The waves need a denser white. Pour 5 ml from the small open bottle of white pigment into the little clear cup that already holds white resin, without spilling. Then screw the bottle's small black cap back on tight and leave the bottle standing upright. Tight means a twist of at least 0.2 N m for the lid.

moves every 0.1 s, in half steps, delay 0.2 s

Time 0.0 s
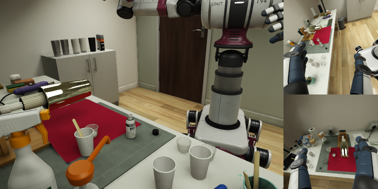C521 R479470442449540424420512559126t500425645i523574647m500574647r477574647e477480552 L590508388421548539559538571126t500576645i523426647m500426647r477426647e686433406

hold
Ri500503499r500503499
Ri500511495r500511495
Ri500517491r500517491
Ri500519489r500519489
Ri500514491r500514491
Ri500512491r500512491
Ri500509493r500509493
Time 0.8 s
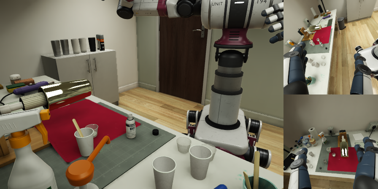C521 R479470442449540424420512559126t500425645i523591638m500574647r477591638e477480552 L590508388421548539559538571126t500576645i523426647m500426647r477426647e686433406

hold
Rt500501500i500504497m500499500r500504497 Lt500499500i500501500m500501500r500501500
R499502496t500509500m500491500 L496502500t500491500i500509500m500509500r500509500
R494506490t500512500m500488500 L488502503503498501500t500488500i500512500m500512500r500512500
R488516477502502499500t500511500m500489500 L472506505505494502500t500489500i500511500m500511500r500511500
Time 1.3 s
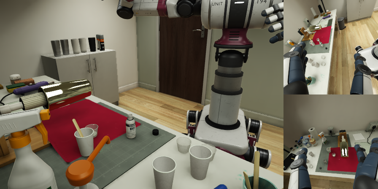C521 R479470442449540424420512559126t500425645i523602629m500573647r477602629e477480552 L590508388421548539559538571126t500575645i523427647m500427647r477427647e686433406

R483526464504504499500t500509499m500490499 L456510509505490502500t500491500i500511500m500511500r500511500
R477538449506506500500t500508499m500489499 L439516509508486503500t500493500i500511500m500511500r500511500
R473550438506506500500t500507500m500489500 L425520511511482506500t500494500i500511500m500511500r500511500
R474560429506506498500t500506500m500488500 L414524511513480506500t500494500i500511500m500511500r500511500
R475568428506508498500t500507500m500487500 L409524510513478506500t500493500i500511500m500511500r500511500
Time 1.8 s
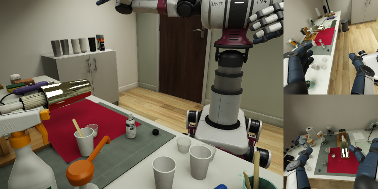C521 R474476433447543427422510562097t500440645i523603629m500554646r477603629e476474547 L579510390417544535552535578098t500560646i523445647m500445647r477445647e682436403

R481572430508508499500t500508500m500488500e493462423 L408524511514478507500t500492499i500511500m500511500r500511500
R483574431508508499500t500509500m500490500e495468418 L409526510516478507500t500491499i500512500m500512500r500512500
R486576432506508498500t500509500m500495500 L409526509516476507500t500490500i500505500m500505500r500505500
R490578437506508500500t500509500m500496500 L409526509514476507500t500490500i500505500m500505500r500505500e465588473
R493580438508508499500t500509500 L409528509514476507500t500490500i500503500m500503500r500503500
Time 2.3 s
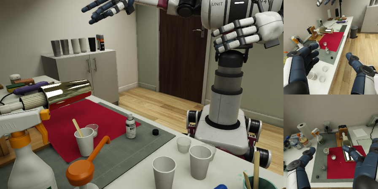C521 R469495414443549434427507568071t500449645i523603629m500538647r477603629e474463529 L554517392409535524534526590072t500551645i523461647m500461647r477461647e672450395

R493582440510508498500t500509500 L408530507514476507500t500490500
R498584447509510496500t500501499m500494499 L407532505516476509500t500498499i500504499m500504499r500504499
R504582457507510497500t500511499i500496503m500480496r500496503 L411532503516476509500t500489499i500508499m500508499r500508499e468710513
R502570462506508500500t500502500i500499500m500498500r500499500 L416534499516474507500t500497500i500502500m500502500r500502500
R496556463506506500500t500512498i500497502m500490498r500497502 L416534495514472507500t500489499i500504500m500504500r500504500
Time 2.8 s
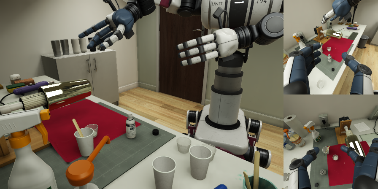C521 R467517399438555443433503575057t500459645i523603629m500533646r477603629e476459505 L529525395404527509513514598057t500540645i523466646m500466646r477466646e662482390

R496538467504504499500t500500501i500503498m500511502r500503498 L425534496514476507500t500501500i500496500m500496500r500496500
R498526479504502499500t500499500i500502499r500502499 L436530497514480507500
R498512490502502499500i500502498r500502498 L454522499509484505500
Rt500498500 L470516501505488502500t500502500
R500500500 L485508500
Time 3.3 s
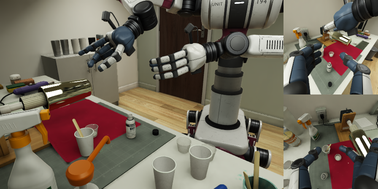C521 R467529391436557448437500578051t500464645i523603629m500533646r477603629e480463490 L509533394403522493493502600052t500535645i523466646m500466646r477466646e647519401

Ri500504497r500504497 L494502500501498502500
Ri500504496r500504496
L500500500
Ri500501499r500501499
R500504500 L500506500
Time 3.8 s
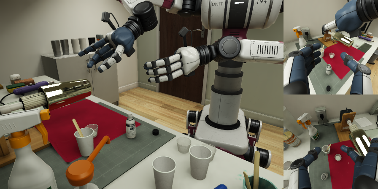C521 R466529391436557449437500578054t500463645i523602630m500535647r477602630e480463489 L506534394403521490490500599054t500536645i523465646m500465646r477465646e642524406

R500518500e499508496 L500518500e501504491
R499534498502500499500e499516492 L500532500e501512480
R499546498e496526489 L499544496502500499500e500524474
R499554498e495532487 L499554498e499534475
R500556500502500499500e492536486 L500556500502500499500e499540477
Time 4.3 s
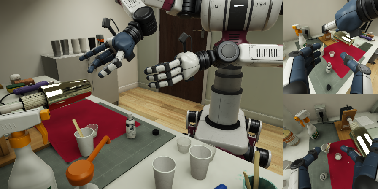C521 R466535391436558449437500578054t500463645i523603629m500535647r477603629e480465488 L507539394403521490490500599054t500536645i523465646m500465646r477465646e643525404

R499552498e490536487 L500552500e500544478
R499548498e489536489 L500548500e499544477
R500546500e487538490 L499544498e499546477
R500542500e486538491 L500540500e499546475
R500540500e484538491 L500540500502500499500e498546473
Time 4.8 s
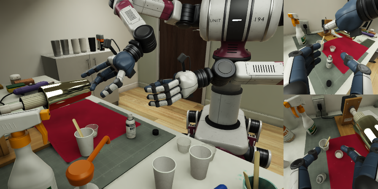C521 R466549391437559449437499578054t500463645i523603629m500535647r477603629e478475484 L506554394403522490489499599054t500536645i523465646m500465646r477465646e643537398

R500542500e484540491 L500542500e498546473
R500542500502500499500e484540491 L500540500e498546473
R498538501e482540492 L500536500e497544471
R500536500500500500500e482540492 L500538500e496544469
R500538500e482540492 L498538501498500501500e494542468
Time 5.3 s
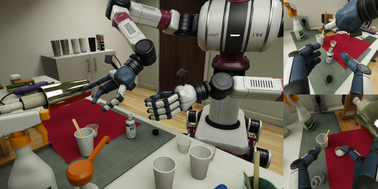C521 R466561391437559450437499578054t500463645i523603629m500535647r477603629e474485482 L506565394403522490489498599054t500536645i523465646m500465646r477465646e642549391

R500536500498500501500e483540494 L498536501e493538466
R500528500e483538496 L500528500498500501500e491530462
R500516500496500501500e483534500 L501520502498500501500e492522458
R500504500e488522503 L500506500498500501500e491506462
R500494500e496504501 L500496500498500501500e493490477
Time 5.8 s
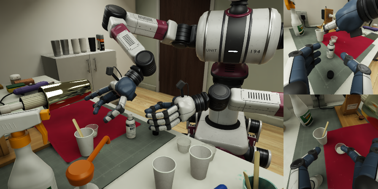C521 R466570391437559449437499578054t500463645i523603629m500535647r477603629e469496481 L506574394403522490489499599054t500536645i523465646m500465646r477465646e641560382

R500492500499500503500 Le499486492
R501500502
L500508500500500500500
hold
R499504503t500501500m500499500 L498502501t500499500
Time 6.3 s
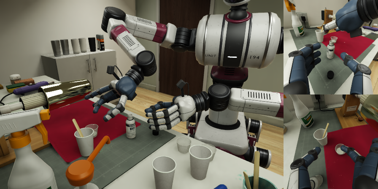C521 R466569391436557448437500577054t500463645i523603629m500535647r477603629e467498481 L506574394403521489489500599054t500536645i523465646m500465646r477465646e639559377

R498508505 L489510500t500493499i500504500m500504500r500504500
R492518507 L476522499t500499500i500501500m500501500r500501500
R484528515 L460534497t500491499i500505500m500505500r500505500
R481534523499500498500 L450538499t500499500i500501500m500501500r500501500
R478542526 L449534497t500501500
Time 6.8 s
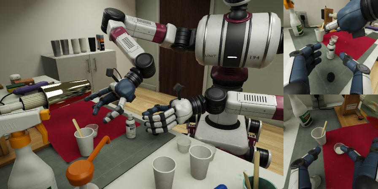C521 R465571392436557448437500577053t500464645i523603629m500534647r477603629e467499482 L503577394403521489489500599049t500533644i523467646m500467646r477467646e637561378

R477544522 L457524496t500503501
R475542512 L469516497
R475538501 L478510500
R478528494 L487506499
R486518491 L493504499
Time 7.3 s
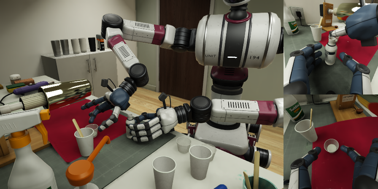C521 R459582397437557448437501577053t500464645i523603629m500534647r477603629e465505487 L492583393403521489489500599048t500534645i523468646m500468646r477468646e627564384

R493510492
R496506495
hold
hold
R501496502
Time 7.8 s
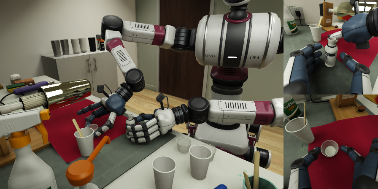C521 R456586395437557448437500577053t500464645i523603629m500534647r477603629e465507485 L490584393403521489489500599048t500534645i523468646m500468646r477468646e625564385

R501494502
R500496500
hold
hold
hold
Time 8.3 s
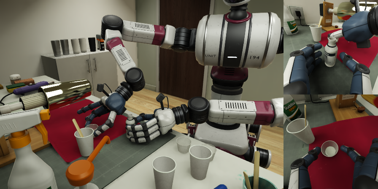C521 R456585395437558448437500577053t500464645i523603629m500534647r477603629e465507485 L490584393403521489489500599048t500534645i523468646m500468646r477468646e625564385

Rt500504500m500496500
Rt500505500m500495500
Rt500505500m500495500
Rt500505500m500495500
Rt500505500m500495500
Rt500505500m500495500
Rt500505500m500495500
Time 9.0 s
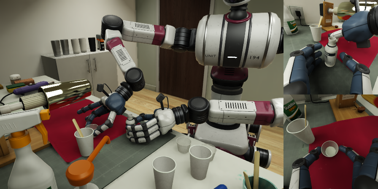C521 R456585395437558448437500577044t500468645i523603629m500529647r477603629e465507485 L490584393403521489489500599048t500534645i523468646m500468646r477468646e625564385

Rt500501500m500499500
Rt500503499i500497503m500494498r500497503
Ri500494505r500494505
Rt500504499m500493498
Rm500495499
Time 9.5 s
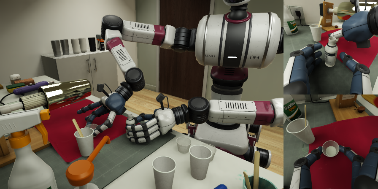C521 R456585395437558448437500577037t500471645i523602629m500526647r477602629e465507485 L490584393403521489489500599048t500534645i523468646m500468646r477468646e625564385

Ri500495503r500495503
Ri500495503r500495503
hold
Ri500497502r500497502 Lt500496500i500504500m500504500r500504500
R500496500 L500498500t500495500i500505500m500505500r500505500
R500494500 Lt500495500
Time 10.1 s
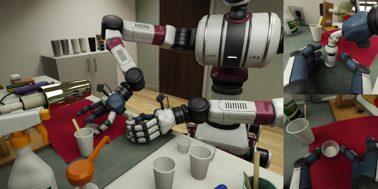C521 R456585395437558448437500577036t500472645i523592637m500525646r477592637e465507485 L490584393403521489489500599048t500534645i523468646m500468646r477468646e625564385

R502488499 L500498500t500495500i500505500m500505500r500505500
R502484499 Lt500495500i500505500m500505500r500505500
R503480497 Lt500494500
R504480494 Lt500494500i500504500m500504500r500504500
R507482491 Lt500495500i500504500m500504500r500504500
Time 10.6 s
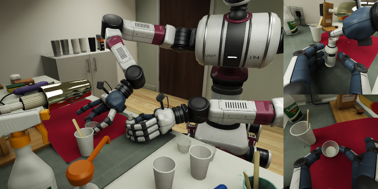C521 R456582395437558448437500577036t500472645i523591638m500525646r477591638e465506486 L490584393403521489489500599035t500527645i523475646m500475646r477475646e625564385

R507484491 Lt500495500i500504500m500504500r500504500
R505490491 Lt500500499i500504500m500499500r500499500
R502494495 Lt500500499i500505500m500499500r500499500
Lt500488496i500504499m500506499r500506499
Lt500477491i500509497m500512497r500512497
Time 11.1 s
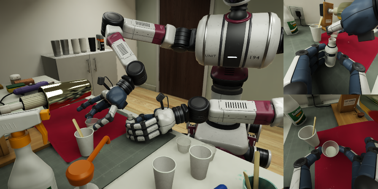C521 R458578393437558448437500577036t500472645i523591638m500525646r477591638e465503485 L490584393403521489489500599029t500524645i523479647m500477647r477477647e625564385

Lt500469486i500513495m500516495r500516495
Li500514494
L502500499500502500500i500515494m500516494r500516494
L502498499498502501500t500473487
R502500499 L500494500496504500500
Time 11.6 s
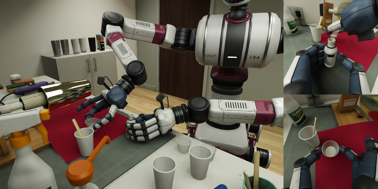C521 R458578393437558448437500577036t500472645i523591638m500525646r477591638e465503485 L490584393403521489489500599025t500520644i523480646m500478647r477478647e625564385

R503500501 L502488499490510497500
R505498502500496500500 L505484496485514495500
R510500503500492500500 L509482494480518493500
R514500503500486500500 L512482491477522492500
R520500503500482500500 L516482487475524491500
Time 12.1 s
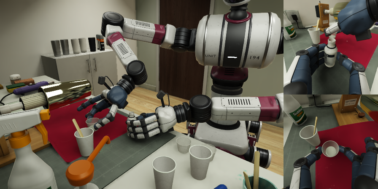C521 R459578393438558447435500576036t500472645i523591638m500525646r477591638e465503485 L491581392403522496498509600024t500521644i523481646m500479646r477479646e625558381

R525498503500478500500 L520482486473524491500
R527498504500474500500 L520482486473524491500
R528500506500472500500 L519486484473524491500
R530498505499472498500 L519486484475524491500
R531500507499472498500 L520486486475524491500
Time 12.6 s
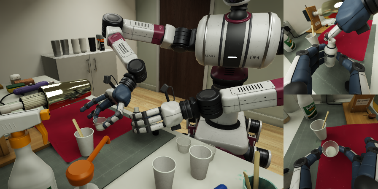C521 R465578394449558436422500562036t500472645i523591638m500525646r477591638e464504492 L496577389405530510520532592024t500521644i523481646m500479646r477479646e627537374

R530498505500470500500 L520486486473524491500
R530500505500470500500e497526546 L519486484473524491500
R532498504500472500500e497534546 L517484483475524491500
R530500505500472500500e499534541 L512484482473524491500
R530498505499470498500e502532542 L501486482473524491500
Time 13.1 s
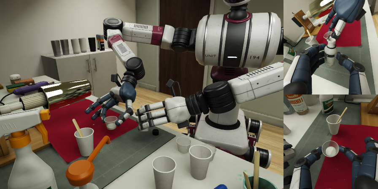C521 R474577395468558425408500539036t500472645i523591638m500525646r477591638e463508503 L502573385412541522542551575024t500521644i523481646m500479646r477479646e627520373

R530500505499470498500e503528535 L488490486475524491500
R527500504500472500500e503522529 L475492493473524491500
R529500503500472500500e503520525 L471496499473524491500
R530498505500472500500e503518525 L473502502473524491500
R530498505499472498500 L474504506475522491500
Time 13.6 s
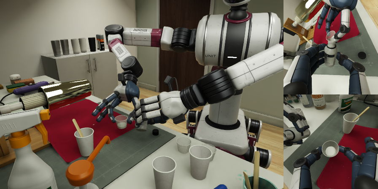C521 R482577396489558419401500514036t500472645i523591638m500525646r477591638e463516513 L499571382421555529561562549024t500521644i523481646m500479646r477479646e619509377

R534500504499478498500 L483508507478518494500
R538498504500486500500 L490508508483514494500
R538498504 L499508507488510496500
R531498503500498500500 L500504504493506499500
R522502502
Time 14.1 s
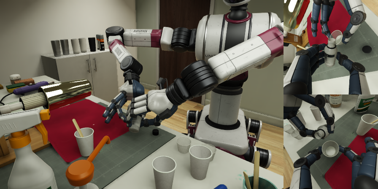C521 R492577398505558418400501495036t500472645i523591638m500525646r477591638e464518517 L495572384431566530572565525024t500521644i523481646m500479646r477479646e608508384

R513500501
R507500501 L501500502
hold
R500500500 L500500500
hold
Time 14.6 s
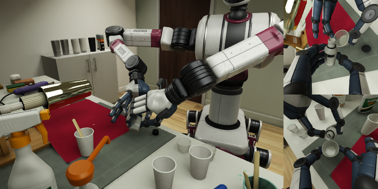C521 R496577398505558418400501495036t500472645i523591638m500525646r477591638e464518515 L495573384431566530573565522024t500521644i523481646m500479646r477479646e608507385

hold
hold
hold
hold
hold
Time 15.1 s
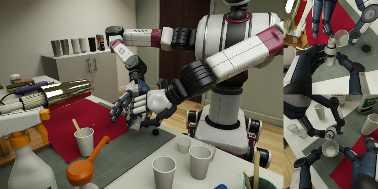C521 R496577398505558418400501494036t500472645i523591638m500525646r477591638e464518515 L495573384431566530573565522024t500521644i523481646m500479646r477479646e608507385

hold
hold
L500500500498500501500
L500500500496500500500
L500498500492500501500
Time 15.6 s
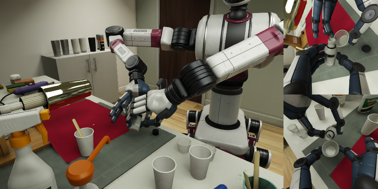C521 R496577398505558418400501494036t500472645i523591638m500525646r477591638e464518515 L495573384431566530573565522024t500521644i523481646m500479646r477479646e608507385

L500498500488500503500
L500500500486500503500
L498500501482498503500
L498498501480498504500
L499498503480498504500
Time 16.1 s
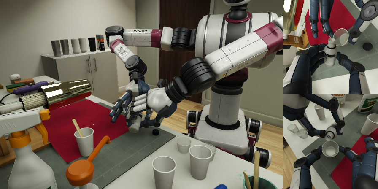C521 R496577398505558418400501494036t500472645i523591638m500525646r477591638e464518515 L495573384430568523571568516024t500521644i523481646m500479646r477479646e608504386

L500498500480498504500
L500498500480500504500
L501498502480500504500
L501498502482500503500
L501496502484500502500
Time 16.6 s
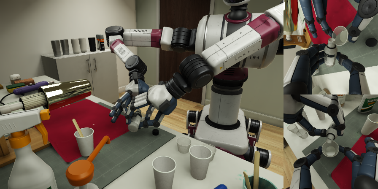C521 R496577398505558418400501494036t500472645i523591638m500525646r477591638e464518515 L495572384427568509569573503024t500521644i523481646m500479646r477479646e607497389

L500498500486500503500
L500498500490500502500
hold
L500498500498500501500
hold
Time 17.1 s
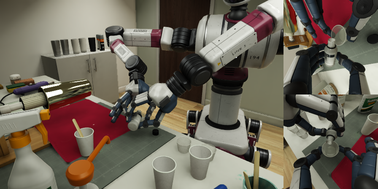C521 R496577398505558418400501494036t500472645i523591638m500525646r477591638e464518515 L495572384426567501567574494024t500521644i523481646m500479646r477479646e605491393

hold
hold
hold
hold
hold
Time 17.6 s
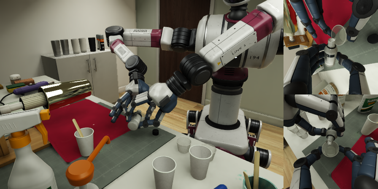C521 R496577398505558418400501494036t500472645i523591638m500525646r477591638e464518515 L495572384426567501567574493024t500521644i523481646m500479646r477479646e605491393

Le501508493
hold
Le506510489
Le507512486
Le509512486
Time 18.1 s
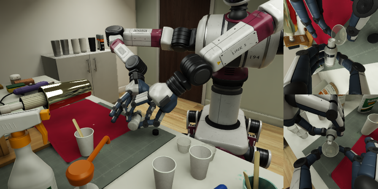C521 R496577398505558418400501494036t500472645i523591638m500525646r477591638e464517515 L495572384426567501567574493024t500521644i523481646m500479646r477479646e606492392

Le509514486
Le510518483
Le509516486
L499500498498500501500e503508492
hold
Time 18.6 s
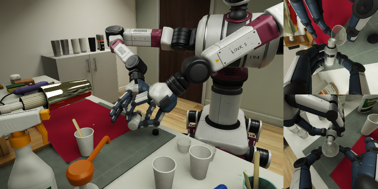C521 R496576398505558418400501494036t500472645i523591638m500525646r477591638e464518515 L495572384426567501567574494024t500521644i523481646m500479646r477479646e608495389

L499498503498500501500
hold
hold
hold
hold
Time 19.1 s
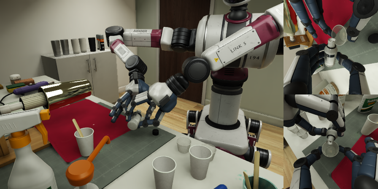C521 R496576398505558418400501494036t500472645i523591638m500525646r477591638e464518515 L494572384425567500567574493024t500521644i523481646m500479646r477479646e608496388

L500498500498500501500
hold
L500498500497500499500
hold
hold
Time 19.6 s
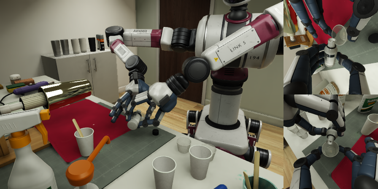C521 R496577398505558418400501494036t500472645i523591638m500525646r477591638e464518515 L494571384425567499566574492024t500521644i523481646m500479646r477479646e608495389

hold
hold
L500500500498500501500
hold
hold
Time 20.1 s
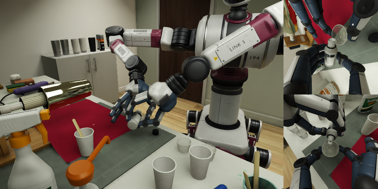C521 R496577398505558418400501494036t500472645i523591638m500525646r477591638e464518515 L494571384426567499567574491024t500521644i523481646m500479646r477479646e608494389

hold
hold
L500500500498500501500
hold
L501500502498500501500
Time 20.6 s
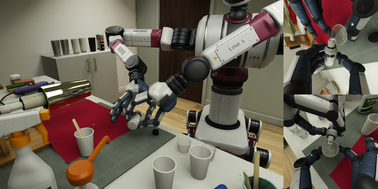C521 R496577398505558418400501494036t500472645i523591638m500525646r477591638e464518515 L494571384425567498566574491024t500521644i523481646m500479646r477479646e607494390

hold
hold
hold
hold
hold
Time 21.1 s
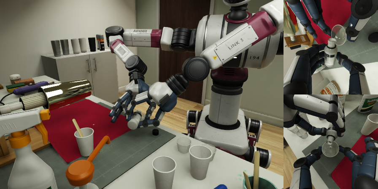C521 R496577398505558418400501495036t500472645i523591638m500525646r477591638e464518515 L495571384425566497566574490024t500521644i523481646m500479646r477479646e607492391

L500498500
L500498500498500501500
hold
hold
hold
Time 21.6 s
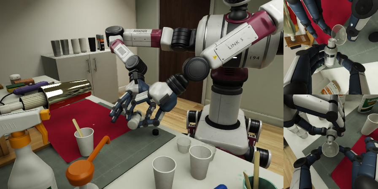C521 R496577398505558418400501494036t500472645i523591638m500525646r477591638e464518515 L495571384425566497566574489024t500521644i523481646m500479646r477479646e606492392

hold
hold
hold
L500500500498500501500
hold
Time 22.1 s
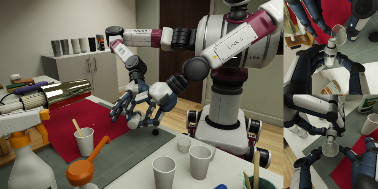C521 R496577398505558418400501494036t500472645i523591638m500525646r477591638e464518515 L495571384425566497566574489024t500521644i523481646m500479646r477479646e606492392

hold
L500500500
hold
hold
hold
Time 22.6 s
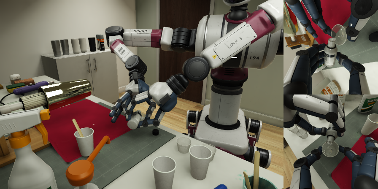C521 R496577398505558418400501494036t500472645i523591638m500525646r477591638e464518515 L494571384425566496566575489024t500521644i523481646m500479646r477479646e606491393

hold
hold
hold
hold
L500502500507500497500
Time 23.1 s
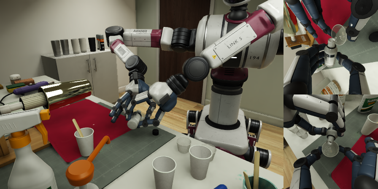C521 R496577398505558418400501494036t500472645i523591638m500525646r477591638e464518515 L494571384425566496566575489024t500521644i523481646m500479646r477479646e606491393

L499504498517500495500
L500506496526500494500e533580444
L500506496530500494500
L499504498532500494500
L500504500534500493500
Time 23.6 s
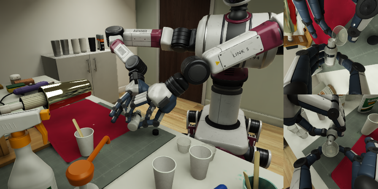C521 R496577398505558418400501495036t500472645i523591638m500525646r477591638e464518515 L494572384427568506568573499024t500521644i523481646m500479646r477479646e610501385

L500502500530500494500
L500500500523500497500
L501500502513500499500
hold
L500500500500500500500
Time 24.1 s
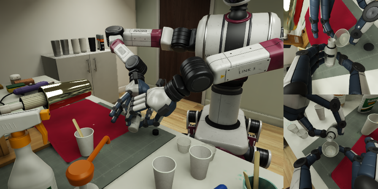C521 R496577398505558418400501494036t500472645i523591638m500525646r477591638e464518515 L495573384430568523572568517024t500521644i523481646m500479646r477479646e612516380

hold
hold
hold
hold
hold
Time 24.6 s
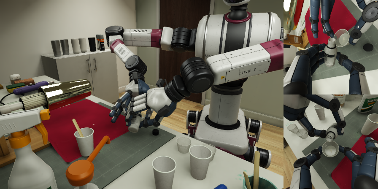C521 R496577398505558418400501494036t500472645i523591638m500525646r477591638e464518515 L495573384430568524572567517024t500521644i523481646m500479646r477479646e612517380

hold
hold
hold
R496500500 L499496498503498501500
R491500499 L500492496507494501500
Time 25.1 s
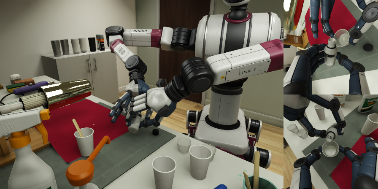C521 R496577398505558418400501494036t500472645i523591638m500525646r477591638e464518515 L495573384430568523572568517024t500521644i523481646m500479646r477479646e612517380

R481500497 L506484493514488503500
R473500496500502500500 L512480493520482507500
R469502497500508500500 L523482497525480507500
R467502498500516500500 L529488503527480509500
R466502496500522500500 L533494506527478509500
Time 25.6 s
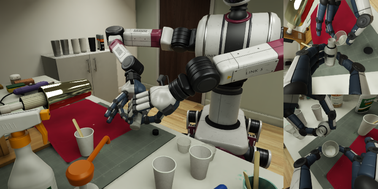C521 R492577397504558418400501496036t500472645i523591638m500525646r477591638e464518516 L496569383426562524567567533024t500521644i523481646m500479646r477479646e616516378

R468500496500526500500 L534498510529478508500
R470500495500528500500 L535500512529478508500
R470500495500528500500 L536504514527478509500
R470500495501528502500 L534504514527478509500
R469500497501528502500 L531502513527478509500
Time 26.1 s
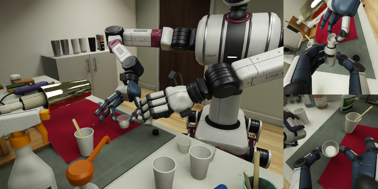C521 R483577396486558419402501517036t500472645i523591638m500525646r477591638e463518514 L505568385416550522552559562024t500521644i523481646m500479646r477479646e628513373

R470500495498528501500 L533504513527478509500
R468502496500528500500 L534504514527480509500
R470502495500528500500 L533504513527480509500
R470502495501528502500 L533502513527478509500e522496496
R470502495501528502500 L532502515527478509500
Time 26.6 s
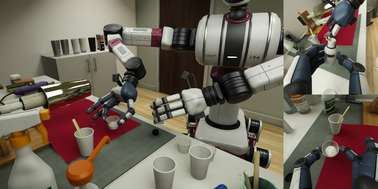C521 R474577395466558426409501542036t500472645i523591638m500525646r477591638e463515507 L514569389409538515532544584024t500521644i523481646m500479646r477479646e637511370

R468500496500528500500 L532502515527478509500
R470502495500526500500 L533506513527478509500
R469502493500526500500 L533504513527478509500
R470500495500526500500 L534502514527478509500
R473500496500524500500 L532502515527478509500
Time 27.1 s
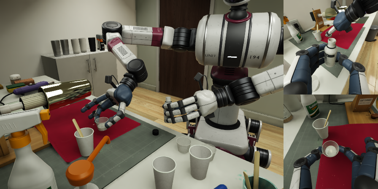C521 R465578394448558437423500563036t500472645i523591638m500525646r477591638e463512497 L523569392404528503510523597024t500521644i523481646m500479646r477479646e643512368

R480500497501520502500 L532502515525480507500
R484500498503516501500 L534504514520484507500
R488500498500510500500 L533502513510492504500
R493500499500506500500 L526502511504498500500
R496500500 L514500507
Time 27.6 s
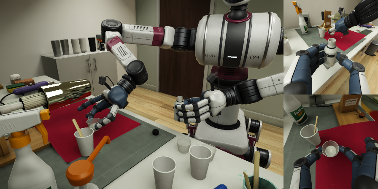C521 R459578393437558447436500577036t500472645i523591638m500525646r477591638e463511489 L532570396403522491491501600024t500521644i523481646m500479646r477479646e649519367

hold
L500500500
hold
hold
R499502503
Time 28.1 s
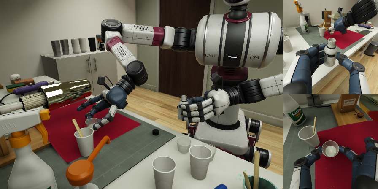C521 R458578393437558449437500578036t500472645i523591638m500525646r477591638e464510488 L534570397403522491491501600024t500521644i523481646m500479646r477479646e652519367

R497506503
R495514509
R492520512
R493522509 L500500500
R496522506
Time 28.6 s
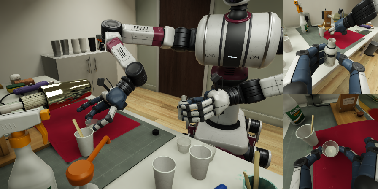C521 R457580394436558449437500578036t500472645i523591638m500525646r477591638e463511489 L534570397403522491491501600024t500521644i523481646m500479646r477479646e652519367

R499518503
R498512501
R500508500
hold
hold
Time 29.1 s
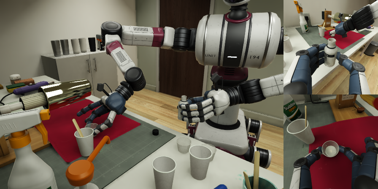C521 R456585395436558449437500578036t500472645i523591638m500525646r477591638e463513489 L534570397403522491491501600024t500521644i523481646m500479646r477479646e652519367

R500500500
hold
hold
Rt500502500m500498500
Rt500499500m500499500
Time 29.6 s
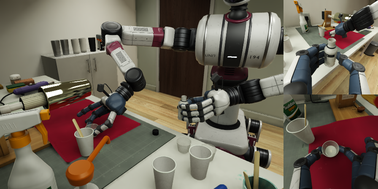C521 R456585395437558449437500578036t500472645i523591638m500525646r477591638e463513488 L534570397403522491491501600024t500521644i523481646m500479646r477479646e652519367

Rt500498500m500501500
Rt500497500m500503500
Rt500496500m500504500
Rt500494500i500503498m500507500r500503498
Rt500495500i500507495r500507495
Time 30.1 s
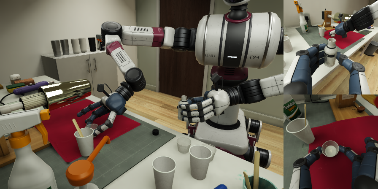C521 R456585395437558449437500578040t500469645i523591638m500527647r477591638e463513488 L534570397403522491491501600024t500521644i523481646m500479646r477479646e652519367

Ri500508494r500508494
Ri500507495r500507495
Ri500506496r500506496
Ri500504497r500504497
hold
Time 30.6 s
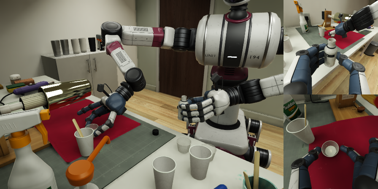C521 R456585395437558449437500578051t500465645i523599632m500533647r477599632e463513488 L534570397403522491491501600024t500521644i523481646m500479646r477479646e652519367

R500498500i500501499r500501499
R503496503
R509492505
R514484509
R521476509502498499500
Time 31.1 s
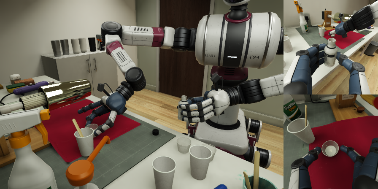C521 R457584396437558449437500578051t500464645i523602629m500533647r477602629e463513489 L534570397403522491491501600024t500521644i523481646m500479646r477479646e652519367

R530466505504494500500
R532464498509486501500e500488515
R527470491515476500500
R521476487519470499500 L500500500
R520476486521470498500
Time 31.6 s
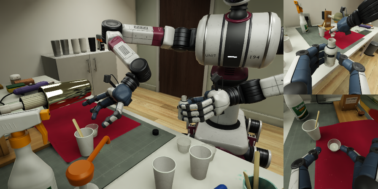C521 R463577397440560447431496573051t500464645i523602629m500533647r477602629e463511492 L534570397403522491491501600024t500521644i523481646m500479646r477479646e652519367

R521478487521470498500
R523482488521470498500
R527486491520470501500
R530488494520468501500
R532492498521468498500
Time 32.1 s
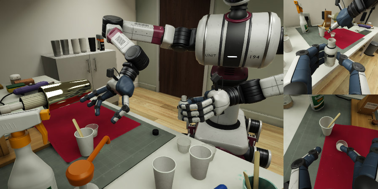C521 R470571393456571445414485549051t500464645i523602629m500533647r477602629e464505494 L534570397403522491491501600024t500521644i523481646m500479646r477479646e652519367

R532496500521470498500
R532500500520470501500e503488492
R532502500520470501500e500500494
R531500503521470498500e501500491
R533500502521470498500e503492486
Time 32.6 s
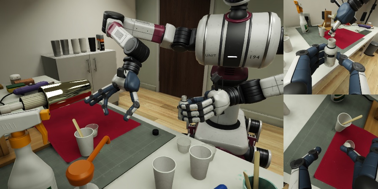C521 R479570393472581449404478519051t500464645i523602629m500533647r477602629e465501493 L535570397403522491491501600024t500521644i523481646m500479646r477479646e652519367

R532498500521470498500e505486481
R532500500522470500500
R533500502520470501500
R533500502519470499500
R533500502521468498500
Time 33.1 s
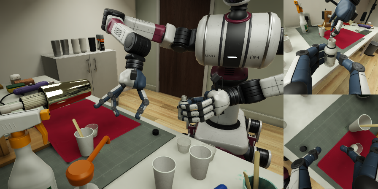C521 R488571394485590459403478487051t500464645i523602629m500533647r477602629e466498489 L534570397403522491491501600024t500521644i523481646m500479646r477479646e652519367

R532502500522468500500
R532500500520470501500
R532500500519470499500
R533500502521470498500
R532502500522470500500
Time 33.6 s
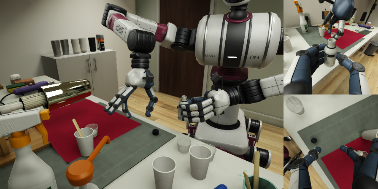C521 R497571395495596474411483457051t500464645i523602629m500533647r477602629e469494481 L534570397403522491491501600024t500521644i523481646m500479646r477479646e652519367

R534502499522470500500
R535502501519470499500
R530504501519472499500
R529508501519474499500
R522516500513480499500
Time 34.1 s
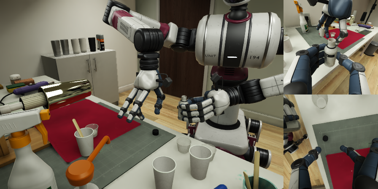C521 R506571395500600492427494431051t500464645i523602629m500533647r477602629e473492470 L534570397403522491491501600024t500521644i523481646m500479646r477479646e652519367

R513522499506490500500
R504520500
R503510501
hold
R500500500
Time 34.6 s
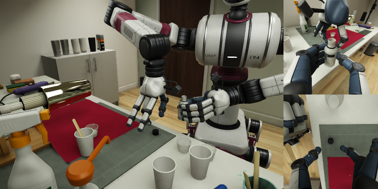C521 R510576395501600501436501423051t500464645i523602629m500533647r477602629e476493463 L534570397403522491491501600024t500521644i523481646m500479646r477479646e652519367

hold
hold
R500512500t500504500m500496500
R500524500t500511500m500495500
R499538498t500507500m500495500
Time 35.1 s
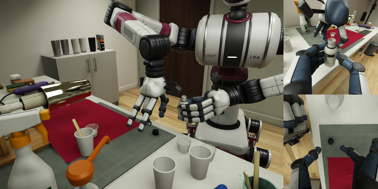C521 R510576395501600500436501423051t500464645i523602629m500533647r477602629e476493463 L534570397403522491491501600024t500521644i523481646m500479646r477479646e652519367

R499546498t500505500m500495500
R500540500t500504500m500495500
R500530500t500501500m500499500
R500518500t500505499i500497502m500495499r500497502
R500510500t500502500i500501500m500497500r500501500
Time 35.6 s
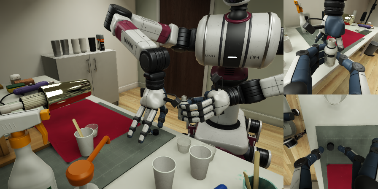C521 R510586395501600501436501423036t500472645i523602629m500526647r477602629e476497460 L534570397403522491491501600024t500521644i523481646m500479646r477479646e652519367

Rt500504499i500499501m500495499r500499501
Rt500501500i500502499m500501500r500502499
R500500500m500501500
Rt500499500
Rt500504500m500497500
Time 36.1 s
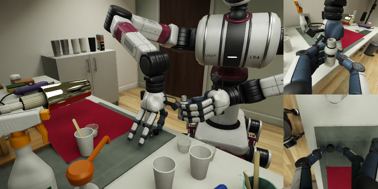C521 R510588395501600500436501423030t500476645i523602629m500523646r477602629e476498460 L534570397403522491491501600024t500521644i523481646m500479646r477479646e652519367

Rm500496500
R500502500
Rt500504500m500496500
Rt500504500m500496500
Rt500504500
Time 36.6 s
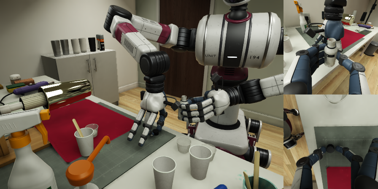C521 R510588395501600500436501423024t500479645i523603629m500521646r477603629e476498460 L534570397403522491491501600024t500521644i523481646m500479646r477479646e652519367

Rt500504500m500496500
Rt500501500m500499500
Rt500504498i500499501m500492497r500499501
Rt500509496i500496504m500485494r500496504
Rt500512495i500493506m500481492r500493506
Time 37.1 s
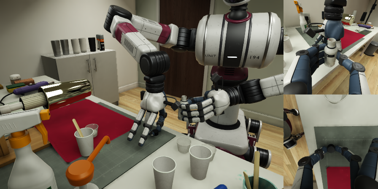C521 R510588395501600500436501423019t500482645i523603629m500518647r477603629e476498460 L534570397403522491491501600024t500521644i523481646m500479646r477479646e652519367

Ri500493506m500483493r500493506
Ri500493505m500483493r500493505
Ri500493505r500493505
Ri500494504r500494504
Ri500493504r500493504
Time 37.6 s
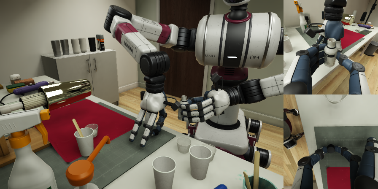C521 R510588395501600500436501423016t500483644i523594637m500516646r477594637e476498460 L534570397403522491491501600024t500521644i523481646m500479646r477479646e652519367

Ri500493504r500493504
R499496498i500494504r500494504
R499488498i500494503r500494503
R500470500
R501450502i500498501r500498501 L498500501
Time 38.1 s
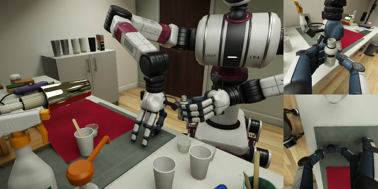C521 R510588395501600500436501423016t500483644i523585642m500516646r477585642e476498460 L534570397403522491491501600024t500521644i523481646m500479646r477479646e652519367

R500428500i500497501r500497501 L489502500
R499410498 L475504497
R497402499 L451508496
R491404499 L429512494
R462424496 L413514494
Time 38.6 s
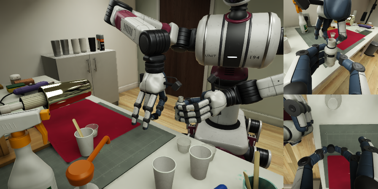C521 R510570395501600500436500423016t500483644i523579645m500516646r477579645e476492464 L531570396403522491491501600024t500521644i523481646m500479646r477479646e649520367

R434448492 L406514492
R419476491 L402516492
R421496491 L404516491
R439504492 L409518493
R462504496 L418524494
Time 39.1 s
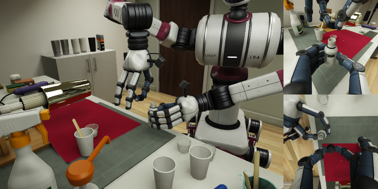C521 R496555393501600500436501423016t500483644i523579645m500516646r477579645e475488469 L506574394403522492492501600024t500521644i523481646m500479646r477479646e630524371

R482506499 L440528496
R496510500 L464530497
R500516500 L486526497
R500524500 L497518499
R500528500 L500512500
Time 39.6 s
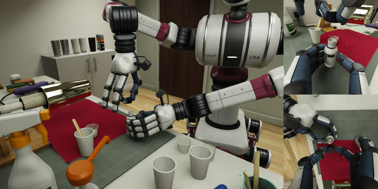C521 R489557392501600500436501423016t500483644i523579645m500516646r477579645e474490470 L490581393403522492492501600024t500521644i523481646m500479646r477479646e616533379

R502526499 L500506500
R502520499
R500512500
R500506500
hold
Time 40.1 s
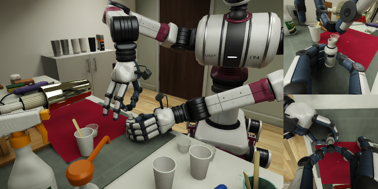C521 R489563392501600500436501423016t500483644i523579645m500516646r477579645e473493469 L490583393403522491491501600024t500521644i523481646m500479646r477479646e616536379

hold
hold
hold
R501504502
R503508501
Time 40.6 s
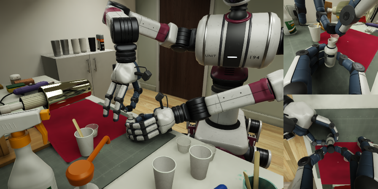C521 R489564392501600500436501423016t500483644i523579645m500516646r477579645e473493469 L490583393403522491491501600024t500521644i523481646m500479646r477479646e616536379

R502510499
R502510499498500501500
R500510500
R500510500
R500512500
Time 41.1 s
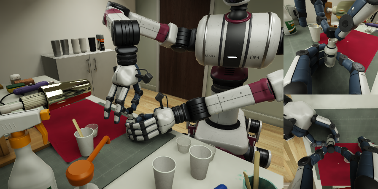C521 R489566392500600500436500423016t500483644i523579645m500516646r477579645e473494469 L490583393403522491491501600024t500521644i523481646m500479646r477479646e616536379

R501512502
R501510502
R500510500
R500512500
R500500500 L500500500
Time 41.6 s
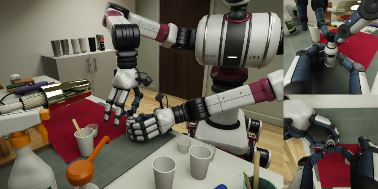C521 R489568393500600499436500423015t500483644i523579645m500516646r477579645e472495469 L490584393403522491491501600024t500521644i523481646m500479646r477478646e616536379

hold
hold
hold
hold
hold
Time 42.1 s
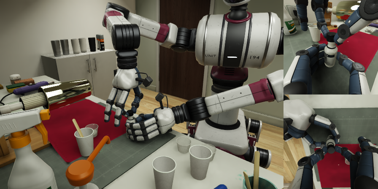C521 R489568393501600500436500423015t500484644i523579645m500517646r477579645e472495469 L490584393403522491491501600024t500521644i523481646m500479646r477478646e616536379

hold
R501500502
hold
R503502501
R502502499
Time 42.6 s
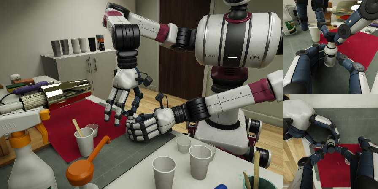C521 R489568393501600500436500423016t500483644i523579645m500517646r477579645e472495469 L490584393403522491491501600024t500521644i523481646m500479646r477478646e616536379

R500504500
R500506500
R500508500
R500508500
hold
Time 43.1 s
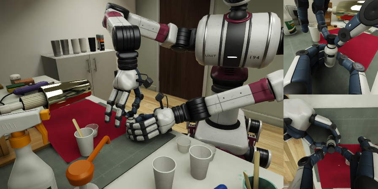C521 R490569393501600500436500423016t500483644i523579645m500517646r477579645e472495469 L490584393403522491491501600024t500521644i523481646m500479646r477478646e616536379

hold
R500502500500522500500
R500502500502546499500
R500502500502570499500
R498504501500588500500
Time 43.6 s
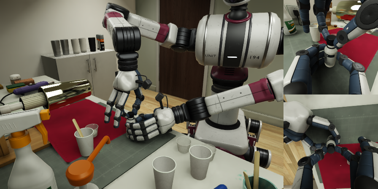C521 R490570393500600499428500431016t500483644i523579645m500516645r477579645e472495469 L490584393403522491491501600024t500521644i523481646m500479646r477479646e616536379

R498504501500594500500
R500502500502596499500
R498502501502596499500
R498502501500596500500
R498502501500596500500
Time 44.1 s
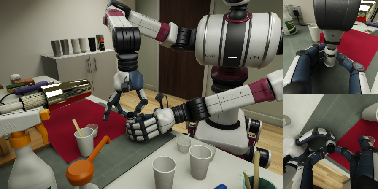C521 R489570393500600500400500505016t500483644i523579645m500516645r477579645e474492468 L490584393403522491491501600024t500521644i523481646m500479646r477479646e616536379

R500502500500596500500
R498502501500594500500
R498502501500594500500
R498502501500596500500e512480493
R500502500502596499500
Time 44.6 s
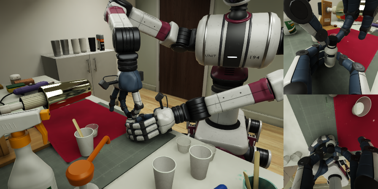C521 R489570393500600500441500580015t500483644i523579645m500516645r477579645e475488468 L490584393403523491491501600024t500521644i523481646m500479646r477478646e615535379

R498502501500596500500
R499502503500592500500
R499502503500578500500
R500502500500558500500
R500502500500532500500
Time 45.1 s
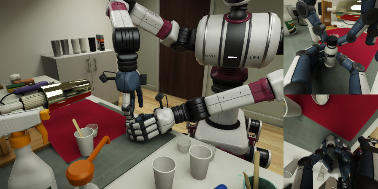C521 R489570393500600500523500597015t500483644i523579645m500516645r477579645e479483467 L490584393403523491491501600024t500521644i523481646m500479646r477478646e615535379

hold
hold
Rt500509497i500499500m500488496r500499500
Rt500503499i500499500m500496499r500499500
Rt500499500i500501500m500501500r500501500
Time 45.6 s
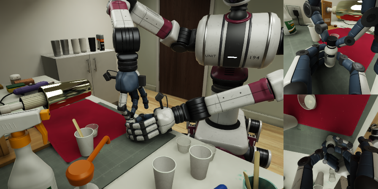C521 R489570393500600500542500591015t500483644i523579645m500516645r477578645e480482466 L490584393403522491491501600024t500521644i523481646m500479646r477478646e615536379

Rt500498500i500501500m500502500r500501500
Rt500497500m500503500
Rt500497500m500503500
Rt500497500
hold
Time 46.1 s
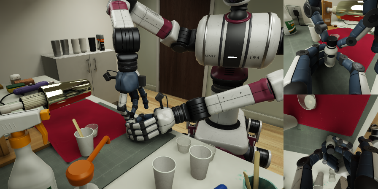C521 R489570393500600500542500591021t500480644i523579645m500519645r477579645e480482466 L490584393403522491491501600024t500521644i523481646m500479646r477478646e616536379

Rt500498500i500505497m500501500r500505497
Rt500498500i500514492m500502500r500514492
Rt500498500m500502501
Ri500513491m500502501r500513491
Ri500511492m500502501r500511492
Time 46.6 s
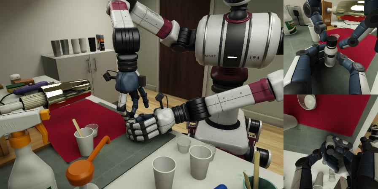C521 R489570393500600500542500591027t500477644i523586641m500521645r477586641e480482466 L490583393403522491491501600024t500521644i523481646m500479646r477478646e616536379

Rt500499500i500509493r500509493
R500500500500496500500i500506496r500506496
R500500500500476500500i500504497r500504497
R500500500500452500500
R500500500500424500500r500501499
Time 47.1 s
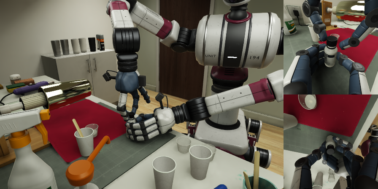C521 R489570393500600500539500592030t500475644i523601630m500523646r477601630e480482466 L490584393403522491491501600024t500521644i523481646m500479646r477478646e616536379

R499500498500404500500i500501499
R499500498500396500500
R500500500500396500500r500502498
R502502499500396500500
R502502499500394500500e493514503
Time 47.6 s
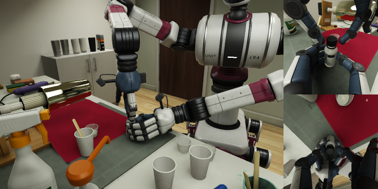C521 R489570393500600500462500592030t500475644i523601631m500523647r477601631e477487467 L490584393403522491491501600024t500521644i523481646m500479646r477478646e616536379

R500500500500394500500
R500498500500394500500
R502502499499394498500
R502502499497394499500
R501500502498394501500
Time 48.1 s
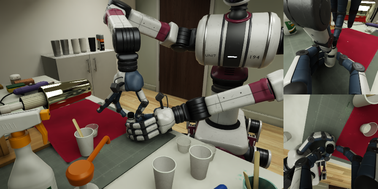C521 R489570393500600500402500519030t500475644i523601631m500523647r477601631e474491468 L490583393403522491491501600024t500521644i523481646m500479646r477478646e616536379

R501498502500398500500
R500500500500416500500
R500500500500436500500
R500500500500464500500
R500500500500488500500
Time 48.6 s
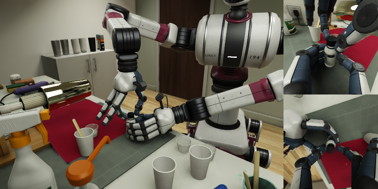C521 R489570393500600500422500437030t500475644i523601631m500523647r477601631e472495469 L490584393403522491491501600024t500521644i523481646m500479646r477478646e616536379

hold
hold
R499500498t500503500m500496500r500502498
R499498498t500504500m500495500
R499498498
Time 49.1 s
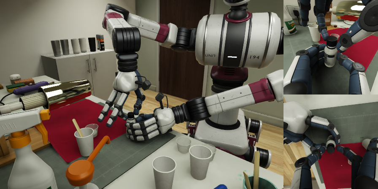C521 R489570393500600500429500429030t500475644i523601631m500523647r477601631e472496469 L490584393403522491491501600024t500521644i523481646m500479646r477478646e616536379

Rt500504500m500495500
Rt500504500m500495500
Rm500495500
Rt500499500m500498500
Rt500510496i500500499m500484493r500501499
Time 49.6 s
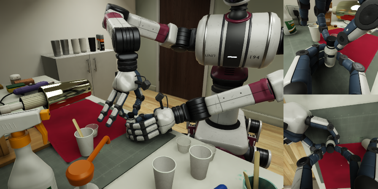C521 R489570392500600500429500429019t500480645i523601631m500517647r477600631e472496469 L490584393403522491491501600024t500521644i523481646m500479646r477478646e616536379

Rt500521490i500497502m500468482r500498501
Rt500530484i500494505m500459472r500495504
Rt500529485i500494505r500494505
Ri500495503m500461474r500495504
Rt500526487i500496503m500463477r500496503
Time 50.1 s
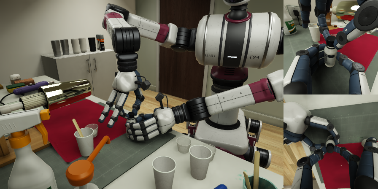C521 R489570392500600500429500429014t500482644i523595636m500513645r477595636e472496469 L490583393403522491491501600024t500520644i523481646m500479646r477479646e616536379

Rt500520491i500496503m500470484r500496503
Rt500514495i500493504m500479490r500495503
Rt500512496i500497502m500481492r500497502
Rr500499500
Ri500498501m500481492r500499500
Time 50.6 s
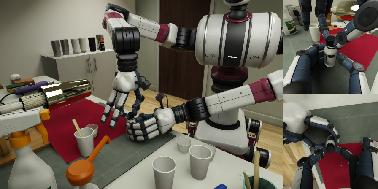C521 R489570392500600500429500429015t500481644i523587641m500514646r477588641e472496469 L490583393403522491491500600024t500520644i523481646m500479646r477478646e616536379

Ri500499500
Rr500496502
Ri500499501r500495503
Ri500496502
Ri500497502
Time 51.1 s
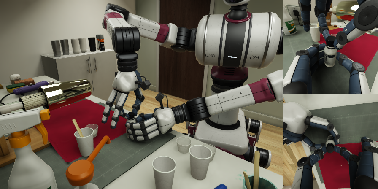C521 R489570392500600500429500429015t500481644i523585642m500514646r477585642e472496469 L490584393403522491491501600024t500520644i523481646m500479646r477478646e616536379

Ri500501499
Ri500500499
hold
Ri500498501
Ri500495502
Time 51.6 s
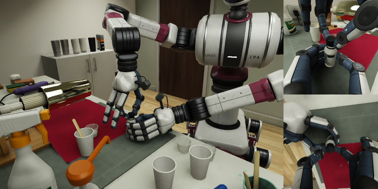C521 R489570392500600500429500429015t500481644i523583643m500514646r477581644e472496469 L490584393403522491491501600024t500520644i523481646m500479646r477478646e616536379

hold
hold
hold
hold
Rt500507498m500490497
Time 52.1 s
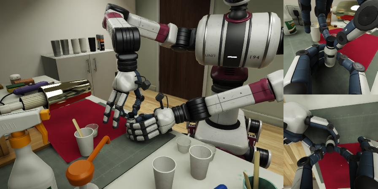C521 R489570392500600500429500429015t500481644i523578645m500514646r477581644e472496469 L490584393403522491491501600024t500520644i523481646m500479646r477478646e616536379

Rt500499500m500499500
Rt500498500m500501500
Rt500497500m500502500
Rm500502500
Rt500498500
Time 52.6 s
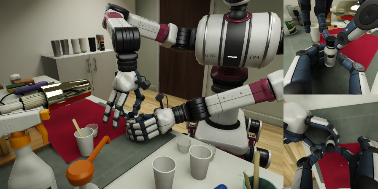C521 R489570392500600500429500429019t500479645i523578645m500516647r477581644e472496469 L490584393403522491491501600024t500520644i523481646m500479646r477478646e616536379

Rt500499500
Rt500501500i500508496m500503500r500507496
Rt500501500i500514492m500504500r500512493
Rt500500501i500514492r500512492
Rt500499500i500513492r500510493
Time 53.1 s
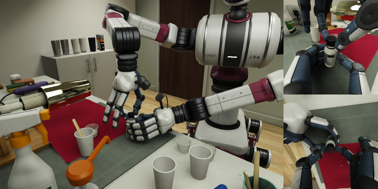C521 R489570392500600500429500429023t500477645i523581643m500518647r477584643e472496469 L490584393403522491491501600024t500520644i523481646m500479646r477478646e616536379

Ri500510493
Ri500508494r500506495
Ri500507494
Ri500505496r500505496
hold
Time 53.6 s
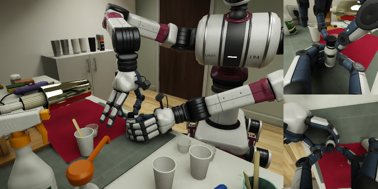C521 R489570392500600500429500429026t500477645i523598633m500521647r477593637e472496469 L490584393403522491491501600024t500520644i523481646m500479646r477478646e616536379

hold
Rr500504497
Rr500504497
Rr500504497
Rr500504496
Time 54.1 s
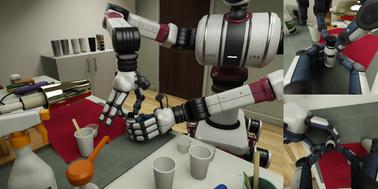C521 R489570392500600500429500429027t500477645i523602629m500521647r477597634e472496469 L490584393403522491491501600024t500520644i523481646m500479646r477478646e616536379

Rr500504496
hold
Rt500504500m500495500
R502500499
Rt500504500m500495500
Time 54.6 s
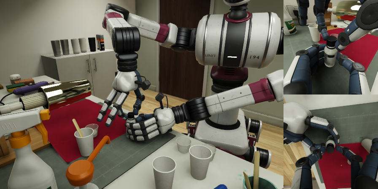C521 R489570392500600500429500429027t500477645i523602629m500521647r477602630e472496469 L490584393403522491491501600024t500520644i523481646m500479646r477478646e616536379

Rt500504500m500495500
Rt500499500m500499500
Rt500511496i500498502m500483493r500498502
Rt500522490i500495505m500467482r500495504
Rt500530484i500494505m500458472r500494505
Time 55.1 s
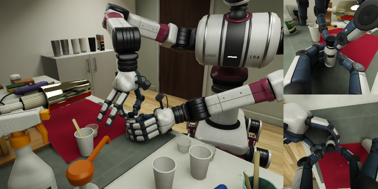C521 R490570392500600500429500429019t500480645i523602629m500517647r477602629e472496469 L490584393403522491491501600024t500520644i523481646m500479646r477478646e616536379

Ri500494505r500494505
Rt500529485i500494505r500494505
Rt500526487i500493505m500462476r500493505
Rt500521491m500469483r500493505
Rt500515494i500493504m500477489r500493504
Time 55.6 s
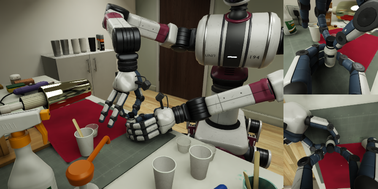C521 R489570392500600500429500429014t500482644i523595636m500514646r477595636e472496469 L490583393403522491491500600024t500520644i523480646m500479646r477479646e616536379

Rt500513495i500493504m500480491r500493504
Ri500493504r500493504
Ri500493504r500493504
Rr500493504
hold
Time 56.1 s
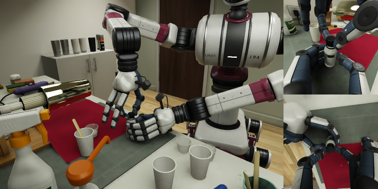C521 R489570392500600500429500429015t500482644i523584642m500514646r477584642e472496469 L490583393403522491491500600024t500520644i523480646m500479646r477478646e616536379

hold
hold
hold
hold
hold
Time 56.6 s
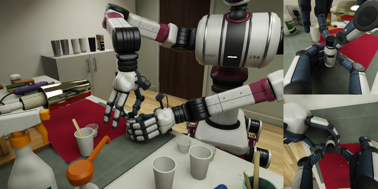C521 R489570392500600500429500429015t500482644i523581644m500514646r477579645e472496469 L490583393403522491491500600024t500520644i523480646m500478646r477478646e616536379

hold
hold
hold
hold
hold
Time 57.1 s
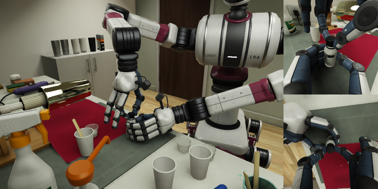C521 R489570392500600500429500429015t500482644i523581644m500514646r477578645e472496469 L490583393403522491491500600024t500520644i523480646m500478646r477478646e616536379

hold
Rt500507498m500489496
Rt500499500m500499500
Rt500499500m500501500
Rt500498500m500502500
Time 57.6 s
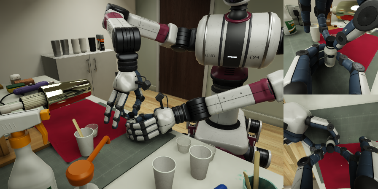C521 R489570392500600500429500429016t500481644i523581644m500515646r477578645e472496469 L490584393403522491491500600024t500520644i523480646m500478646r477478646e616536379

Rt500497500m500503500
hold
hold
Rt500500499i500509495m500503500r500510495
Rt500501500i500513492r500516490
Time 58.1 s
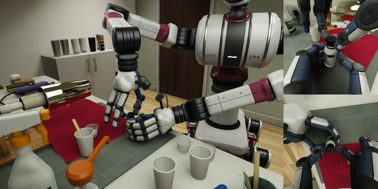C521 R490570392500600500429500429023t500477645i523581644m500518647r477578645e472496469 L490584393403522491491501600024t500520644i523481646m500479646r477478646e616536379

Rt500500501i500513492r500517489
Rt500499501i500512492r500514490
Rt500499500i500510492r500510492
Ri500507494r500507495
hold
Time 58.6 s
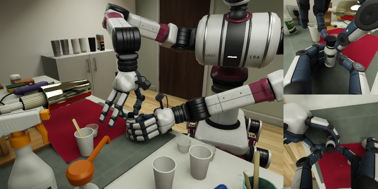C521 R490570392500600500429500429026t500477645i523597634m500521647r477597634e472496469 L490584393403522491491501600024t500520644i523481646m500479646r477478646e616536379

hold
Rr500501499
Ri500504496
hold
hold
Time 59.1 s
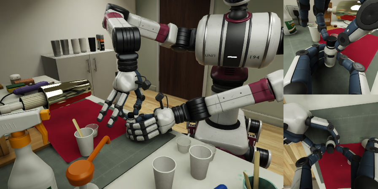C521 R490570392500600500429500429027t500477645i523598633m500521647r477602630e472496469 L490584393403522491491501600024t500520644i523481646m500479646r477478646e616536379

R501500497t500504500m500495500
hold
Rt500504500m500495500
Rt500504500m500495500
Rt500499500m500495500
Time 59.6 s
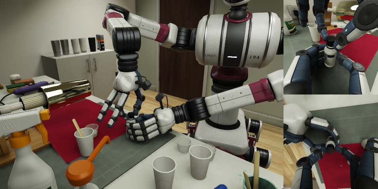C521 R490570392500600500429500429021t500479645i523598633m500517647r477602629e472496468 L490584393403522491491501600024t500520644i523481646m500479646r477478646e616536379

Rt500510496i500503497m500484493r500498502
Rt500522490i500501500m500468482r500494505
Rt500531483i500497502m500459471
Rt500530484i500495504m500460473r500494505
Rt500527486i500494505m500463476r500494505
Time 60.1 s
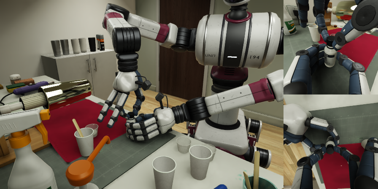C521 R490570392500600500429500429015t500481644i523598634m500514646r477599632e472496468 L490583393403522491491501600024t500520644i523481646m500479646r477478646e616536379

Rt500521491i500493505m500470484r500493505
Rt500515495i500493504m500478490r500493505
R500498500t500513496i500495503m500481492r500493504
Ri500495503r500493504
Rt500514495i500494503r500493504
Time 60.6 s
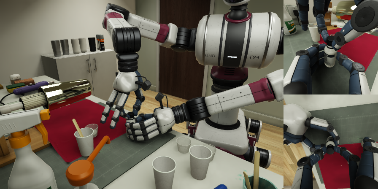C521 R490570392500600500429500429015t500481644i523588640m500514646r477590639e472496468 L490584393403522491491501600024t500520644i523481646m500479646r477478646e616535379

Ri500495503m500480491r500493504
hold
Ri500497501
Ri500499500
hold
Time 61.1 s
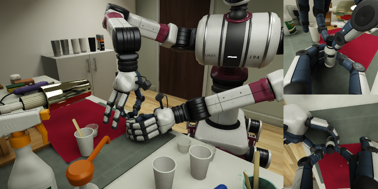C521 R490570392500600500429500429015t500481645i523582644m500514646r477581644e472496468 L490583393403522491491501600024t500520644i523481646m500479646r477478646e616536379

Ri500498501
hold
hold
hold
hold
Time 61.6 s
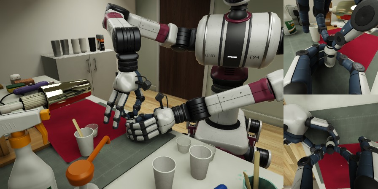C521 R490570392500600500429500429015t500481645i523579645m500514646r477580644e472496468 L490584393403522491491501600024t500520644i523481646m500479646r477478646e616536379

hold
hold
hold
Rt500507497m500490496
Rt500501500m500499500
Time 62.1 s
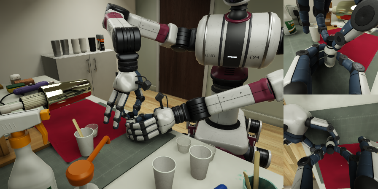C521 R490570392500600500429500429015t500481645i523579645m500514646r477580644e472496468 L490584393403522491491501600024t500520644i523481646m500479646r477478646e616536379

Rt500498500m500501500
Rt500497500m500502500
Rt500496500m500503500
Rt500494500i500507496m500507500r500506497
Ri500514492r500513492
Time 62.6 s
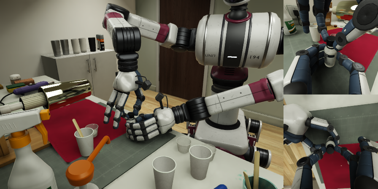C521 R490570392500600500429500429020t500479645i523579645m500517647r477580644e472495468 L490584393403522491491501600024t500520644i523481646m500479646r477478646e616536379

Rt500498500i500515491r500517489
Ri500515490r500514490
Ri500512491r500510492
Ri500509493r500506495
Rr500504496
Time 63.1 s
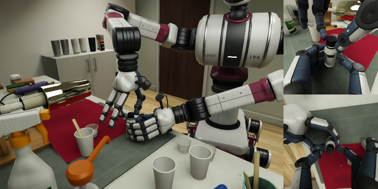C521 R490570392500600500429500429031t500474645i523595635m500523647r477597634e472496468 L490584393403522491491501600024t500520644i523481646m500479646r477478646e616536379

R501502502
R497504503i500501499
R497504503r500501499
hold
Rr500501500
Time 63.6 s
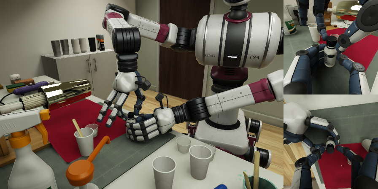C521 R489570392500600500429500429031t500474645i523602630m500523647r477602630e472496468 L490584393403522491491501600024t500520644i523481646m500479646r477478646e616536379

hold
hold
Rt500505500m500495500
hold
Rt500505500m500495500
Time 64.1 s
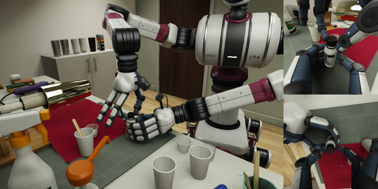C521 R489571392500600500429500429031t500474645i523602629m500523647r477603629e472496469 L490584393403522491491501600024t500520644i523481646m500479646r477478646e616536379

Rt500505500m500494500
Rt500505500m500495500
Rt500503500m500494500
Rt500506498m500491497
Rt500517492i500495504m500474487r500497502
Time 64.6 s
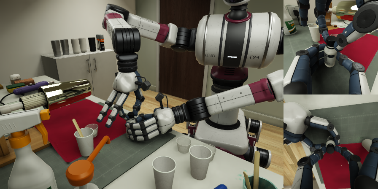C521 R489571392500600500429500429019t500480645i523602629m500517647r477603629e472496469 L490584393403522491491501600024t500520644i523481646m500479646r477478646e616536379

Rt500527486i500494505m500461475r500494505
Rt500530483i500494505m500458471r500494505
Rt500530484i500494505r500494505
Ri500494505r500494505
Ri500493505r500493505
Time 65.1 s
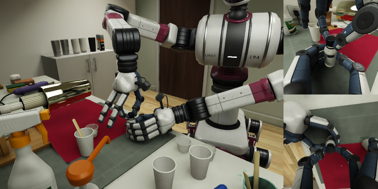C521 R489571393500600500429500429014t500483644i523597634m500514646r477597634e472496469 L490583393403522491491501600024t500520644i523480646m500478646r477479646e616536379

Ri500493504r500493505
hold
Rt500528485i500495503r500495503
Ri500493504r500497502
hold
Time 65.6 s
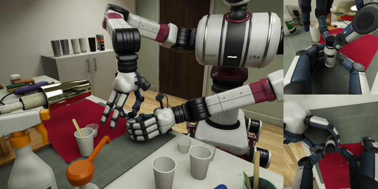C521 R489571393500600500429500429014t500483644i523587640m500514646r477589640e472496469 L490583393403522491491500600024t500520644i523480646m500478646r477478646e616536379

Rr500498501
Rt500515494i500500499m500477489r500499500
Rt500501500i500504498m500499500r500501500
Rt500498500i500504498m500501500
Rt500497500m500502500
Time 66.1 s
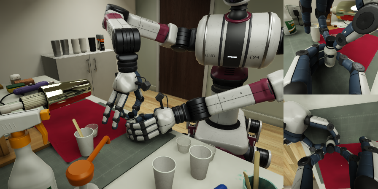C521 R489571393500600500429500429014t500482644i523581643m500515646r477585642e472496469 L490583393403522491491500600024t500520644i523480646m500478646r477478646e616536379

Rt500497499m500503499
Rt500497499
Rm500503500
Ri500501499r500501499
Rt500499501i500509494m500503501r500507495
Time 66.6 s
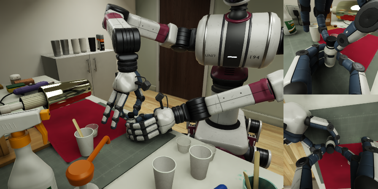C521 R489571392500600500429500429023t500478644i523585642m500519646r477587641e472496469 L490584393403522491491501600024t500520644i523480646m500478646r477478646e616536379

Ri500513491r500512491
Rt500499501i500512491m500502500r500512491
Ri500510493r500509492
R502500499i500506495m500501500r500506495
Ri500504497
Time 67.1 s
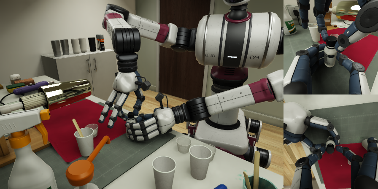C521 R489571392500600500429500429027t500476645i523597634m500522647r477598633e472496469 L490584393403522491491501600024t500520644i523480646m500478646r477478646e616536379

hold
hold
Rt500505500i500501499m500495500
hold
Rm500495500
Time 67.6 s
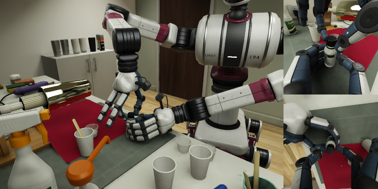C521 R490571392500600500429500429028t500476645i523602630m500522647r477602629e472496468 L490584393403522491491501600024t500520644i523480646m500478646r477478646e616536379

Rt500505500m500495500
Rt500499500m500495500
Rt500505498i500499501m500492497
Rt500517493i500495504m500475488r500497503
Rt500528486i500494505m500462476r500494505
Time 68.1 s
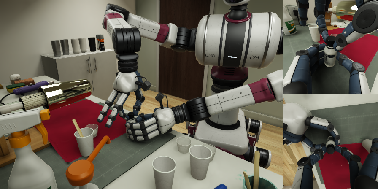C521 R490571392500600500429500429019t500480645i523603629m500517647r477602629e472496468 L490584393403522491491501600024t500520644i523480646m500478646r477478646e616536379

Rt500530484i500494505m500459473r500494505
Rt500528486i500494505m500462476r500494505
Rt500521490i500494505m500469483r500494505
Rt500515494i500493505m500477489r500494505
Rt500513495i500493504m500480491r500493505
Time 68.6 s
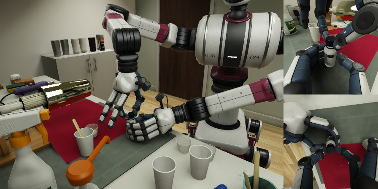C521 R490571392500600500429500429014t500483644i523595635m500515646r477596635e472496468 L490583393403522491491501600024t500520644i523480646m500478646r477478646e616536379

Ri500493504
Ri500493504
Ri500493504
Ri500493504
R500500500500512500500
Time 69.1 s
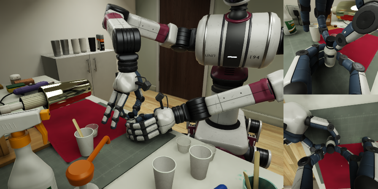C521 R490571392500600500429500429015t500482644i523585641m500515646r477587641e472496468 L490583393403522491491500600024t500520644i523480646m500478646r477478646e616536379

R498500501500536500500
R498500501500564500500
R500500500500588500500t500515494i500499500m500478490
R500500500500600500500t500518492m500473487
R501500502502606499500t500521491i500499500m500469484
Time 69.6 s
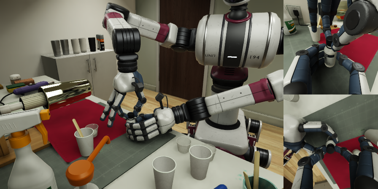C521 R489571393500600500410500457015t500482644i523580645m500515646r477587641e472495469 L490584393403522491491500600024t500520644i523480646m500478646r477478646e616536379

R501500502502606499500t500524488i500499500m500466480e509480496
R500500500500606500500t500527486m500462477
R500498500500596500500t500529484m500459473
R500498500500578500500
R500500500500550500500
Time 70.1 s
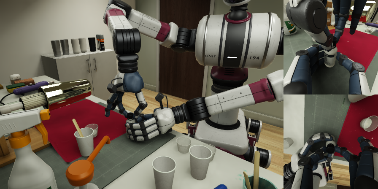C521 R490571393500600500413500550014t500483644i523578645m500515646r477587641e474491468 L490584393403522491491501600024t500520644i523480646m500478646r477478646e616536379

R499500498500522500500t500526487m500462477
Rt500521491i500497501m500469484r500501500
Rt500515494i500496502m500477490
R500498500t500517493i500498501m500474487
Rt500509497i500501500m500486495
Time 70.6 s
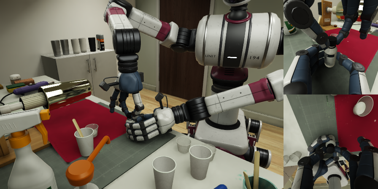C521 R490571393500600500433500574014t500483644i523577645m500515646r477587641e475489467 L490584393403523492491501600024t500520644i523480646m500478646r477478646e615535379

Rt500501500i500502499m500499500
Rt500499500m500501500r500499501
Rt500498499m500502499
Rt500497499m500503499r500500501
Rt500495500i500508496m500506500r500504497
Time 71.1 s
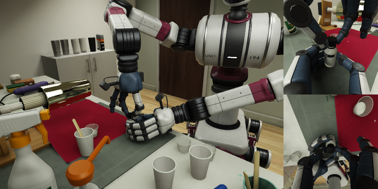C521 R490571393500600500433500574019t500480645i523577645m500517647r477587641e475489467 L490584393403522491491501600024t500520644i523480646m500478646r477478646e616536379

Rt500494500i500514493r500506496
Rt500496500i500518490r500512491
Rt500498500i500516490
Ri500512491r500507495
Ri500508493r500504497
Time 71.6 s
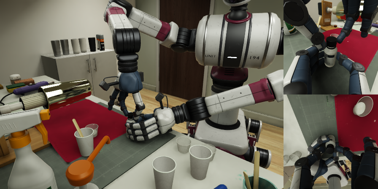C521 R490571393500600500433500574030t500475644i523591638m500523646r477593637e475489467 L490584393403522491491501600024t500520644i523480646m500478646r477478646e616536379

Rr500504497
R500500500500490500500i500503497r500505496
R500500500500472500500r500504496
R499500498500450500500
R499500498500430500500r500502498
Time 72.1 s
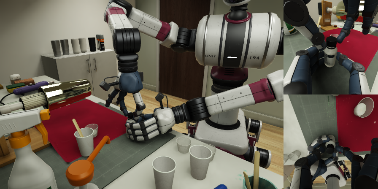C521 R490571393500600500429500570031t500475645i523602629m500523646r477600632e475489467 L490584393403522491491501600024t500520644i523480646m500478646r477478646e616536379

R499500498500420500500
R499500498500416500500
R499500498500424500500
R499502498500440500500
R499500498500460500500
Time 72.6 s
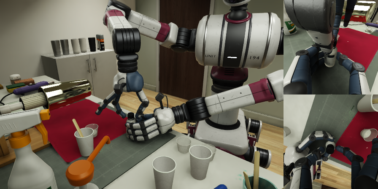C521 R489571392500600500400500510031t500475645i523602629m500523646r477603629e474492467 L490584393403522491491501600024t500520644i523480646m500478646r477478646e616536379

hold
hold
R500500500500500500500
hold
hold
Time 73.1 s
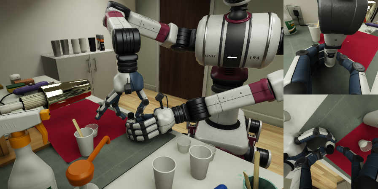C521 R489571392500600500401500486031t500475645i523602629m500523646r477603629e473494467 L490584393403522491491501600024t500520644i523480646m500478646r477478646e616536379

R501502502t500504500m500495500
hold
R501500502
Rt500504500m500495500
Rt500504500m500495500
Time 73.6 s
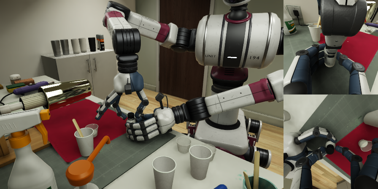C521 R489571392500600500401500486024t500477644i523602629m500519647r477603629e473494467 L490584393403522491491501600024t500520644i523480646m500478646r477478646e616536379

Rm500495500
Rt500500501m500499499
Rt500511496i500499501m500482492r500497503
Rt500522490i500497503m500467481r500494505
Rt500530484i500495504m500459473
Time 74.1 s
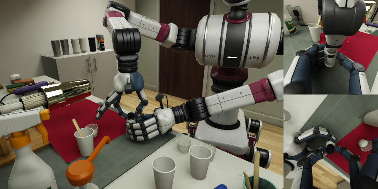C521 R489571392500600500401500486019t500479645i523602629m500516647r477603629e473493468 L490584393403522491491501600024t500520644i523480646m500478646r477478646e616536379

Ri500494505r500494505
R502500499500504500500t500527487i500494505m500462477r500494505
R500500500500508500500t500521491i500494505m500469484r500493505
R500500500500514500500t500514495i500493505m500477490r500493505
R500498500500518500500t500512496i500493504m500480492r500494504
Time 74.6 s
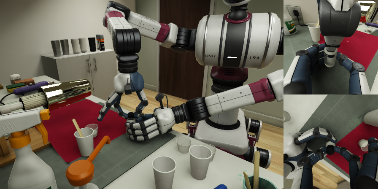C521 R490571392500600500401500488014t500482644i523596635m500514645r477595636e473493467 L490584393403522491491501600024t500520644i523481646m500478646r477478646e616536379

R501498502502518499500i500493504m500480491r500494504
R500500500499516498500t500513495i500493504
R500500500499512498500i500493504r500497501
hold
Rt500514494i500494503m500479490
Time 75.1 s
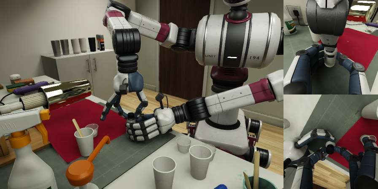C521 R489571392500600500400500502016t500481644i523586641m500514646r477586642e474493467 L490584393403522491491501600024t500520644i523480646m500478646r477478646e616536379

Rt500517493i500495503m500474488r500497502
Rt500522490i500496502m500468483r500495503
R500500500500502500500t500524488m500465479
R500500500500504500500t500527486m500462476r500498500
R500500500500504500500m500461475
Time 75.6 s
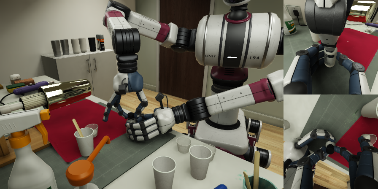C521 R489571392501600500400501504015t500481644i523578645m500514646r477582644e474493468 L490584393403522492491501600024t500520644i523480646m500478646r477478646e616536379

R500500500500504500500t500528486r500499500
R500500500500504500500t500528485m500460473r500498501
R500498500500504500500
R500498500500504500500
hold
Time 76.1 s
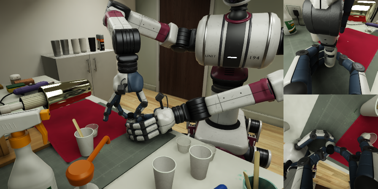C521 R489571392500600500400500507014t500482644i523577645m500514646r477579645e474493467 L490584393403522492491501600024t500520644i523480646m500478646r477478646e616536379

hold
R500500500500508500500
R500500500500516500500
R500500500500520500500
R500500500499520498500
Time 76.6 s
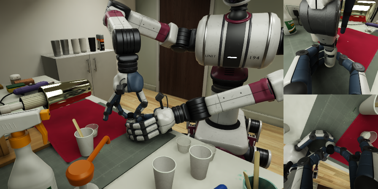C521 R489571392500600500401500512014t500482644i523577645m500514646r477578645e474493467 L490584393403522492491501600024t500520644i523480646m500478646r477478646e616536379

hold
R500500500500504500500
hold
hold
R500498500502508499500
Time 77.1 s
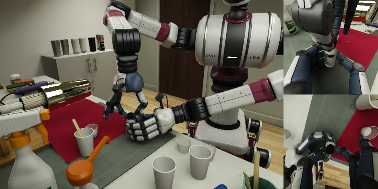C521 R489571392500600500403500523014t500482644i523577645m500514646r477578645e474492468 L490584393403522492492501600024t500520644i523480646m500478646r477478646e616536379

R500498500502516499500
R500500500499520498500
R500500500497520499500
R500498500500512500500
hold
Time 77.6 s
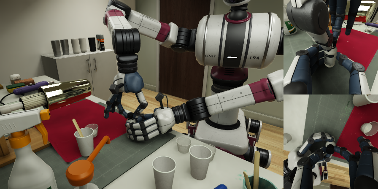C521 R489571392501600500406500533014t500482644i523577645m500514646r477578645e474492467 L490584393403522492492501600024t500520644i523480646m500478646r477478646e616536379

R500500500 Lt500474489i500516494m500517494r500516495
hold
R500500500500502500500
R500498500500508500500
R500498500500514500500
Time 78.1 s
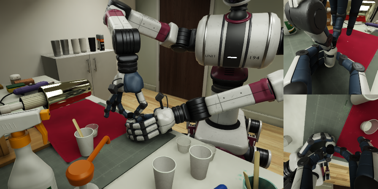C521 R489571392500600501407500536014t500482644i523577645m500514646r477578645e474492467 L490584393403522492492501600024t500520644i523480646m500478646r477478646e616536379

hold
hold
R500500500499502498500
hold
hold
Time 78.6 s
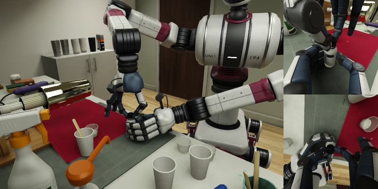C521 R489571392500600501409500542014t500482644i523577645m500514646r477578645e475491467 L490583393403522492492501600024t500520644i523480646m500478646r477478646e616536379

R500498500500506500500
R500500500500510500500
hold
hold
hold
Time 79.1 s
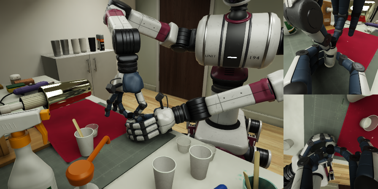C521 R489571392500600500411500545014t500482644i523577645m500514646r477578645e474491467 L490584393403523492492501600024t500520644i523480646m500478646r477478647e616536379

Rt500515494m500477490 Lt500487495i500508497m500509497r500509497
Rt500501500m500499500 Lt500501500i500501500m500501500r500501500
Rt500498500m500501500 Lt500502500i500499500m500499500r500499500
Rt500497500m500502500 Lt500502500i500497500m500497500r500497500
Rt500497499m500503499 Lt500503500i500496500m500496500r500496500
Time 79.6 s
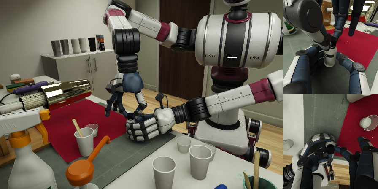C521 R489571392500600500411500545017t500481644i523577645m500515646r477578645e474491467 L490584393403522492492501600027t500521644i523479647m500477647r477477647e616536379

Rt500492500i500507497m500509500r500507497 Lt500509501i500491500m500492500r500492500
Rt500488500i500516491m500513500r500514492 Lt500516501i500486500m500488500r500488500
Rt500491501i500517490r500517490
Ri500513491r500516489 Lt500510500
Ri500511491r500512491
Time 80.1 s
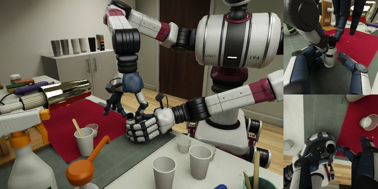C521 R489571392501600500411500546036t500472644i523587641m500525646r477586641e474491467 L490584393403522491491501600046t500531645i523469647m500467647r477467647e616536379

Ri500508493r500508494 Lm500499500
Ri500506496r500505496
Ri500502499
Ri500502499
Rr500501499
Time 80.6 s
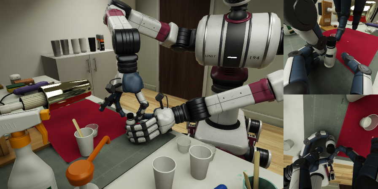C521 R489571392501600500411500546043t500469645i523602630m500530646r477602630e474491467 L490584393403522491491501600058t500538645i523464646m500463647r477463647e616536379

Ri500502498r500502498
Ri500501499
hold
R500498500i500502498
R500494500i500502498
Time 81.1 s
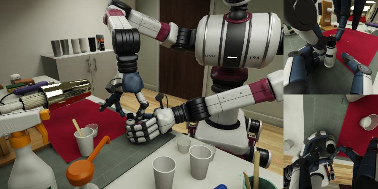C521 R489571392501600500411500546043t500469645i523601630m500530646r477601631e474491467 L490584393403522491491501600058t500539645i523464646m500463647r477463647e616536379

R500488500 L502500499
R500480500 L504498500
R497468499 L512494502
R491452499 L520490503
R484442498 L537482500
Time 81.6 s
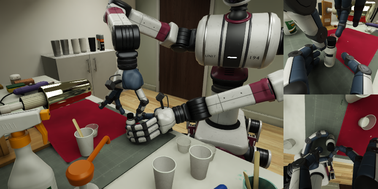C521 R489568392501600500411500546043t500469645i523601631m500530646r477601631e475490468 L491583393403522491491501600058t500539645i523464646m500463647r477463647e616536379

R478438498 L555470504
R476450499e507480506 L564460504
R480466499 L565454506
R488482498 L553458504
L538470502
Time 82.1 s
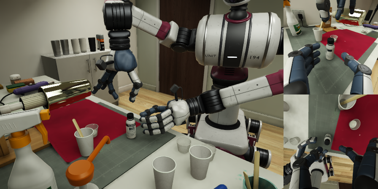C521 R484553392501600500411501546043t500469645i523601631m500530646r477601631e476486470 L504576394403522491491501600058t500539645i523464646m500463647r477463647e625528374

R497500499 L520484501
L507492501
hold
hold
hold
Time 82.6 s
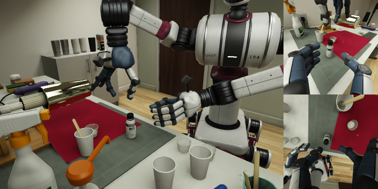C521 R483552392501600500411500546043t500469645i523601631m500530646r477601631e476485470 L511570395403522491491501600058t500539645i523464646m500463647r477463647e632521371

L500500500
hold
hold
hold
hold
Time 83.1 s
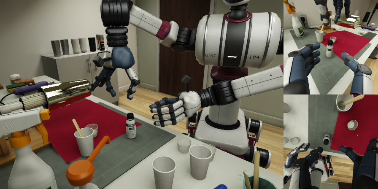C521 R483552392501600500411500546043t500469645i523601631m500530646r477601631e476485470 L511570395403522491491501600058t500539645i523464646m500463647r477463647e632521371

hold
hold
hold
hold
hold
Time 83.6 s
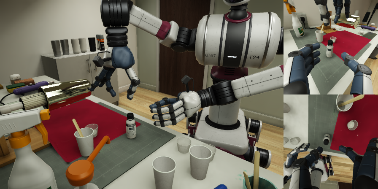C521 R483552392501600500411500546043t500469645i523601631m500530646r477601631e476485470 L511570395403522491491501600058t500539645i523464646m500463647r477463647e632521371

hold
hold
hold
hold
hold
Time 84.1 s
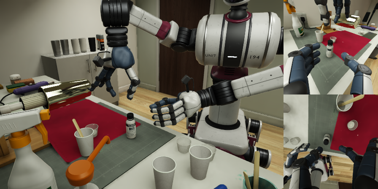C521 R483552392501600500411500546043t500469645i523601631m500530646r477601631e476485470 L511570395403522491491501600058t500539645i523464646m500463647r477463647e632521371

done
